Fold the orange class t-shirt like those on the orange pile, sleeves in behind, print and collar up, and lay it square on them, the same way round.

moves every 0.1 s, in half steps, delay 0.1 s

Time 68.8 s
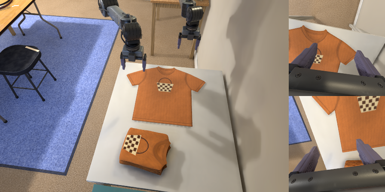C552 R488672430500600500599500488094e452632511 L566683487500600500599500487094e559637576

hold
B501499502
B502496507
B503492513
B505488520
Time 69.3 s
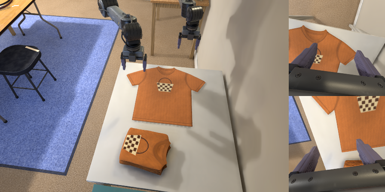C552 R489672429500600500599500489094e452632510 L566683487500600500599500489094e558637576

B508485528
B510481534
B512478540
B513475545
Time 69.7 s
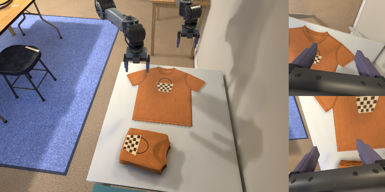C552 R493672426500600500600500498094e449632504 L565683491500600500600500498094e549637579

B515472551
B517469556
B518466561
B520464565
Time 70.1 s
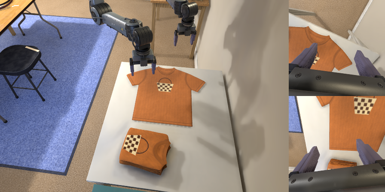C552 R500672421500600500599500515094e444632492 L561683497500600500599500514094e532637581

B521462569
B522460573
B523459576
B524457578
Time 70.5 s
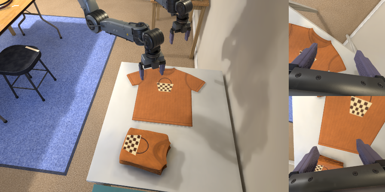C552 R512672417500600500593500536094e442632474 L554683504500600500593500536094e508637580

B525456579
B525456580
B525456582
B525456582
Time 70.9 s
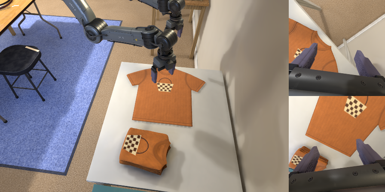C552 R526672415500600500581500558094e444632453 L545683510500600500582500558094e482637572

B526455581
B525456580
B524457579
B524458577
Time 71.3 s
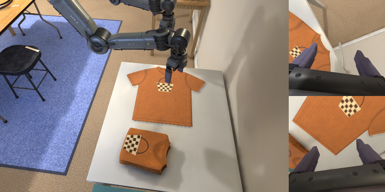C552 R540672417500600500564500577094e451632433 L534683513500600500564500577094e458637558

B523459574
B522461571
B520463568
B519466564
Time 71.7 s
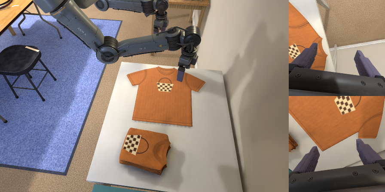C552 R552672421500600500545500589094e462632416 L524683514500600500545500589094e439637540

B518468558
B516470553
B514473548
B512477543
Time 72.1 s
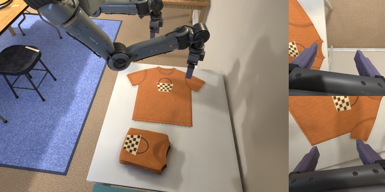C552 R560672427500600500528500596094e473632406 L517683513500600500529500596094e428637523

B510480537
B509483530
B507486524
B505490517
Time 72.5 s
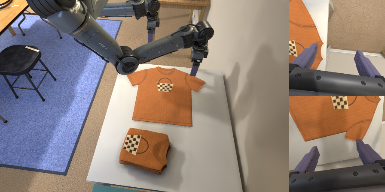C552 R565672431500600500518500598094e481632400 L512683512500600500518500598094e423637511

B503494511
hold
hold
hold
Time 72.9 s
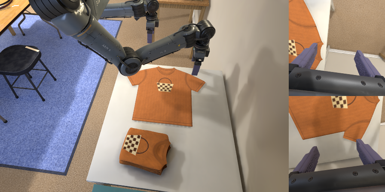C552 R566672432500600500515500599094e484632398 L511683512500600500515500599094e421637507

E492528
E468522
E436513
E407503
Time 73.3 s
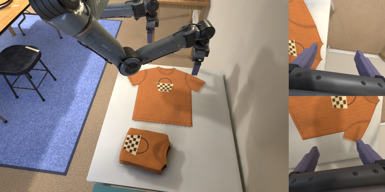C552 R566672432500600500515500599094e484632398 L511683512500600500515500599094e421637507

E394494
E400488
E426486
hold
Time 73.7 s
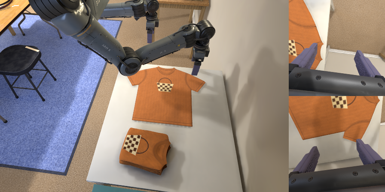C552 R566672432500600500515500599094e484632398 L511683512500600500515500599094e421637507

hold
hold
hold
hold
hold
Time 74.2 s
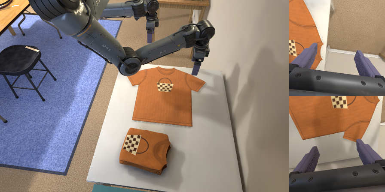C552 R566672432500600500515500599094e484632398 L511683512500600500515500599094e421637507

hold
R497512472500486500496 L523504484500516500496
R493526444500474500492 L547506466500532500492
R492532434500470500500 L556508460500536500500
R492530440500468500488 L551512463500536500488
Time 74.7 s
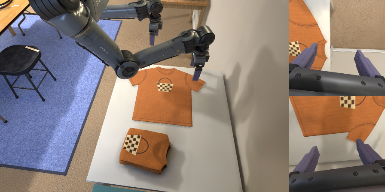C552 R565676424500600500502500600094e481634396 L518684507500600500531500595094e426639509

R490532441500468500500 L549514465500536500500
R490532443500470500496 L549514465500536500496
R491532447500470500500 L548516468500536500500
R494532450500470500497 L544518469500536500496
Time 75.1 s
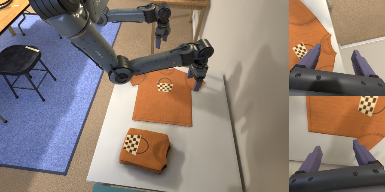C552 R563683411500600500478500597078e476637391 L529687499500600501556500583078e438643509

R493532452500470500500 L542518469498536500500
R492532457500470500496 L540518472498536499496
R493534461500470500500 L539520472500536498500
R492536465500468500496 L537522475500534500497
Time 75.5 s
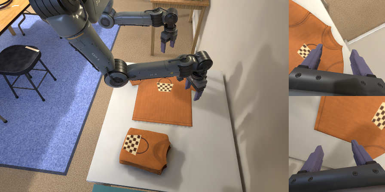C552 R561690401500600500455500589071e472639388 L538692493500600500577500564070e448645506

R492534467500466500500 L536522477500532500500
R492534467498464499497 L534524477500530498497
R489534470498464500500 L532528478500530498500
R485536473500464500497 L530530478500530500497
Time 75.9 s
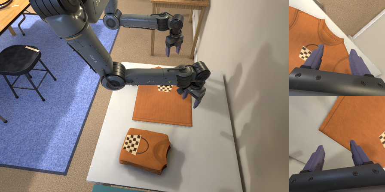C552 R559698393500600499433500574064e470640385 L546697488500600500590500543064e456645504

R484536475502464500500 L530532480500530500500
R479536474500464500497 L529534483500530500497
R478536477500462500500 L527536483500530500500
R479536480500462500497 L527538483500528498497
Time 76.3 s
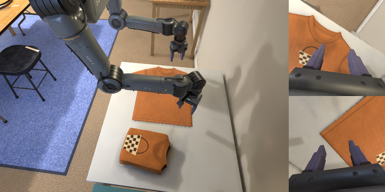C552 R555706388500600500415500552058e467641382 L553705483500600500598500520058e464645503

R475538483500464500500 L525542484500528498500
R474538486500464500497 L521544485500530500497
R476538487500464500500 L521544485500530500500
R477536491500466500500 L519540487500528500500
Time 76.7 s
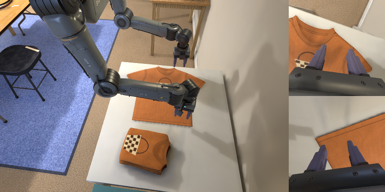C552 R550715384500600500403500525052e464642378 L558714480500600500600500498052e472644503

R485522496500478500500 L511524493500516500500
hold
R500500500 L500500500
hold
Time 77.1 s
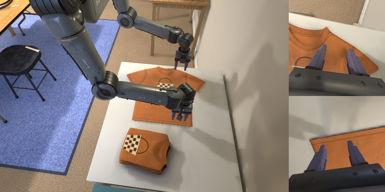C552 R547719383500600500401500512052e463642374 L560719478500600500599500488052e477643504

hold
hold
R501520498 L500520502
R501540498 L500538502
R501538496 L500538502
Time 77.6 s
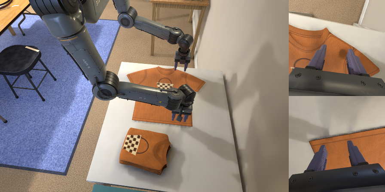C552 R547722383500600500401500513052e463642374 L560722478500600500599500488052e477643504

R501528498502502500500 L500530502498500499500
R500520498 L500520502
R500514500 L500512500
R502508500 L500508500
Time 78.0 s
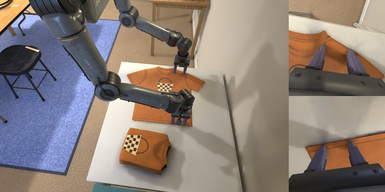C552 R547728382500600501401500513052e466641372 L560728479500600499599500488052e479643505

R500506500 L500506500
R498508500 L498508500
L498508500500500500497
L498508500500500500509
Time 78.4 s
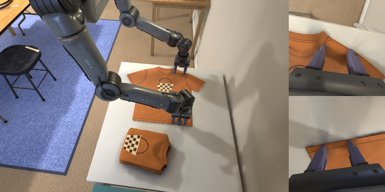C552 R548728382500600500401500513052e466640372 L560728479500600499599500488052e480643505

hold
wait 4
R496508501500500500490 L494508501500500500490
R496508501500500500490 L494508501500500500490
R496508501500500500490 L494508501500500500490
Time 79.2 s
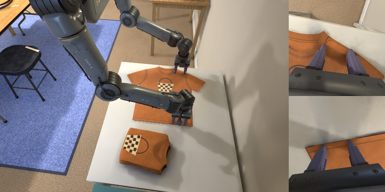C552 R548728382500600500401500513052e466641372 L561728479500600499599500488051e480643505

hold
hold
hold
R494508499500498500493 L496508501500500500494
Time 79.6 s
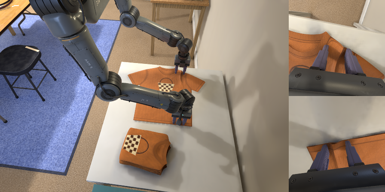C552 R548728382500600500401500513043e466641372 L561728479500600499599500488042e480643505

hold
L494508501
R494508499500500502504
hold
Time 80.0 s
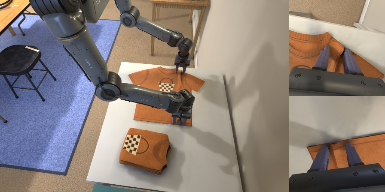C552 R548728382500600500401500513042e466641372 L561728479500600499599500488036e480643505

hold
R496508499500500500492 L494508501502500500492
hold
hold
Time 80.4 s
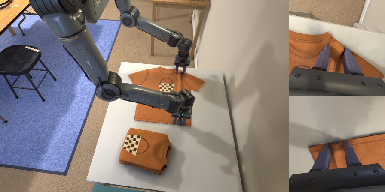C552 R548728382500600500401500513036e466640372 L561728479500600500599500488036e480643505

hold
hold
hold
R494508501500500500492 L494508501500500500492
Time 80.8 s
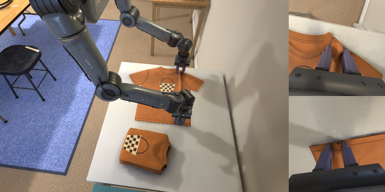C552 R548728382500600500401500513029e466640372 L561728479500600500599500488029e480643505

hold
hold
hold
R494508499500500502492 L496508501500500500491
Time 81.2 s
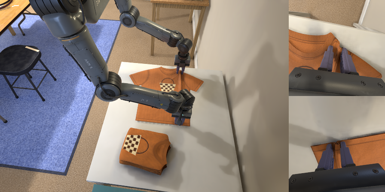C552 R548728382501600500401501513021e466641372 L561728479500600500599500488022e480643505

hold
hold
hold
R494508499500500500494 L494508501500500500495
hold
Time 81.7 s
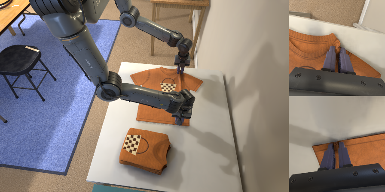C552 R548728382500600500401500513014e466640372 L561728479500600500599500488014e480643505

hold
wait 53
R494498499 L494498501
R496486499 L494486501
R498476499 L498476500500502500495
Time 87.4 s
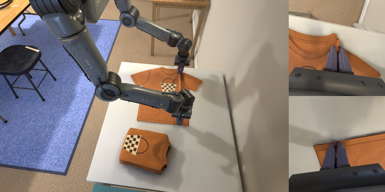C552 R548728382500600500401500513008e466641372 L561728479500600500599499488008e479643505

R503468497 L502468501
R502468500500500500495 L500466502
R502466500 L500466502
R502460500500500498500 L502462500500498498500
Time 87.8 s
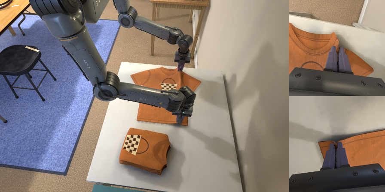C552 R548721382500600500401500513007e464641373 L560721479501600500599499487007e477643505

R506456499501500494500 L504456499499498494500
R504454499500500492500 L504452499500500492500
R506450499498500490500 L504450499500502490500
R508446500498500490500 L506446501498500490500
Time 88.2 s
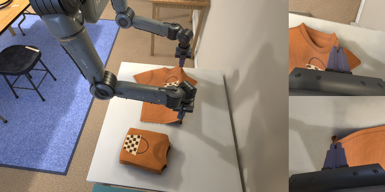C552 R549712382505600500401505513004e460643375 L561711479505600499599495488004e473644505

R506442501500500492500 L506444501498500492500
R506440499498500492500 L508440500500500492500
R508440498498500492500 L508440498500500492500
R508440498498500492500 L508440498500500490500
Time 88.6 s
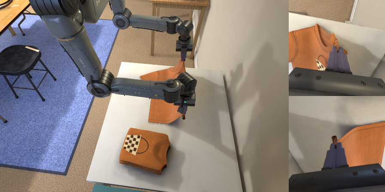C552 R550698382512599499402512513004e457644379 L562698479512599498598488487004e470645503

R508440498498500490500 L510440500498500490500
R508444498498500490500 L508442500498500492500
R508446498500500492500 L510444498500500492500
R510446500500500490500 L510446500500500490500
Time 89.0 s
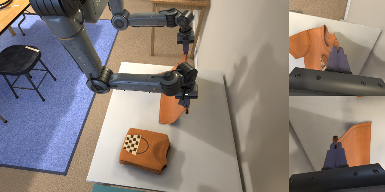C552 R552685381519598497403519513004e456644384 L564685479519598497597481487004e468645501

R512446499497500488500 L510446500499500488500
R512446497497500488500 L512446497499500488500
R514444499500500490500 L514446499499500488500
R516444498500500490500 L516444500498500490500e508498498
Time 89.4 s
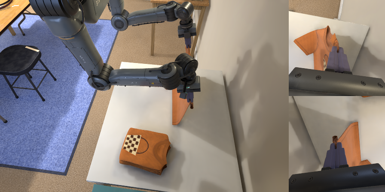C552 R554673381527596497405527513004e457644388 L566673478527596496595473487004e468645500

R516444498497500488500 L516444500498500490500e510498498
R516444498497500488500 L516446498499500488500e511498495
R516446498499500488500 L516448498499500488500
R516450498499500488500 L516448498499498488500
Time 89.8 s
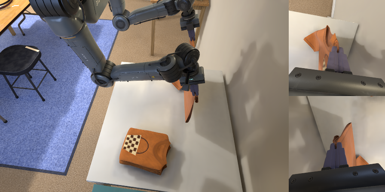C552 R558660381535594496407535512004e460642392 L570660478535594495593465488004e470644498

R516452496497500488500 L516450498499498488500
R516454496497500488500 L514456499499500488500
R516458498499500488500 L514458497497502488500
R512466499499500488500 L514464499497500488500
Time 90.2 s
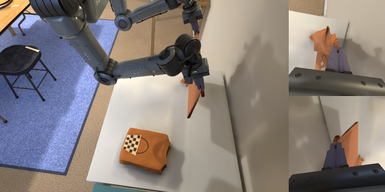C552 R561649380543590494411543512004e463641393 L573649478543590495589456489004e473644498

R512470497497500488500 L512470499499500488500
R510474498498500492500 L508476500500500492500
R508478498499500494500 L508478498499500494500
R506482501499500494500 L508482500499500496500
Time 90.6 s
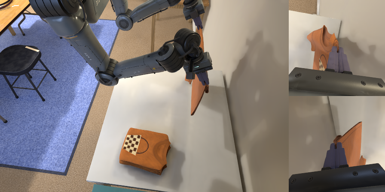C552 R564642380550586494414550511004e464641392 L576642477550586493585449489004e475643498

R506486499499500496500 L506486501501500496500
R504492499
L500498500
hold
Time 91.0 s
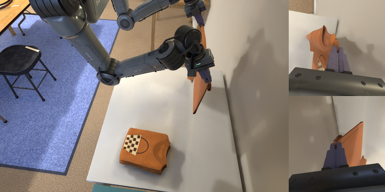C552 R565639380552585493416553511004e466641392 L577639477553585493584447489004e476643498

L500500500
hold
hold
hold
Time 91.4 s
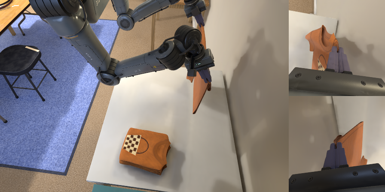C552 R565639380552585493416553511004e466641392 L577639477553585493584447489004e476643498

hold
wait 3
R496510501500500498500 L494512501
R490522500 L490522500500500498500
R482528500 L484526502
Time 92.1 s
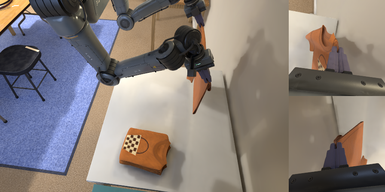C552 R565640380553585493416553511004e465641391 L577640477553585493584447489004e476643499

R482526502501500498500 L482526502500500498500
R480524503 L480524503
R476524504500500498500 L476524504500500498500
R472524505499500496500 L472524503
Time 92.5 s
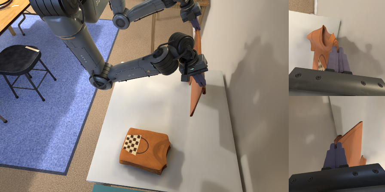C552 R561646380553584493416554511004e457643388 L573646478554584493583446489004e469645504

R468524504 L468524504499500496500
R462524503499500496500 L462524505
R456524506 L457524508499500496500
R451522504500500498500 L452524505499500496500
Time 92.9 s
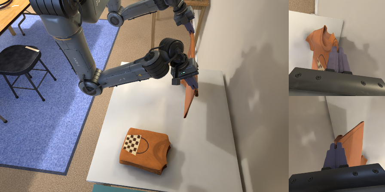C552 R553651381556583493418556511004e446645380 L565651479556583493582444489004e460645512

R452522507501500496500 L452522507499500496500
R454524507 L454524507499500496500
R456526505499500496500 L455528503499500496500
R463530509499500496500 L462528505
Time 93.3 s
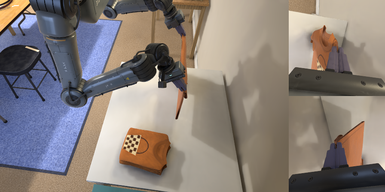C552 R543656382558581492419558511004e434643365 L555657480558581492580441490004e452641531

R466530504499498496500e504422340 L465530500499500496500
R468530504501498496500e521412359 L467530500499500496500e576412626
R471530509e541408381 L471528509
R471528501500500498500e552414411 L468530497498500499500e573432554
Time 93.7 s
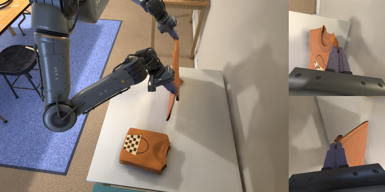C552 R535663385560580493421561510004e434626330 L547663481561579492579439490004e464624561

R474528502499500496500e551428438 L475528506499500496500e573442538
R474532502499500496500 L474532510501500496500e544474512
R470534497 L470534505e524498496
R471536499499500496500 L473536507501498496500
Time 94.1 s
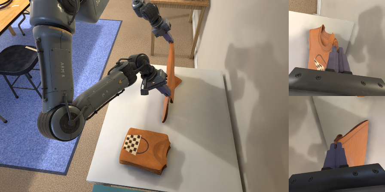C552 R528670385562578492422562510004e446611315 L540670481562578491577438490004e477613568

R464544505499500496500 L467542508
R462546503499502496500 L463546507501500496500
R460548506499502494500 L460548506499500494500
R462548503 L462548505499500494500
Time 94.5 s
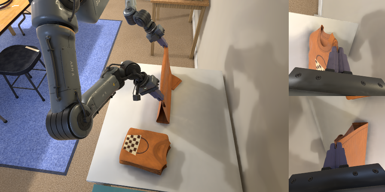C552 R521679386564577492424564510004e451612316 L533679483564576492576436490004e477616566

R462546503499500496500 L462546505499500496500
R462544505499500494500 L462544503499500496500
R462544505 L462542505501500496500
R462544505501502496500 L462542505501500496500
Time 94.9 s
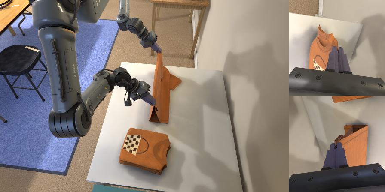C552 R512689387567574491427567509004e448618321 L524689484567574491573433491004e472620564

R462542503501502494500 L462544505499498496500
R458544506499500496500 L460544506499498496500
R460544506499500496500 L460544506499500494500
R464542505499500496500 L462544505
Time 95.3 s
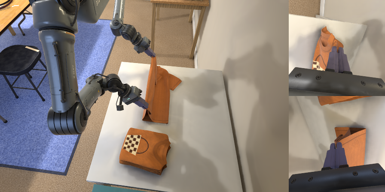C552 R503699388569572491429570509004e444623325 L515699485569572491571430491004e466624561

R463542507499500496500e470520522 L462542505499500496500
R464540505499500496500e464518521 L464538505499500496500
R464536505499500496500e464516521 L466536504501500496500
R468534504501500494500e464514521 L468536504501500496500
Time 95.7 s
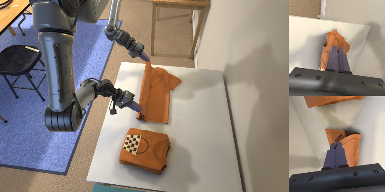C552 R495708389571570491431572509004e437627330 L507708486572569490569428492004e461626558

R470532503e468512522 L470532503499500496500
R472528503499500496500 L472528505499500496500
R476526504499500496500 L474528504499500496500
R476526504e472510519 L476526504499500496500
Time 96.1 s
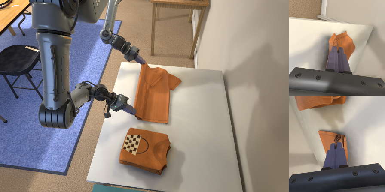C552 R488716390574567491434574509004e431630335 L500716487574567490566426492004e457629554

R478524503500500498500e470508520 L476522502
R478520501499500496500 L478520503501500498500
R482514502499500496500 L482516502501500496500
R484512502 L486512501
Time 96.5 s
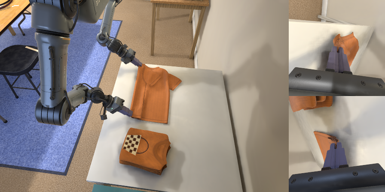C552 R483721390575565490436576509004e426632339 L495721488575565490564424492004e453631551

R486510501 L486508503e479500497
R488506501 L488506501e479500499
R490504500e487500505 L490504500
R494502501 L496502501
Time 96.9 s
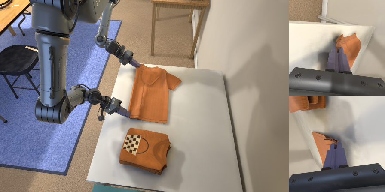C552 R479723391576565490436576508004e424633341 L492723488576564490564423492004e449632550

hold
L500500500
hold
hold
hold
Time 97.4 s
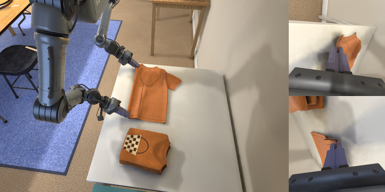C552 R479723391576565490436576508004e423632341 L491723488576564490564423492004e449632549

hold
R500496500 L500496500
R498478500500500502500 L498480500499500504500
R496462499501500506500e486482475 L494462501500500508500e495480530
R494458499502500508500e477478473 L492456502502500508500e485478530
R490458500500500508500e482480476 L492460500502500508500e488480526
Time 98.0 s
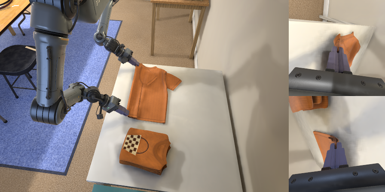C552 R478719391574566490434575509004e421630338 L490719488574567490566425492004e449630553

R490464502500500508500 L492464502502500508500
R490470502502500508500 L490468502500500508500
R488476501502500508500 L486476503500500508500
R485480499500500508500e485486489 L484482502502500508500
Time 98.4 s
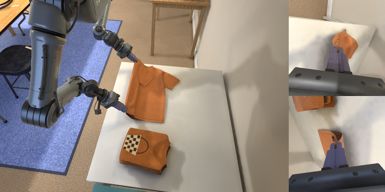C552 R476711392569571491429570510004e419627334 L488711488569572491571430491004e447625558

R482486502499500506500e476488495 L482486502501500506500
R478488503501500504500e475490500 L480488503e481492505
R476490504501500504500e471490501 L476490504500500502500e468490504
R474492502e468490504 L472492503501498504500e464488503
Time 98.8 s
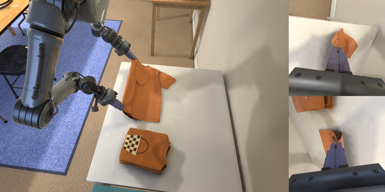C552 R472707392566575492426566510004e414624332 L484707489566575491574433490004e445623560

R474496504500500502500e474492504 L474496504e469490501
R476498504500500502500 L476498504500500502500e476490502
R482504502 L482504502
R484512502 L485512499500500498500
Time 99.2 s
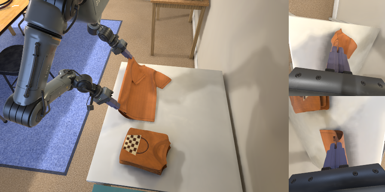C552 R467706393564576492424565510004e409622333 L479706490564576492576435490004e438621561

R488522501500500498500 L488522501
R488528501 L488528503500500498500
R488532503500500498500 L490532502
R490536502 L490536500500500498500
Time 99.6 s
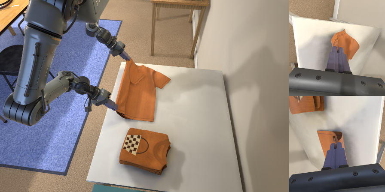C552 R463710393565576492425565510004e408623335 L476710490565575492575434491004e437622559

R492534500500500498500 L490534502
R494528499500500498500 L492528502500500498500
R494524501500500498500 L494524501500500498500
R494520499499500496500 L496520499500500498500
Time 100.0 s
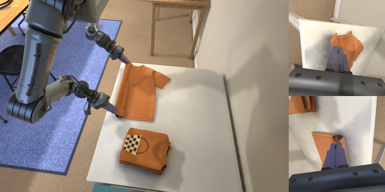C552 R462718393566575492426567510004e408625339 L474718490566574491574433491004e435624556

R494516501 L496516499499500496500
R496514501500500498500 L494516501
R498514500500500498500 L496514501500500498500
R498514500499500496500 L498512500500500498500
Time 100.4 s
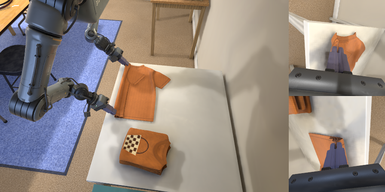C552 R460722393568573491428568509004e407627341 L472722490568573491572431491004e434626553

hold
L500502500
hold
hold
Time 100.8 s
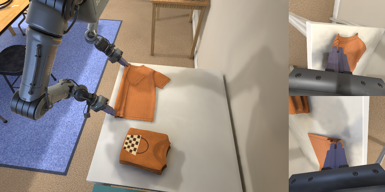C552 R460723394569572491429570509004e407628343 L472724490569572491572431491004e434626552

hold
R494500499501500498500 L492500502501500496500
R486500501501500496500 L486498501501500494500
R482500502499500494500 L484498500499500494500
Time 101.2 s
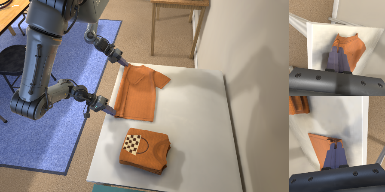C552 R459723393570571491429570509004e407628343 L471724490570571491570429491004e434627551

R486500503498500492500 L488500503499500494500
R488498503 L488500503499500494500
R488500501499500494500 L486500501499500494500
R488500501499500494500e483500514 L488500501501500494500
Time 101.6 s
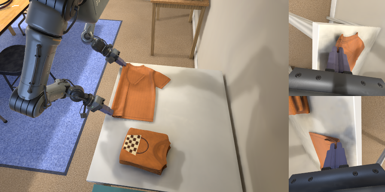C552 R456723394573568491433573509004e405628345 L468723491573568490567426492004e431627550

R488502503499500494500e479498515 L490502502501500494500
R490502500 L490502500499500496500e481498488
R492502500501502496500 L490502500499500496500e477496489
L494502501
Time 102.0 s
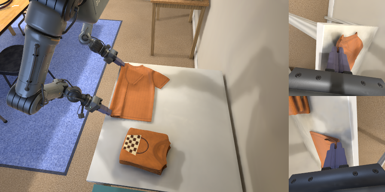C552 R454724394575565490435576508004e402628348 L466724491575565490564424492004e428627547

R496500501500500498500
hold
hold
hold
hold
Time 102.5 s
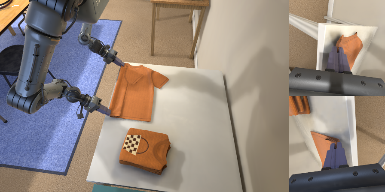C552 R453724394576564490437577509004e401628349 L465724491576564490564423492004e427627547

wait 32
R500500500500500500518 L500500500500500500518
L498498500
R500498500
R498498500
L500498500
R498498500 L498498500
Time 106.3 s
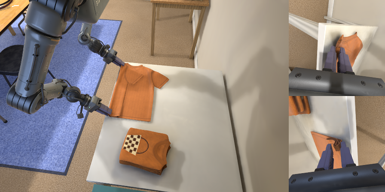C552 R453723394576564490436577509022e401628349 L465724491576564490564423492017e426627547

R498498500 L496498501
R496498501e490494500 L496498501
R494494499500500502500e484490500 L494494499
R492490500e485488496 L490490500500500502500
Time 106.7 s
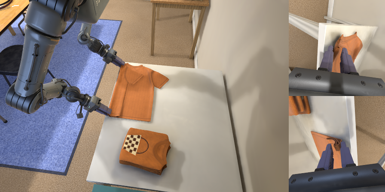C552 R452723395576564490436577509022e400628349 L465723491576564490564423492022e426626547

R486484501500500502500e486488493 L486484501e484486510
R482480502501500504500e487486491 L483480504501500504500e476480510
R476476502499500504500e479480491 L478476503e481478513
R478476503e472478496 L478476503500500502500
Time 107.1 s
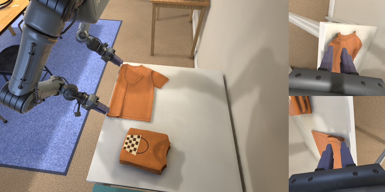C552 R449720395574566491435575509022e397625348 L461720492575566490565425492022e423623549

R486486503500500502500e481486498 L486484503
hold
L502500500
R500500500
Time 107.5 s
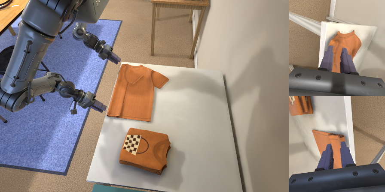C552 R446716395573567490433574509022e393622347 L459716492574567490566425491022e421621551

R500496500500500500504 L501498498500500502505
R512480499502500508500 L511480493500500510500
R522464497502500518507 L522464489502500518509
R530460495501500522500 L531460484503500522500
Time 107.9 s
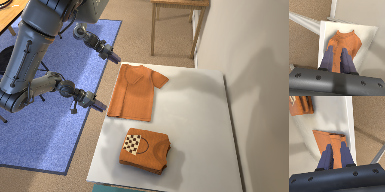C552 R447714395572569491432572509022e393621345 L459715492572569490569428491022e422620553

R530462495503500522503 L533462482503500522514
R532466496503500522500 L535466483501500522500
R534472496503500522503 L538472480501500522504
R536480497503500522500 L542480479503500522500
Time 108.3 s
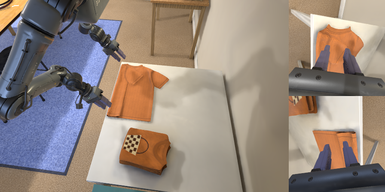C552 R454706394558581492420559511032e396617336 L466706488559581492580441490036e427617559

R535488493503500522500 L544488479503500520500
R540496494503500520500 L548496478502500518500
R546502495502500516500 L557502474502500518503
R554504493502500516500 L565504470502500516500
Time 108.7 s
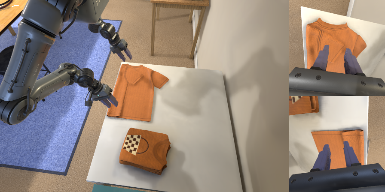C552 R462703393544589494411545512035e401617332 L476703483545589494588454489040e432621558

R558506492504500516503 L572504466502500516500
R560508492504500516500 L578506465502500516500
R562508493504500516500 L582508464502500516503
R563508495502500516500e497518521 L582508464502500516500
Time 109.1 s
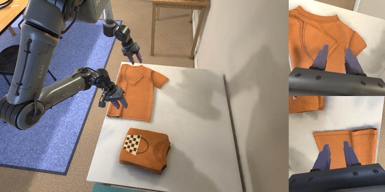C552 R475704392533594496407534513038e410619329 L492704476534594496593466488043e440629552

R560508494502498516500e466536564 L580508464501500514500
R554510493504498516500e459550601 L576510467502500516500
R553510491502500516500e471560626 L576510467502500516503
R553512491502500516500e496562635 L573510470502500516500
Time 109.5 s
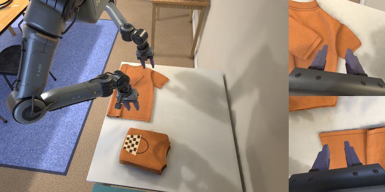C552 R489706390522598497403522513038e406626341 L511706468522598497597478488046e442638536

R550514494502500516503 L566512476502500516500
R541512492502500516500 L556512476501500514500
R536512495502498516500 L545512481501500514500
R531514499503498512500 L536514487500500510500
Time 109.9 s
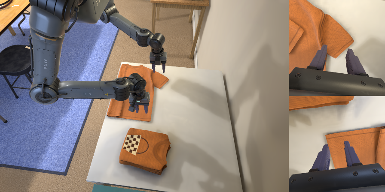C552 R499709388509600499401510513038e409638369 L525709462509600499599490488049e448644515

R528516497501500506500 L532516488499500506500
R521522495499500504500 L524522490501500504500
R520526497499500504500 L523526492501500504500
R516528498501500504500 L519528495501500504500
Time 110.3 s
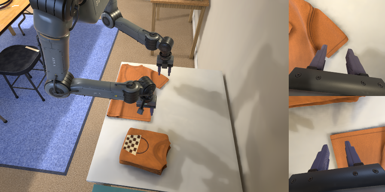C552 R505713387503600500401503513041e418642377 L533713459503600499599497488049e455645506

R512528499501500504500 L516528496501500504500
R506518499 L508518498
R504506499 L502506500
hold
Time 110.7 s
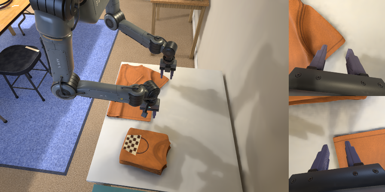C552 R508719387500600500401500513041e423643376 L536719458500600500599500487049e459645502

hold
R502518501 L501518504
R502538501 L501538506
R500538500 L501538506
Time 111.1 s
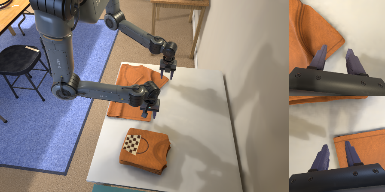C552 R508720387500600500401500513041e423643375 L536720459500600500599500487049e459645502

R500528500 L501528504
R500520500 L500520502
R500514500 L500514500
R500508500 L500508500
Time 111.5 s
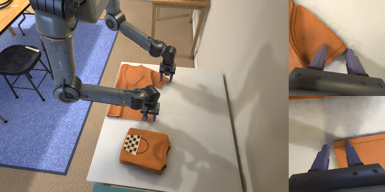C552 R508727387500600500401500513041e426644371 L536727460500600500599500487049e460645500

R500506500 L500506502
hold
R498506500500500500494 L498506500500500500495
hold
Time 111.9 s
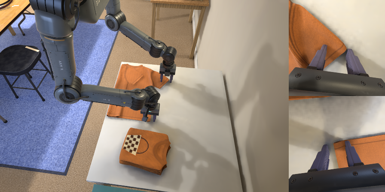C552 R508728387500600500401500513041e426643371 L536728460500600500599500487049e460645499

hold
hold
hold
L498504500500500498497
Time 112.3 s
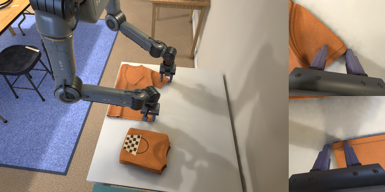C552 R508728387499600500401499513036e426644371 L536728460499600500599501487045e460645499

hold
hold
R498506500500500498494 L498506500500500498495
L496506501
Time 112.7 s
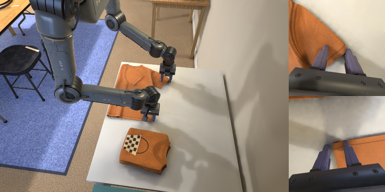C552 R508728387499600500401499513036e427644371 L536728460500600500599500487042e460645499

R496506501501500498490 L496506501500500500492
R494506501 L494506501
R494506501500500500485 L496506501500500498494
R492506502 L494506501
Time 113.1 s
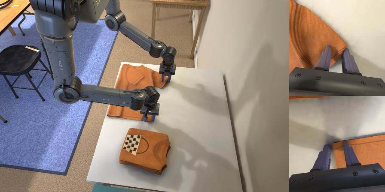C552 R508728387500600500401500513035e426643371 L536728460499600500599501488030e460645500

R492506502500502500480 L494506501500500498493
R490506500 L492506502
R494506501500500498490 L493506504500500500494
R494506501500500498494
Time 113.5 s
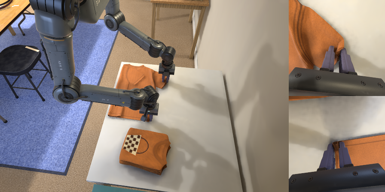C552 R507728388499600500401499513015e425643371 L535728460501600499599499488017e459645500

R494506501502500500494 L494506501500500500496
R492506502 L492506502
L493506504
hold
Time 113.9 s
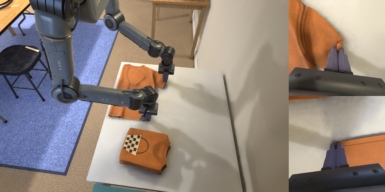C552 R506728388500600500401500513005e424643371 L535728460500600499599499488006e458645500

R492506502 L492506502500500502495
hold
hold
hold
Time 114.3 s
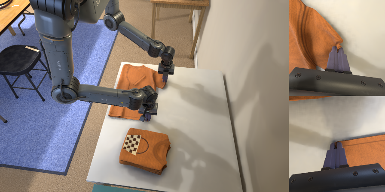C552 R506728388500600500401500513005e424643370 L534728460500600499599500488003e458645500

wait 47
L492506502
R492506500
hold
hold
hold
R496498501499500496500 L493486504501500494500
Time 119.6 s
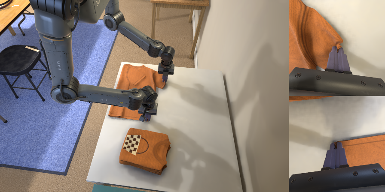C552 R506728388500600501401500513005e423643370 L534728460500600499599500488003e458645500

R496488501498500490500 L491466504500500490500
R496484501497498488495 L490456502499500488500
R500482498499500488500 L494456499499500488500
R498482499499500488500 L490458500497500488500
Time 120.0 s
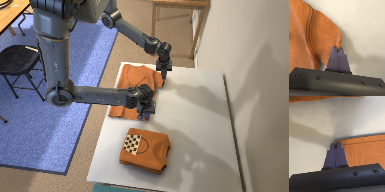C552 R505725388507600499401507513004e421642366 L532720460508600499599492487003e454645506

R494484501499500486500 L482462502497500488500
R492486502499500486500 L478464503499500488500
R492486502499500488500 L476466504499500488500e485492547
R492486502499500488500 L474468504499500486500e488490550
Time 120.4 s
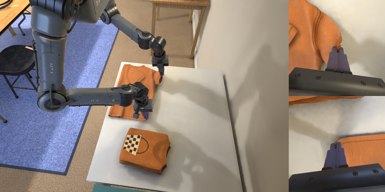C552 R504722388517598498402517513003e416638358 L528712461517598498598483488003e449644515

R488488501497500488500 L470470503499500486500e496488559
R488490501497500486500 L468472504499500488500e507484562
R490490502499500486500 L468474504499500488500e516482564
R488490501499500488500 L464478505497500488500e528482563
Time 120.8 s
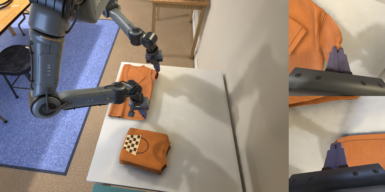C552 R502719388527596496405527513003e414634349 L521705462527596497595473488003e448641528

R486492501499500488500 L462480505497500488500e540480562
R486492503499500488500 L460484504499500488500e552480551
R486494501497500488500 L460488504499500488500e556482536
R486496501497500486500 L458494506499500488500e546490522
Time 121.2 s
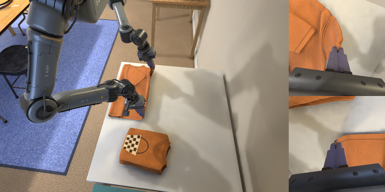C552 R499717389536593496407536512003e413630342 L512701462536593495592463489003e457637541

R486498501499500486500 L456498506499500488500e531496507
R486498501499500488500 L456500505499500488500e507502496
R486498501497500488500 L458500506499500488500e475506492
R484502502497500488500 L459504508499500488500e449506494
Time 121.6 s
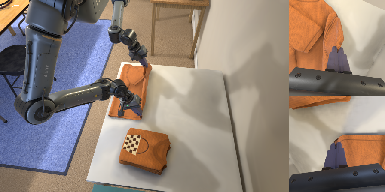C552 R495716389545589495411545512003e412628339 L503700464545589493588455489003e464635544

R484502502499500488500 L458508506499500488500e439502496
R486502501499500486500 L460512504499500488500e438498499
R488504501497500486500e495498503 L460514504499500488500e440494500
R486506503497500488500 L462518505499500486500e442492500
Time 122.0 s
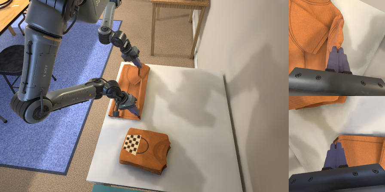C552 R492717390553585493416553511003e409627340 L494702465553585493584447489003e451636543

R488506501499500488500 L466520504499500486500e446490499
R488508501499500488500 L466524504497500488500e450490498
R490508502499500488500 L468526504497500488500e452490495
R490510502499500488500 L472530505499500488500e456492490
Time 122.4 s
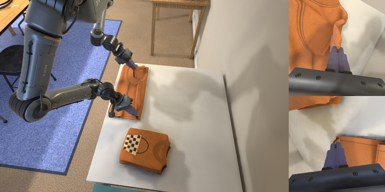C552 R489718390561579492422561510003e408627341 L486707466561579492578439490003e439634543

R490510500497500486500 L474532502499500488500
R492510500497500486500 L478532501497500488500
R494510501499500488500 L482532502497500488500
R496510501500500490500 L486530503500500490500
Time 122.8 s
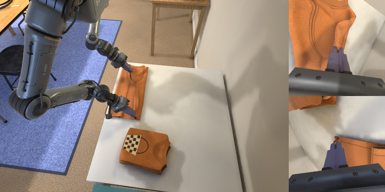C552 R487721390568573491428569509003e406628344 L481714467568573491572431491003e433633540

R496508501498500492500 L490526502500500492500
R498506500498500492500 L494522501498500492500
R500506500499500494500 L496518501499500494500
R500504500499500496500 L498510499499500496500
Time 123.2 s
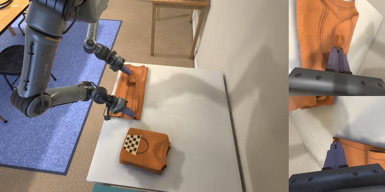C552 R487722390573568491433573509003e405629347 L478719467573568490567427492003e431634537

hold
hold
hold
R496502501501500498500 L500504502501500498500
R492502500501500494500 L500506502501500494500
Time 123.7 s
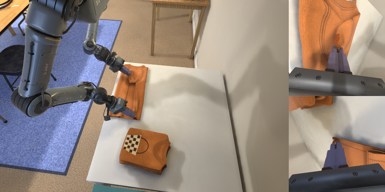C552 R487723390574567490433574508003e405629347 L478720467574567490567426492003e431635535

R490502500499500494500 L500506500498500492500
R490502502499500494500 L502506500499500494500
R490502502499500494500 L502506500499500494500
R490502500499500494500 L500504500501500494500
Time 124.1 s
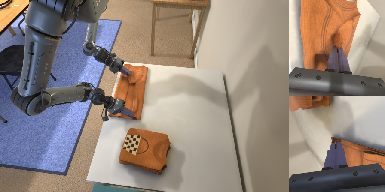C552 R485723391576564490437577508003e404630349 L479722467577564490563423492003e430635533

R494500499 L500502500
hold
hold
hold
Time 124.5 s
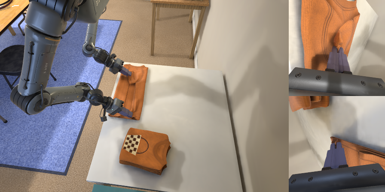C552 R483723391578562490439579508003e403630350 L479722467578561490561421492003e430636532

hold
hold
R500498500502500500517 L498500500500500500517
R498498500 L498498500
R498498500
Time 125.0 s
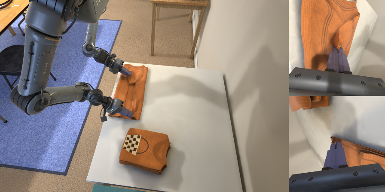C552 R483723391578562490439579508003e403630350 L478722467578562490561421492003e430636532

R498498500 L498496500
R498498500
R498498500 L498498500
R498496500 L498498500
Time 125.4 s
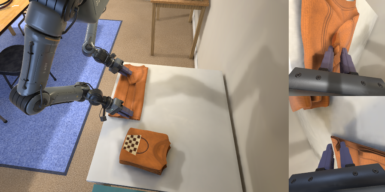C552 R483723391578562490439579508020e403629349 L478722467578562490561421492020e430635532

R498496500 L498496500
R496494501 L494494499
R492490502 L492490502e486494503
R486486501 L486486501e479490505
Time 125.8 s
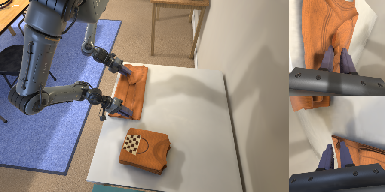C552 R482721391578562490439579508020e403629349 L477720467578562490561421492020e429635533

R482482502 L482482502e477488506
R480480503 L480480503e471484507
R476476504 L478476503e467480508
R474472502 L474472502e469480509
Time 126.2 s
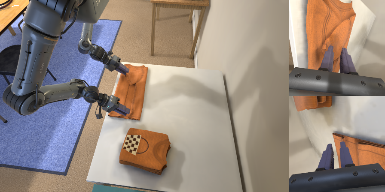C552 R478717392578562491439579508020e400627347 L473716468578562490561421492020e424632534

R474474502 L474474502e471480507
R484484502 L484484502
hold
hold
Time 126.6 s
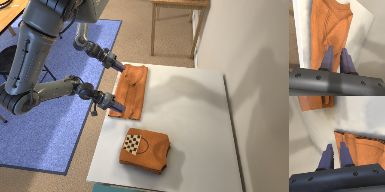C552 R473713392578562491439579508020e397624346 L469712468578562490561421492020e418628536

L500500500
hold
B500501497
B499503491
B498506484
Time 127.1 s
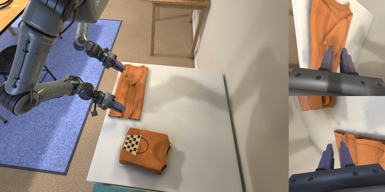C552 R473713392578562490439579508020e397624346 L469712468578561490561421492020e418628536

B498509478
B497512471
B497514465
B496516459
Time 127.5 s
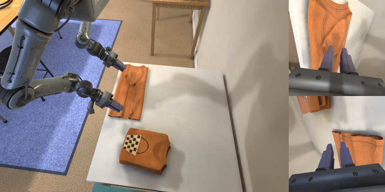C552 R470713394577562485440579513020e390624353 L470712470577561484560421488020e424628541

B496518453
B495520448
B495522443
B495524438
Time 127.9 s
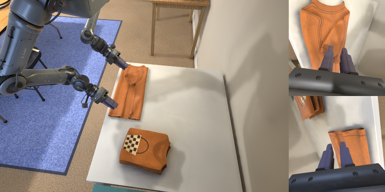C552 R461713398574562474442579521020e377624369 L473712474574561474558421479020e438628550

B495525434
B494527431
B494528427
B494530424
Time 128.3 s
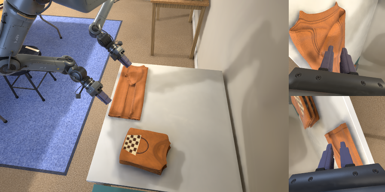C552 R451713406567562460447579532020e362624395 L478712478567561459552421468020e459628560

B494531422
B494531420
B494531419
B494532418
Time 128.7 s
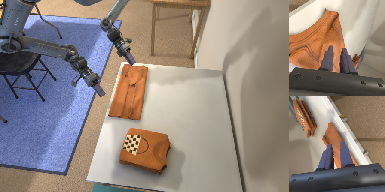C552 R441713419556562445457579544020e352624429 L485712482555562444543421456020e486628566

B493532418
B493532419
B494531419
B494531420
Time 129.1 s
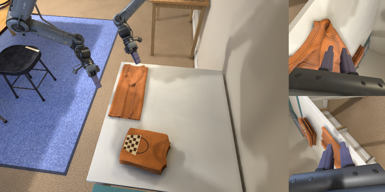C552 R434713434540562432469579554020e351624466 L492712484539562432531421447020e515628565

B494530423
B494529426
B494528428
B495527431
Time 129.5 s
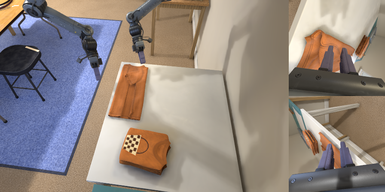C552 R432713449522562425483579560020e359624501 L500712484522562424517421441020e542628557

B495525435
B495523440
B495521445
B495520450
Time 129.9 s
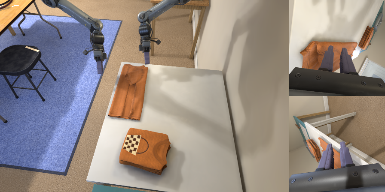C552 R433713462506562422496579562020e372624528 L507712482506561421504421439020e562628545

B496518455
B496515460
B497512466
B498510473
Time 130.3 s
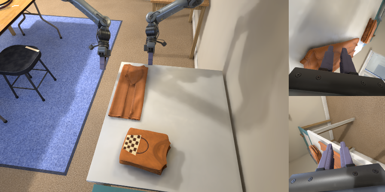C552 R435713471495562421505579562020e384624545 L511712480494561421495421439020e575628534

B498508479
B498506486
B499503492
hold
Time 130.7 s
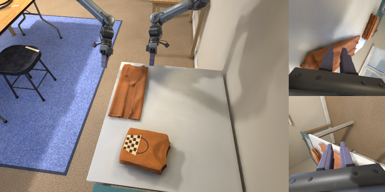C552 R436713475490562422509579561020e391624552 L513712479489562422491421439020e581628529

hold
hold
hold
R509490477510500499503 L491490467510500499503
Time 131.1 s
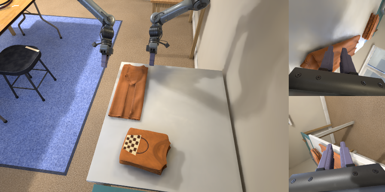C552 R436713475489562422509579561020e391624553 L513712479489562422491421439020e581628528

R519478454520500497505 L483480434520500497505
R521474439520498497500 L480478416522498496500
R521480445522498498508 L480482425522498496507
R519482447524500498500 L479482429522500498500
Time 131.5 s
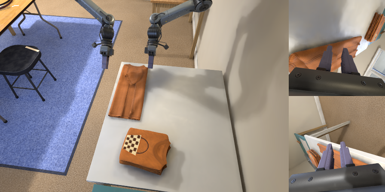C552 R439709467491570429510571570024e390625549 L510708467490570430490429430025e583630524

R520482443522500496500 L481484426522500498500
R520486441522500496500 L481488426522500496500
R518488442522500496505 L480490431522500496505e472528456
R518492442522498496500 L484492430522498496500
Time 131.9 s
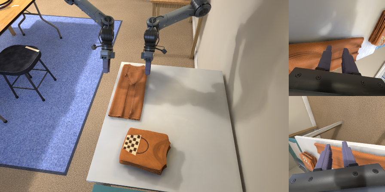C552 R444705454492582443511558581028e393630543 L505705451492582443489442419028e580635516

R518494442522498496500 L482494430522498498500
R517496440522500498500 L480496431522500498500
R517498440522500498504 L484500432522500496504
R518500433520498497500 L482502430522500496500
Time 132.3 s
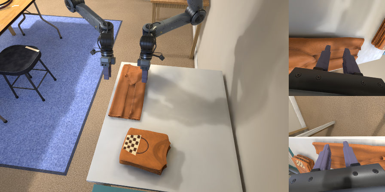C552 R448704441494590458512543590033e399637531 L501704435494590457488457410033e572641505

R517504431520500497500 L479504429520500497500
R520506425518500497500 L481506426518500497500
R521508420518500497504 L480508425518500499504
R519510421518500497500 L478510425516500500500
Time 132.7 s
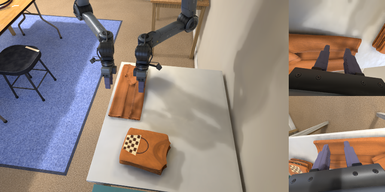C552 R452705425496596472512528595037e413644519 L497705419497596472488472405037e559645494

R517510421516500498500 L479510427516500498500
R514512426516500498500 L482512432518500497500
R512512435516500498500 L484512440516500498500
R507508463510500497500 L489506466510500499500
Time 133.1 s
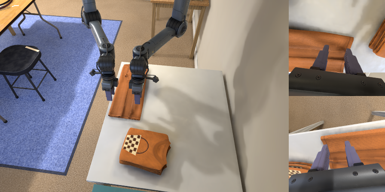C552 R455707408498599485512515598041e428645501 L492707403498599486487486402041e543645482

R503502489504500499503 L497502490502500499503e499498490
Le519502501
R500500500498500501504 L502500501500500500504
R498504484504500499500 L496504486506500500500e496498485
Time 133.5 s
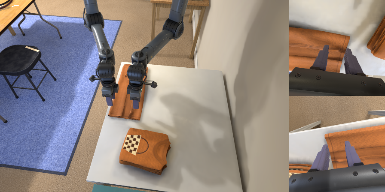C552 R457708403499600490512510599041e432644494 L491708398499599490487490401043e540644478

R500512467512500499500 L492512469512500499500
R502516458514500498500 L496518460514498498500
R498524468514500498500 L493522467512500499500
R496532478512500499500 L495530481512500499500
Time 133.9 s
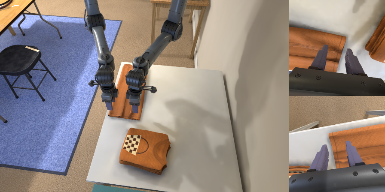C552 R457711397499600497512503599045e436642485 L490711392500600497488497401045e536643471

R499534482510500497500 L497536482510500499500
R499524488506500498500 L499526488506500498500
R499510496 L499510496502500499500
hold
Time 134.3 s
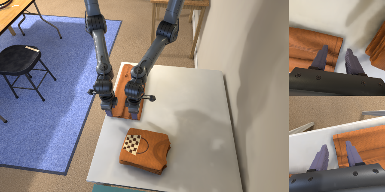C552 R456717393501600505512495599045e439638476 L489717389501600505488505401045e530639463

hold
hold
hold
R500520500 L501518502
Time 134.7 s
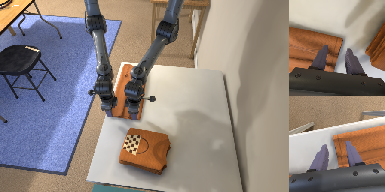C552 R456718393501600505512495599045e439638475 L490718389501600505488505401045e530639463

R500538500 L501536502
R501538502 L500538500
R500530500 L499530498
R500522500 L499522498
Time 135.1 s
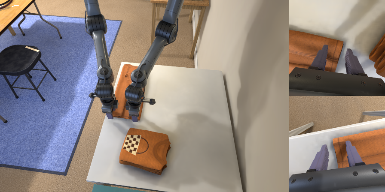C552 R456725393500600505512495599045e440636473 L490725389501600505488505401045e528638461

R500516500 L500518500
R500514500 L500514500
R502510499500500500493 L501510502500500500493
hold
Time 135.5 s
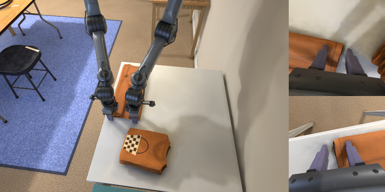C552 R456728393501600505512495599045e440635471 L489728389501600505488505401045e527637460

R499504504500500500485 L501504504500500500485
R500504506 L502504506
R501504510498502501478 L502506508498500501479
R501504510 L502506508
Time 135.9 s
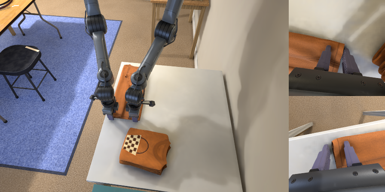C552 R456728393501600505512495599030e440635471 L489728389500600505487505401025e527637460

R501506510500500500490 L503506512498500501490
R499506513e490506511 L504506514500500500490
R500506515498500501494 L503506512499500498495
R500506515 L504506514
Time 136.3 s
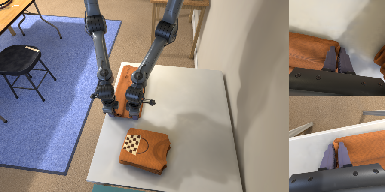C552 R456728395501600504512496599010e439637473 L489728390500600504487504401010e528639462

R499506513 L505506513500500500495
R499506513 L503508512500500500495
L503508510
R500506508
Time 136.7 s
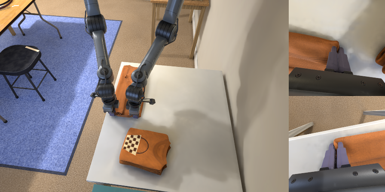C552 R457728396501600503513497599009e439638476 L490728391500600503487503401005e529639464

R500506508 L503506510
hold
hold
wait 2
R500494508498500501500 L502494506498500501500
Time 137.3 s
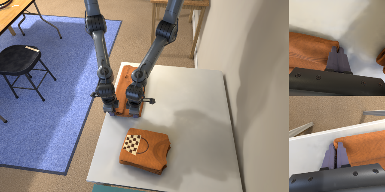C552 R457728396501600503513497599009e439638476 L490728392500600503487503401005e529639464

R500482506496500501500 L503482505496500501500
R499472504496500501500 L501472504496500499500
R499464498494500502500 L499464498494500500500
R499460502492500502500 L501460502494500502500
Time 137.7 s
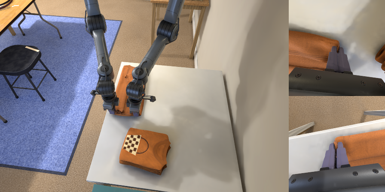C552 R457724397500600501512499599008e438640480 L490724393500600501487501401005e531641467

R500456508492500502495 L503458510492500502500
R501452512492500502500 L503452512492500500500
R502450516492500500500 L502450516492500500500
R503450520492500500500 L501450520492500502500
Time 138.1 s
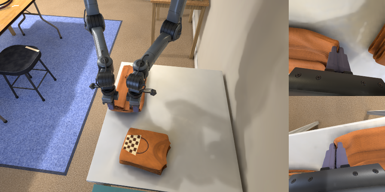C552 R457714399499600495513505599007e434642487 L490714394499600495487495401005e537643473

R505452526492500500500 L502450524490500503500
R503452528490500503500 L505450528490500501500
R504452530490500503500 L504452532492500500490
R505454534492500500500 L504456532490500501500
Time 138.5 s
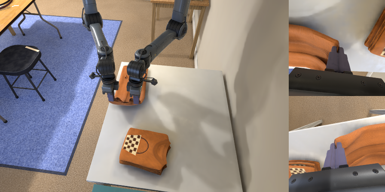C552 R457703404498599487512513598003e428644496 L491702400498599488487488402005e546645478

R505458536492500500500 L505458536490500501500
R506460540490500501500 L506460540490500503500
R505462542490500503500 L505462542490500503500
R506466546490500503500 L505466544492500500500
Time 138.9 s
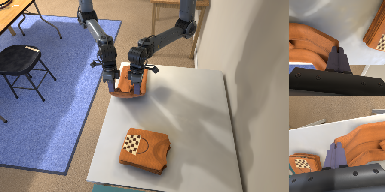C552 R459693412498598480512520597003e419645504 L492693408497598480488480403004e558645481

R506468546490500501500 L505468544492500500500e563484471
R506472548490500501500 L504470548490500503500
R507476550492500500500 L507474552490500501500
R507478550492500500500 L507478552490500501500
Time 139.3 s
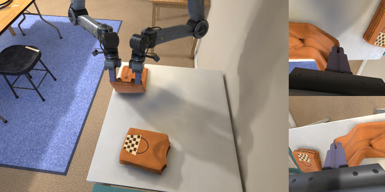C552 R460685423496596472512528595003e405642507 L493685419496596472488472405004e572641476

R507480552490500501500 L505482550490500503500
R508486554490500503500 L504486555492500502500
R508490554490500503500 L504490555492500500500
R510496553492498500500e441448422 L506496554490500501500
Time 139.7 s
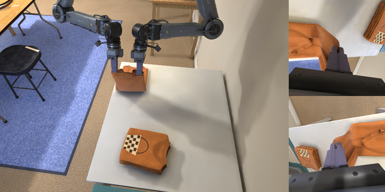C552 R461681435495594465512535593003e387635500 L495681431496594465489465407004e585632461

R508502556492498500500e456446412 L504502555490502503500
R511506557492500500500 L504506557492502502500
R508510556492500500500 L504508557492500500500
R508514556492500502500 L504512555492500500500
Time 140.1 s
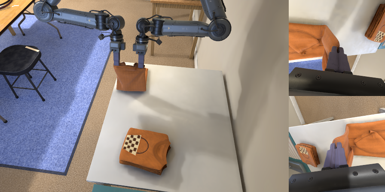C552 R463681448495591458512542590003e377622480 L497681443494591458489458410004e584621440

R508518554490500503500 L504518555492500500500
R510522553490500503500 L506522554490500501500
R507526552490500503500 L505526550490500501500e426500476
R509528549492500502500e565506463 L504528548490500501500e442516499
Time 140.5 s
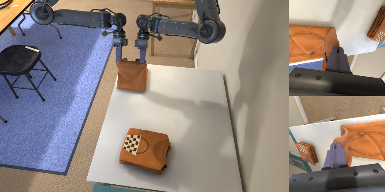C552 R464685460494587451511549586003e386613457 L498685456494587451489451413004e569615426

R508530547492498502500e554520486 L504528548490500503500e450526513
R506532546490500501500e551528499 L502530547490500503500e456530520
R506530540490500501500e549530506 L502532541492500500500e463532526
R505518526e527522509 L503520526e480520518
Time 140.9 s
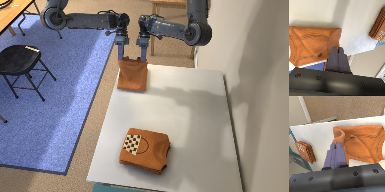C552 R466692471493583445510556582003e400616452 L500691466493583445490444418004e557620428

R502506508498500501500e507508504 L500506508498500501500e496506507
Le501500502
hold
hold
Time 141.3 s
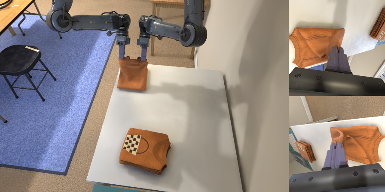C552 R466694474493582443510558581003e403619453 L500694469493582443490442419004e554622431

hold
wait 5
R502516516496500501500 L502516516496500499500
R504534530492500502500e541528514 L504534532490500501500e468526527
R506538538490500501500e543536524 L504538538490500501500e468532535
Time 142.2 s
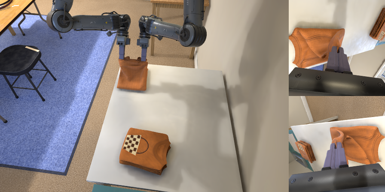C552 R466695475493581442510559580003e405620453 L500695470493581442490441420004e552623431

R504538532490500501500e542534526 L504538530490500501500e472530536
R504538524490500501500e538530527 L502538524490500503500e477526537
R504538524490500503500e534528528 L504538524490500503500e479524537
R502538522492500502500e532526529 L504538522492500500500e481524538
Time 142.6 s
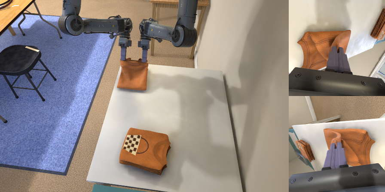C552 R467704482492576435509565575003e414627458 L501704478492576435491435425004e546630440

R503538518492500500500e528524530 L503538518492500500500e482522536
R502534514492500502500e522522529 L502534514492500500500e481516530
R501530512494500502500e520520528 L501530512494500502500e482512525
R500528508494500500500e517516527 L500528508494500502500e485510522
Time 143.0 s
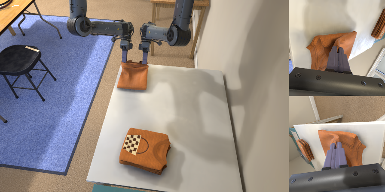C552 R468713486491571430509570571003e421633465 L501712482491571430491430430004e541634447

R501524504494500500500e517514525 L500524506494500500500e487510522
R501514504e510508514 L501514504e493506512
Le499500502
hold
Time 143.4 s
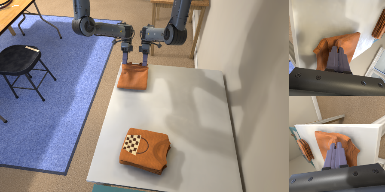C552 R468718487491568428509573568003e424635469 L502717483491568427491427432004e538636452

hold
hold
R500502508 L502502508
R502506514 L502504514
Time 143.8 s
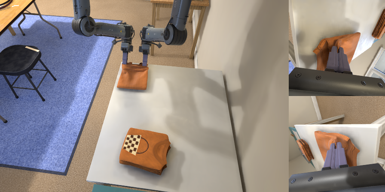C552 R468718487491568428509573568003e424635469 L502718483491568428491427432004e538636452

R503506518 L501506518
R501506512 L501508512
R503508510 L503508510
R503508510 L503508510
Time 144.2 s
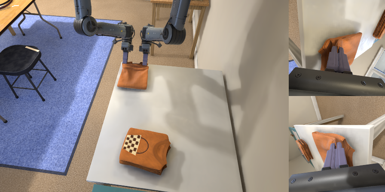C552 R468719491491568428509573568003e426636471 L502719486491568427491427432004e537637454

R500508508 L502508508
R499508504 L499508504
R501506502 L499506502
hold
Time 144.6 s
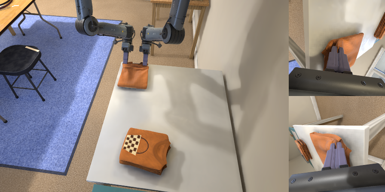C552 R469721492491568428509573568003e427637473 L502721488491568428491427432004e536638456

hold
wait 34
R500500500498500501517 L500500500500500500516
R501498502 L501498502
hold
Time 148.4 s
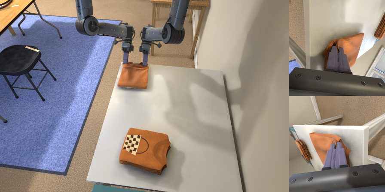C552 R469721492491568427509573568003e427638474 L502721488491568428491427432004e536638457

R501498502 L501496502
R501496502
L501498502
R499498502 L501498502
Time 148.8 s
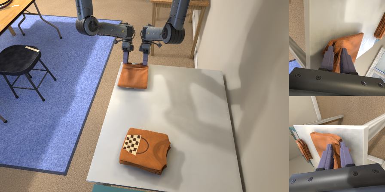C552 R469720493491568427508573567020e427638474 L502720488491568428491427432020e537638456

R499496502 L501496504e505504505
R501494504 L499494504e505504505
R503490510502500499500 L501490510e505502505
R502484516 L502482516e506502507
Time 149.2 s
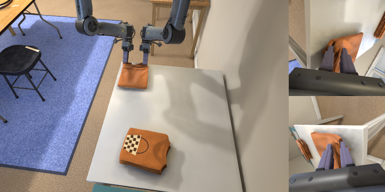C552 R469720493491568427508573567020e426638475 L502719489491568428491427432020e537639457

R502476524 L505476526502500499500e508504508
R504470530502500499500 L506470530e511506510
R505466526 L503468526
R503468518502500499505e493498498 L501468518502500501505e498498494
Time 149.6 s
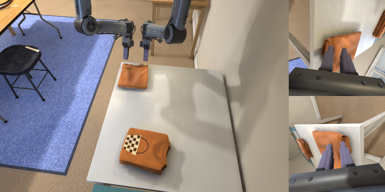C552 R469714498491569428509572569020e424639477 L503714494491569428491428431020e539639459

R500470508506500500500e492492484 L500470506506500500500e496490478
R499472498508500500510 L499472498510500499510
R498474494510500499500 L500474494510500499500
R500474492512500499515 L500474492512500497515e533496483
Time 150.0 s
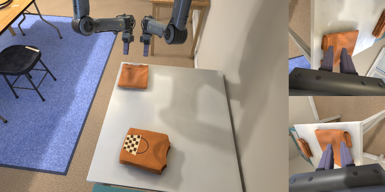C552 R469707501491572431509569572020e421638475 L503707496491573432491431428020e540638455

R498474484512500499500 L498474484512500497500e538494480
R499476480510500497500 L497478480510500499500e531490477
R499486488506500498500 L498486486
R499496496
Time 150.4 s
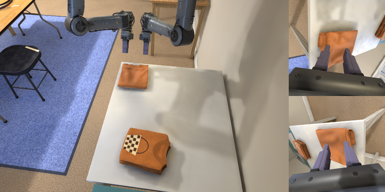C552 R469702498492578438510562578035e413635472 L503702493492578438490438422035e547636451

hold
L498500501500500500500
hold
R501502496502500499503 L500502494502500499503
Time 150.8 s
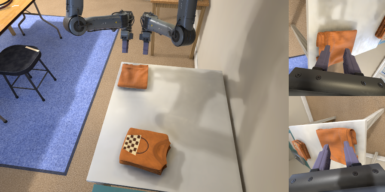C552 R469701497492579439510562578035e413635471 L503701493492579439490438422035e548636450

R498504468510500499500 L500504467510500499500
R496504437518500497506 L498504436518500497506
R496504422522500496500 L496504422522500496500
R498504428522500496510 L498504428522500498506
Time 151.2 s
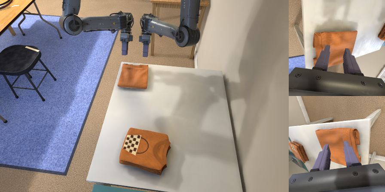C552 R469702490493583445510556582035e407631467 L502702486493583445490444418039e554633444

R497504435522500496500 L497504435522500498500
R498504436522500496513 L496504437522500496504
R499504440522500496500 L495506441522500498500
R500506446522500496507 L495506448522500498503
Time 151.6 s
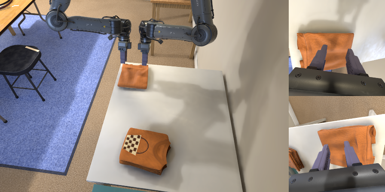C552 R468703474495592460512540591045e392626469 L502703470496592460489460409049e572627440

R498506453520500497500 L494504454520502499500
R498504461516500498500 L497504464516502500500
R499502463514500498503 L495504464514500498503e522534616
R497502464514500498500 L495504464514500498500e497538631
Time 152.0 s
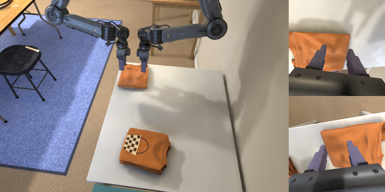C552 R468704464497597475512525596052e387633492 L501704460496597475487475404052e587630460

R496504468516500498500e570538577 L498504469516500498500e470536623
R495508464516500498500e588534562 L497508466516498498500e442534610
R494514462516502500500e602530550 L498514461515498496500e419532595
R493522467518502499500e602522535 L497522466517500495500e407526572
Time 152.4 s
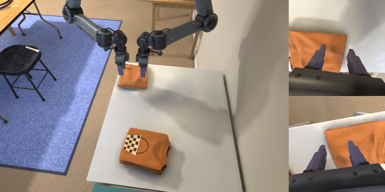C552 R467705456499599488512512599055e402641510 L500705452498599488487488402055e581639489

R494526469518502497500e588514512 L498528469518500497500
R494532470518500499500e571508494 L496532470518498497500
R497536474518500499500e557504481 L498534476518498497500
R500526484514502498500e534502481 L496526485514500498500
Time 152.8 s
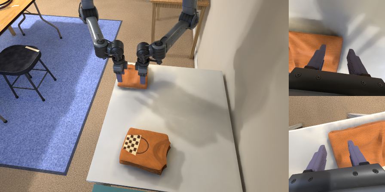C552 R466712450500600503512497599055e423645514 L500712445500600503487503401055e561644500

Re510500491
R500500500
hold
hold
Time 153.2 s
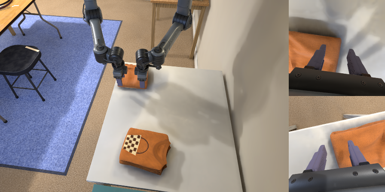C552 R466715448501600509513491599055e427645512 L499715443501600509487509401055e554644499

R499510498498500501500 L498510501
R501526498 L498528501498500501500
R499534496498500501500 L500536500
R499534498496500499500 L502534501496500501500
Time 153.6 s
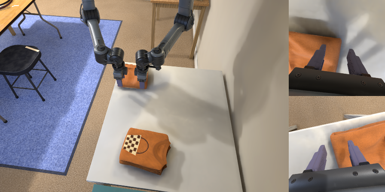C552 R466718448501600508513492599055e422645509 L499718443501600508487508401055e558644496

R500530500496500499500 L499530502496500501500
R500526500 L500524500
R499520498498500501500 L502520499498500501500
R498518499 L501518502
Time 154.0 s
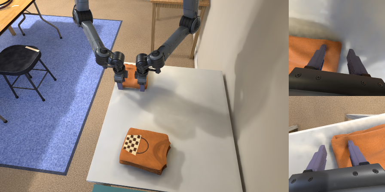C552 R466725447501600506513494599055e413644504 L499725443501600506487506401055e564644489

R500514500 L502514499
R500510500500500500493 L500510500500500500494
R501508502 L501510502
R499508502498500501486 L501508502498500501486
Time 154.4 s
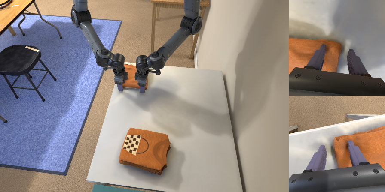C552 R466727447500600506512494599055e412643502 L499727443501600506487506401055e565643487

R499508504 L501508504
R499508504498500501485 L503508503498500499493
R499508504 L503508505
R498508507496502501490 L503508505498498501490
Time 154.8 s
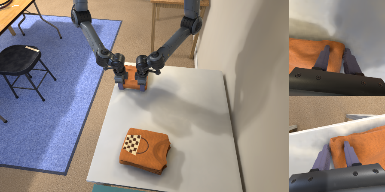C552 R466727448501600506512494599035e412643503 L499727444501600506487506401036e565643488

R498508509496502501490 L504508509498498501490
R498508509498500501493 L504510507496500499492
R499508513 L504510509
R499510513499500502490 L504510509498500501490
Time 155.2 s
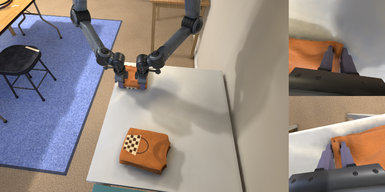C552 R466727448501600505512495599022e411643504 L499727445500600505488505401021e567643488

R500510515499500502490 L504510514500500500490
R499510513498500501493 L505510511499500498492
R498510515500500500500 L504510514
R498510515500500500495 L504510515499500498494
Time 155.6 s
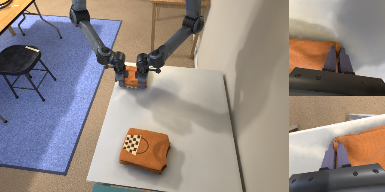C552 R466727450501600504512496599010e409643504 L499727446500600504488504401011e568643488

R498510515501500502495 L506510515500500500495
R498510515 L506512515500500500495
R499510513
L505510511
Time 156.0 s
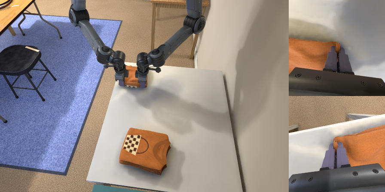C552 R466727451501600503512497599009e408643505 L499727447500600503488503401009e569643488

hold
R499508511
hold
hold
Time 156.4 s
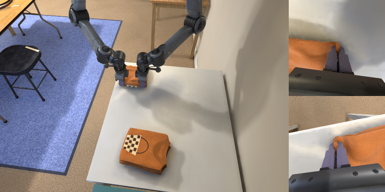C552 R466727451501600503512497599009e408643505 L499727447500600503488503401008e570643488

hold
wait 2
Re485496475
Re475492453
Re473488445
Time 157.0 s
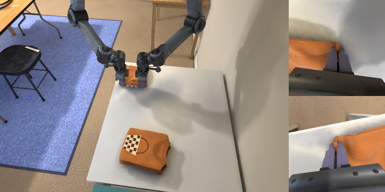C552 R467727451500600503512497599009e407642503 L499727448500600503488503401008e570643488

Re475484443
Re476482440
Re480478439
Re482476439
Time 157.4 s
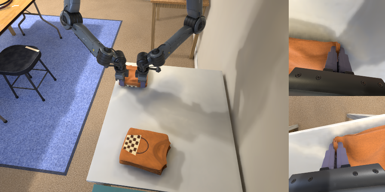C552 R467727451501600503512497599009e402639491 L499727448500600503488503401008e570643489

Re484474438
Re488472439
R500508506e492470438
Re497468439
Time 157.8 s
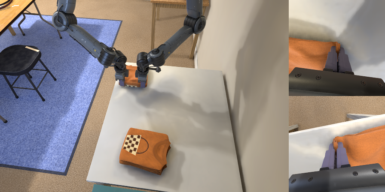C552 R467727451501600503512497599009e399633477 L499727448500600503488503401008e570643489

Re501466440
Re505454422
R500508506500500500500e510436396
Re515448424
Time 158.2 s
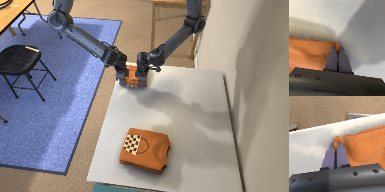C552 R467727451501600503512497599009e398627466 L499727448500600503488503401008e570643489

R498508507e522460441
Re529460445
Re532460448
R495498505 L506500507499500498500
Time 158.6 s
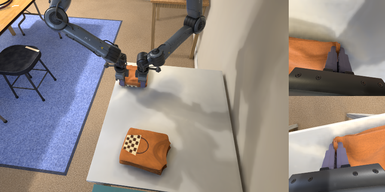C552 R467727451501600503512497599009e402616451 L499727448500600503488503401008e570643489

R496486507499500502500e502484485 L506488507498500499500
R498476507 L504480507
R503470503496500501500 L503472503498500499500
R501468502 L501468502
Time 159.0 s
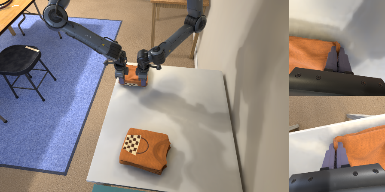C552 R466723452500600502513498599008e404612446 L500723449500600502488502401007e571643490

R501466504498500501500 L501466504498500499500
R502464506494500502500 L501464504494500500500
R502462508492500500500 L502462506492500502500
R503460510492500500500 L503458510492500502500
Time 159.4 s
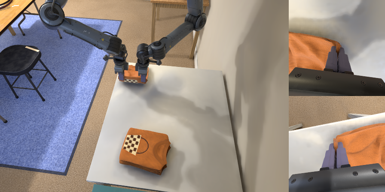C552 R466715454500600498512502599008e402609444 L500715450500600498488498401007e572642494

R499456513490500503500 L501456512492500500500
R502454516490500503500e505488488 L502456516490500501500
R502454516492500502500e511486487 L502454516490500501500
R501452512492500502500e518480481 L504452514492500500500
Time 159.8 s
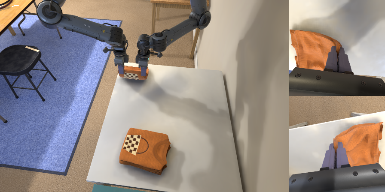C552 R467705457499600491512509599008e401607443 L500705453499600491488491401007e577640496

R501452512490500503500e523480477 L501452512492500502500
R503452510490500503500e530474472 L501452510492500502500
R502452506492500502500e539464467 L502452506492500500500
R500450500490500503500e544454462 L500450500490500501500
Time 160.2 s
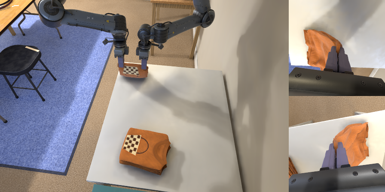C552 R467694459498599484512516598008e405602438 L501694455498599485488485402007e582638497

R499450496490500503500e551448464 L500450494488500501500
R500450492488502503500e555446465 L500448492490500501500
R497448490488502501500e558438468 L499448490490500501500
R497448490488500501500e559434472 L497448488488500501500
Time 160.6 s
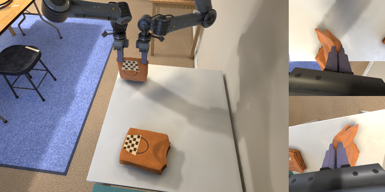C552 R467682458497597476512524596008e416590430 L501682454497597477488477404007e584637496

R498450486490500503500e558434479 L498448484488500501500e495504495
R498452486490500503500e556436485 L498452486490500501500e492504500
R497456488490500503500e557436489 L499458488490500501500e494504491
R498462484490500503500e552436495 L499472488492500500500e497502490
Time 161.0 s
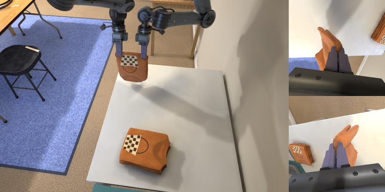C552 R467671455496595468512532594008e428575425 L500671451496595469488468406007e583638496

R498466484492500502500e541440498 L500490494e498500494
R499480490494500502500e525462500 Le499500498
R499494496e512486497 L500500500
hold
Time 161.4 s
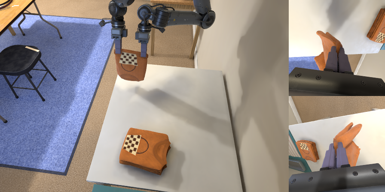C552 R466665452495593463511537592008e437563425 L500668450496594466488466407007e582638494

hold
hold
hold
hold
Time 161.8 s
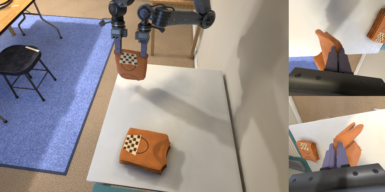C552 R466665452495593463511537592008e438563425 L500668450496594466488466407007e582638495

hold
hold
hold
hold
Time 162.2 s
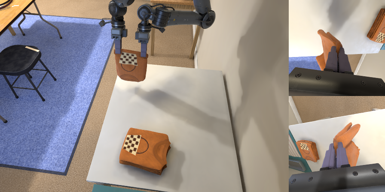C552 R466665452495593463511537592008e437563425 L500668450496594466488466407007e582638495

hold
hold
hold
hold
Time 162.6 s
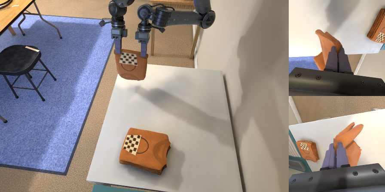C552 R466665452495593463511537592008e437563425 L500668450496594466488466407007e582638495

hold
hold
hold
hold
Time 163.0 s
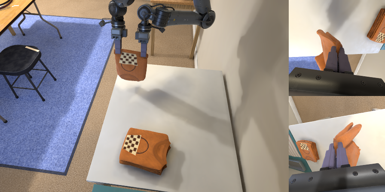C552 R466665452495593463511537592008e437563425 L500668450496594466488466407007e582638495

hold
R499500498 L499500496
R498500486e493482498 L497498482498500501500
R497500472e483462498 L498496468e486508502
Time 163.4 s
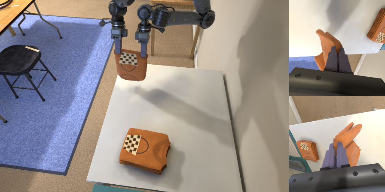C552 R466665452495593463511537592008e437563425 L500668449496594466488466407007e582638495

R496500462501500498500e468464496 L497494457
R495500464e452478498 L494494460498500501500
R496498460 L494490454
R496500460 L496492453
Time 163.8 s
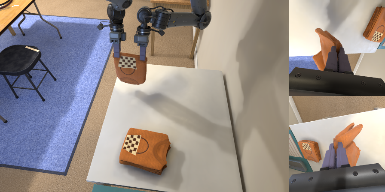C552 R465665444496593464512536592008e431556424 L499667440495594465488465407007e578640495

R493500458 L493492456
R494500454500500500500e449502503 L494490452498500501500
R494498452 L495488450496500501500
R494496452498500501500 L495490448
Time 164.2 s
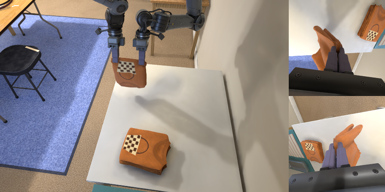C552 R464665434496593464512536593008e421556425 L498665430495593465488464407007e570643495

R493492450 L494488446496500499500
R493490448496500499500 L492486446496500501500
R492490444496500499500 L494484444496498501500
R492488444496500501500 L494486444496498501500
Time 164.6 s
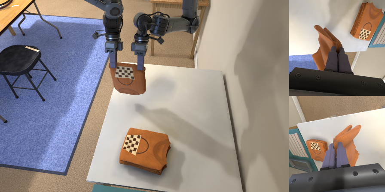C552 R463663422496593462512538592008e413553426 L496662418495593463488462408007e563644491

R493484442e485476506 L493484440496500499500
R493480440496500501500e483478506 L493484440496500499500
R492480436e483482506 L493482440496500501500
R494480436496500499500 L492482438496500501500
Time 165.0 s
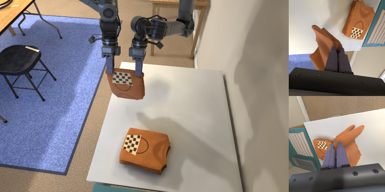C552 R461660409495592460511540591008e408549427 L494659404495592460489460409007e555645484

R491478434 L492482436496500501500
R492478436496500501500 L492482438496500501500
R494486460 L494488462
hold
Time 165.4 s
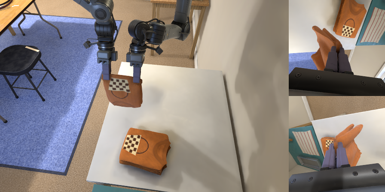C552 R459655395495591458511542590008e405546428 L492655391494591458489458410007e548644475

L501500502
hold
hold
R500500500
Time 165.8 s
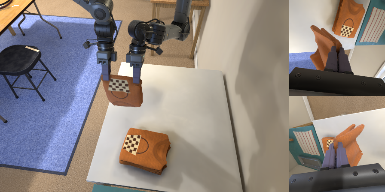C552 R459655395495591458511542590008e404546429 L493655391494591458489458410007e547644474

hold
hold
hold
Re486518502
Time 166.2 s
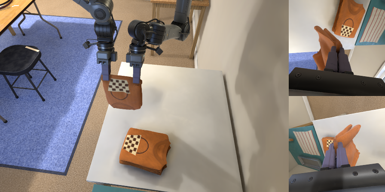C552 R459655395495591458511542590008e404546429 L492655391494591458489458410007e547644474

Re468554502
Re460568506
Re463572510 Le500500500
Re472574511
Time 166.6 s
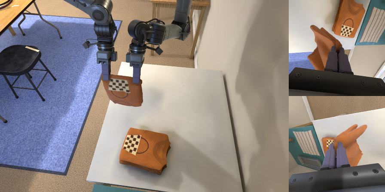C552 R459655395495591458511542590008e399555429 L492655391494591458489458410007e548644474

R500500500e474574513
Re481574515
Re488576518
Re491558515
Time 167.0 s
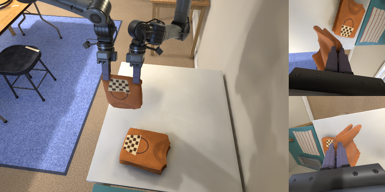C552 R459655395495591458511542590008e393572432 L493655391494591458489458410007e547644474

R498500499
hold
hold
hold
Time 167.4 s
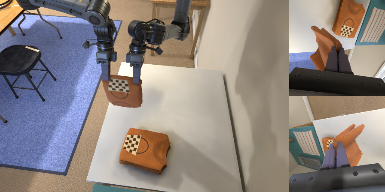C552 R459655395495591458511542590008e392580434 L492655391494591458489458410007e547644474

hold
hold
B502497504
B505492511
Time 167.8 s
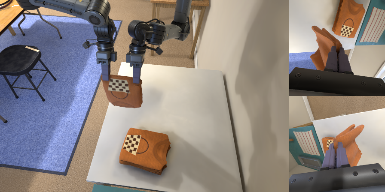C552 R459655395495591458511542590008e392579434 L493655391494591458489458410007e547644474

B508487518
B511483524
R500500500 B514479531
B518474538
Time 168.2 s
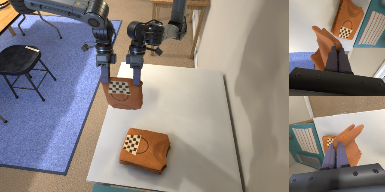C552 R459655390497591458505542590008e391579427 L493655388497591458495458410007e543644474

B521469544
B524466549
B526463555
B528459560
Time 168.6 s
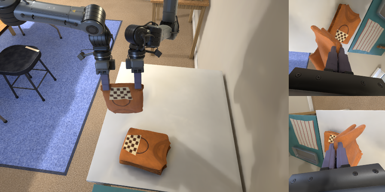C552 R461655379503591458493542590008e388579407 L495655382503591458508458410007e533644475

B531456564
B533454568
B535451572
B537449575
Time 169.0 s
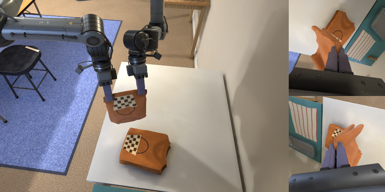C552 R467655365512591459474542587008e389579378 L499655374512591459526458413007e518644473

B538448578
B539447580
L502500501 B540446581
B540445581
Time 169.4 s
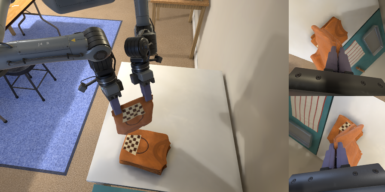C552 R477655349522591464454542578008e398579343 L506655366521591463546458422007e500644467

B540445581
B540446581
B539447580
B538448578
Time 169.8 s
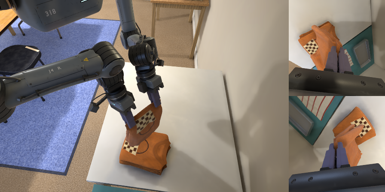C552 R491655336530591470436542564008e417579311 L515655360530591470564458436007e484644455

B537449576
B536450573
B534453569
B532456565
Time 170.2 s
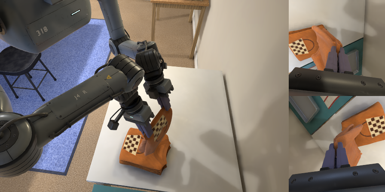C552 R507655327536591478423542547008e441579285 L524655356536591477577458453007e472644442

B529459561
B527461557
B524465552
B521469545
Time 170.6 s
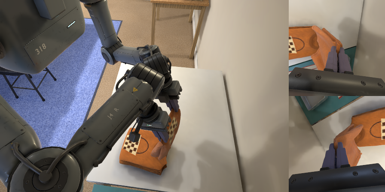C552 R521655323540591485415542532008e464579269 L532655355539591485585458468007e465644429

B518473539
B515477533
B512481527
B509486520
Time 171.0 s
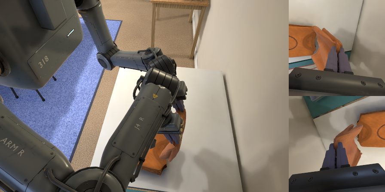C552 R529655322541591490412542522008e481579261 L538655355541591489588458478007e461644420

B506491513
B503496506
hold
hold
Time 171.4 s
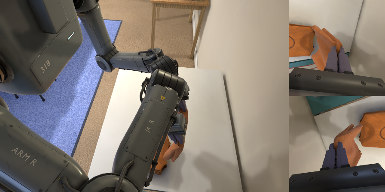C552 R532655322541591491411542519008e488579259 L539655355541591491589458481007e461644416

hold
hold
hold
hold
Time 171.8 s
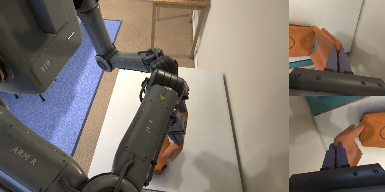C552 R532655322541591491411542519008e487579259 L539655355541591491589458481007e461644416

hold
hold
hold
hold
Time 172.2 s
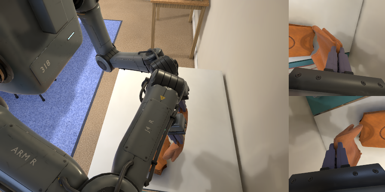C552 R532655322541591491411542519008e487579259 L539655355541591491589458481007e461644416

hold
hold
R516504486e499484490 L516504486
R531508472500502500500e497476486 L533510474500502500500
R536510468e498474488 L538510470
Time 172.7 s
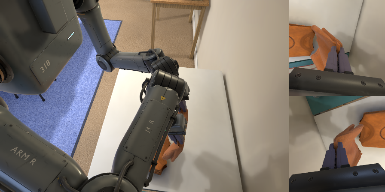C552 R533656321541591491411542519008e487578258 L540655354541591491589458481007e462644416

R527514476500502500500e500472489 L532514476500502500500
R521516482e501486496 L525518481500502500500
R517518488500502500500 L519520487500502500500
R508524493 L509522495
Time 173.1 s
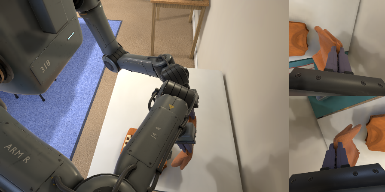C552 R540659315541591490412542520008e487573256 L548659348541591490588458480007e470642414

R505526496499500498500 L506526498499500498500
R504532499 L504532501
R503536501499500498500 L504536501499500498500
R502538499499500496500 L502538499499500496500
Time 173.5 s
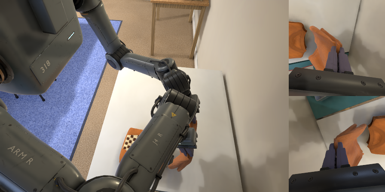C552 R542665314542590490412543521008e487577256 L549665347542590490588457479007e473641417

R502538499e491530499 L500538500
R502534499 L503534501499500498500
R500528500499500498500 L502528499499500496500
R494522502500500494500 L494522500499500496500
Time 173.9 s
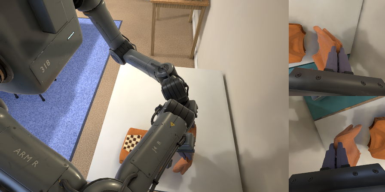C552 R542673314543590489413544521008e486583257 L550673347544589490587455479007e476640425

R486518503499500492500 L487518505498500494500
R474516505497498492500 L477514506497500492500
R465512510498498494500 L465512510497500492500
R456510509498500494500 L455512510498500494500
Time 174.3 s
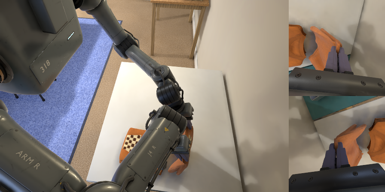C552 R539678315548587489415549520008e484586257 L547677348548587489585451480007e480637433

R451512511497500492500 L451512511500500494500
R447512512499500492500e492518501 L447512512499500492500
R447512512499500492500e494516502 L447510512497500492500
R449512512497500492500 L449512512498500494500
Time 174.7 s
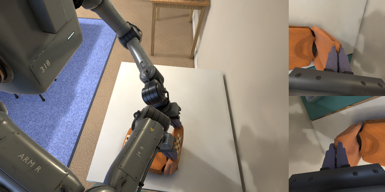C552 R528680317552584488418554519008e482590256 L536680350552584488582446480007e485632444

R451514513498500494500 L453514510498500494500
R457516511497500492500 L456516509497500492500
R461518509497500491500 L458518508497500492500
R463520509499500492500 L461520509497500492500
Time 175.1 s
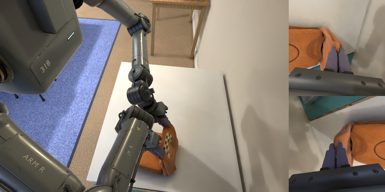C552 R517683320557581486421558519008e480595257 L525683353557581486579441481007e497622449

R463520509499500492500 L459522510499500492500
R463520509497500491500 L461524509499500492500
R463522509497500491500 L461526509499500492500
R463524509497500492500 L462526511499500492500
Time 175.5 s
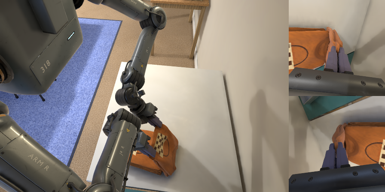C552 R509688322562577485425564518008e479601260 L517687355562577485575436482007e512610441

R464524506497500492500 L461526509497500492500
R465526508499500490500 L463526511499500492500
R468522507499500490500 L467524509500500494500
R480512505 L479514505
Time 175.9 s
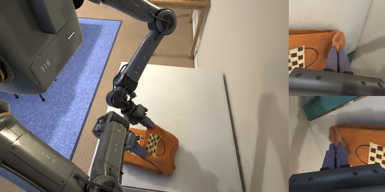C552 R501693324567572484430569517008e479605265 L509693357568572484570430483007e519604424

L492506503
hold
hold
L498500501499500498500
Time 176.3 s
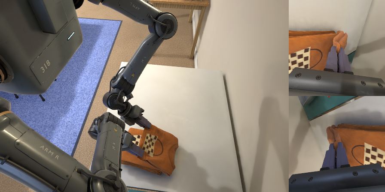C552 R498695325569571484431571516008e479607267 L506695358568571484569430483007e519605421

hold
hold
hold
hold
hold
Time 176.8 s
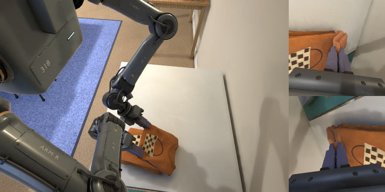C552 R498695325569571484431571516008e479607267 L506695358569571483569429484007e519604420

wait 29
R488510502499500498500 L488510502499500498500
R477520506498500494500 L479518505499500496500
R470522506498500494500e494526530 L472520505500500494500
R475520507498500494500e492524526 L475518507500500494500
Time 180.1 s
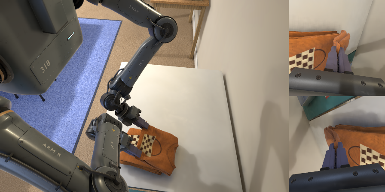C552 R495698325570569483433572516008e479608269 L503698358570569483567428484007e519605416

R477520506498500494500e493522522 L477518506498500494500
R477518506500500494500 L477518506498500494500
R476516504500500494500 L477516506500498494500
R476514504498500494500 L476514504
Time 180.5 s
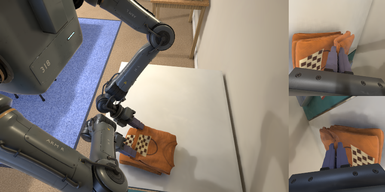C552 R490702327574566483436575515008e477613275 L498702360574565482564424485007e516608408

R479512505 L477514506499500496500
R479512507499500498500 L479514507
R480512505499500496500 L480512505499500498500
R480510503499500496500 L480510505499500498500
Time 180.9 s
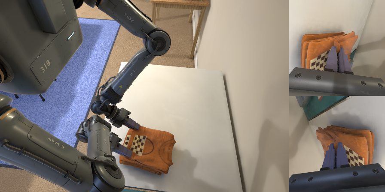C552 R485705328575563482438577515008e475617278 L493705361575563482562423485007e513612405

R480508503 L482508504499500496500
R482508504499500498500 L482508504
R491506503 L488504502
hold
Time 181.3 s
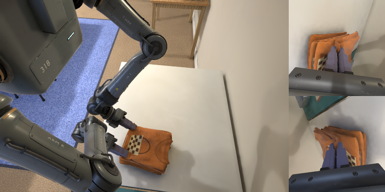C552 R481707329576562482440578514008e473620280 L489707362576562481560421486007e510615404

hold
hold
hold
hold
R496502501499500498500 L496504501499500498500
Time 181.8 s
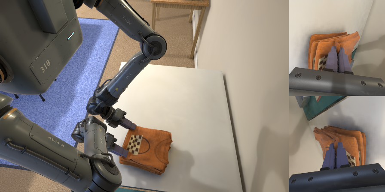C552 R481707329576562482440578514008e473620280 L489707362576562481560422486007e509615404

R490506501 L492508503
R488508502499500498500 L489508504501500497500
R490508501 L491508503
R490508501499500498500 L491508503499500498500
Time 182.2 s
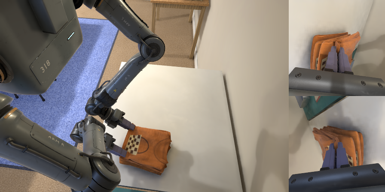C552 R479708329577561481441579514008e472621282 L487708362577561482559421485007e508617403

R492508501 L492508501
R494506502 L494504500
hold
hold
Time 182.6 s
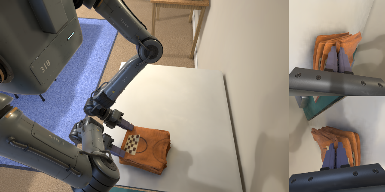C552 R478710329578560481441580514008e471623283 L486709362578560481558420486007e506619403

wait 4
R500498500500500500519 L500500500500500500519e496504508
Le497506510
R498498501 L498498501
hold
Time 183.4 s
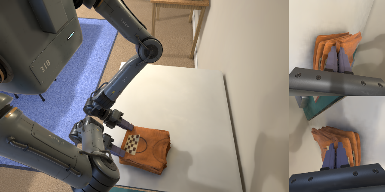C552 R478709329577560481441580514008e471623283 L486709362577560481559420486007e505619404

R498498501 L499498503
L499498503
R496500501 L496498501
R494498502 L497496499
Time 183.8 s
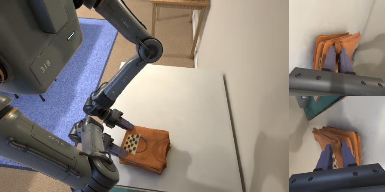C552 R477709329578560481441580514026e471623283 L485709363578560481559420486020e505620404

R492496501 L494494500
R490494501 L491494503
R486490503 L485492505
R480488505 L480488505e491512512
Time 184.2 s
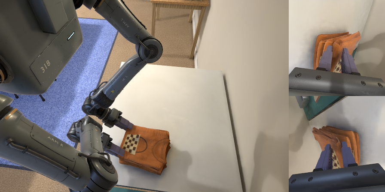C552 R476708330577560481441580514027e470623282 L484708363578560481559420486026e505620404

R477486506 L476486504e486516515
R475484507 L474484505
R476484504 L477484506
R478482504500500500504 L479484505500500500505
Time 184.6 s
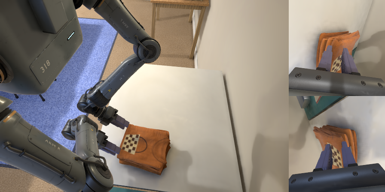C552 R471705331577561481441580514027e467625280 L479705364577560481559420486026e503622407

R479480505501500502500 L479480505501500502500
R480478505502500506509 L480476505502500506509
R482474504503500508500 L482474504503500508500
R482470504502500506513 L482472504501500508506
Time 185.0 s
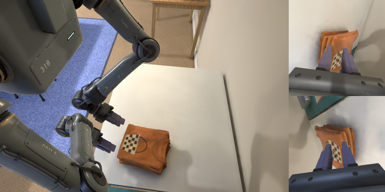C552 R466700332576562482439578514027e464627277 L474700365576562482560422485034e503623410

R482468504502500506500 L482468504500500506500
R485468505502500506500e476506474 L484468503502500506500
R492480503499500504500e483504483 L492480501
Re496500495
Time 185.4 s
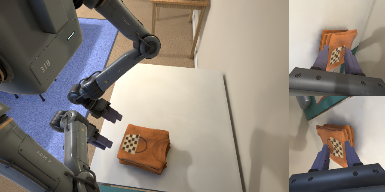C552 R462693333573566483435575516040e459627271 L470693366572567482565425484040e503623415

hold
R500500500 L500500500
R499498496500500500509 L499498504501500502509
R493490486502500506500 L500490517502500506500
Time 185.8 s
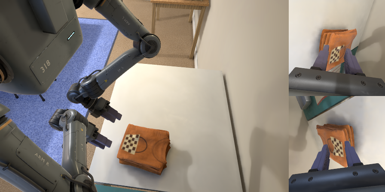C552 R462692333572567482435574515040e459627271 L470693366572567483565426484040e503623415

R486482473504500511519 L500482532501500510518
R486480465504500511500 L502478537502500512500
R485478463502500512517 L503478539503500514514
R484478465503500514500 L502478537505500513500e512482557
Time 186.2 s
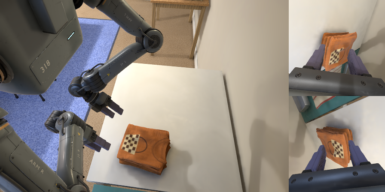C552 R459689328568572484430569517059e458624263 L470689372567572483570431483058e507620422

R484478465503500514509 L502478537504500511508e502486567
R486478465502500512500 L501478540502498512500e499486568
R486478465502500512509 L501478540503498514509e499482568
R484478465505500513500 L502478537505500513500e499476564
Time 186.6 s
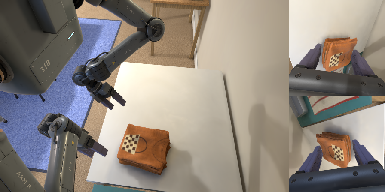C552 R456684320560579486423561518077e454618251 L470684381560579486577438482076e508616436

R484478465505500513509 L502478537502500512509e495474563
R483478464502500512500 L501478538502500512500e490474567
R484480467502500512500 L500480536504500511500e485476567
R491488480 L501488521503500508500e489486542
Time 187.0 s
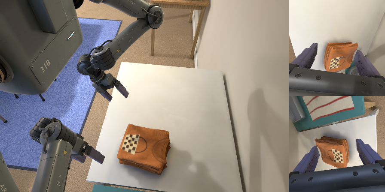C552 R452679312552585488417553520094e450610241 L471679389551585487583447480094e507611451

Le496496514
L501500502
hold
hold
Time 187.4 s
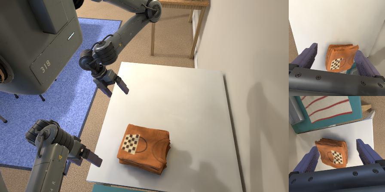C552 R451677310549586489416550520094e448607237 L471677392548587488584450480094e506609457

hold
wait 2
R501502497
hold
hold
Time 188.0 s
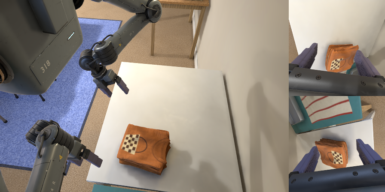C552 R451678309549586489416550520094e449607237 L471677392549587488584450480094e506609456

hold
hold
hold
hold
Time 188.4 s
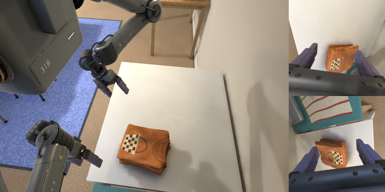C552 R451678309549586489416550520094e449607237 L471677392549587488584450480094e506609456

hold
hold
hold
hold
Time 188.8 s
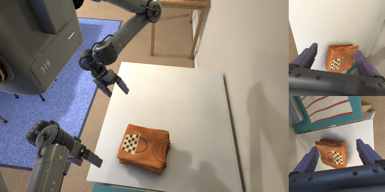C552 R451678309549586489416550520094e449607237 L471677392549587488584450480094e506609456

done
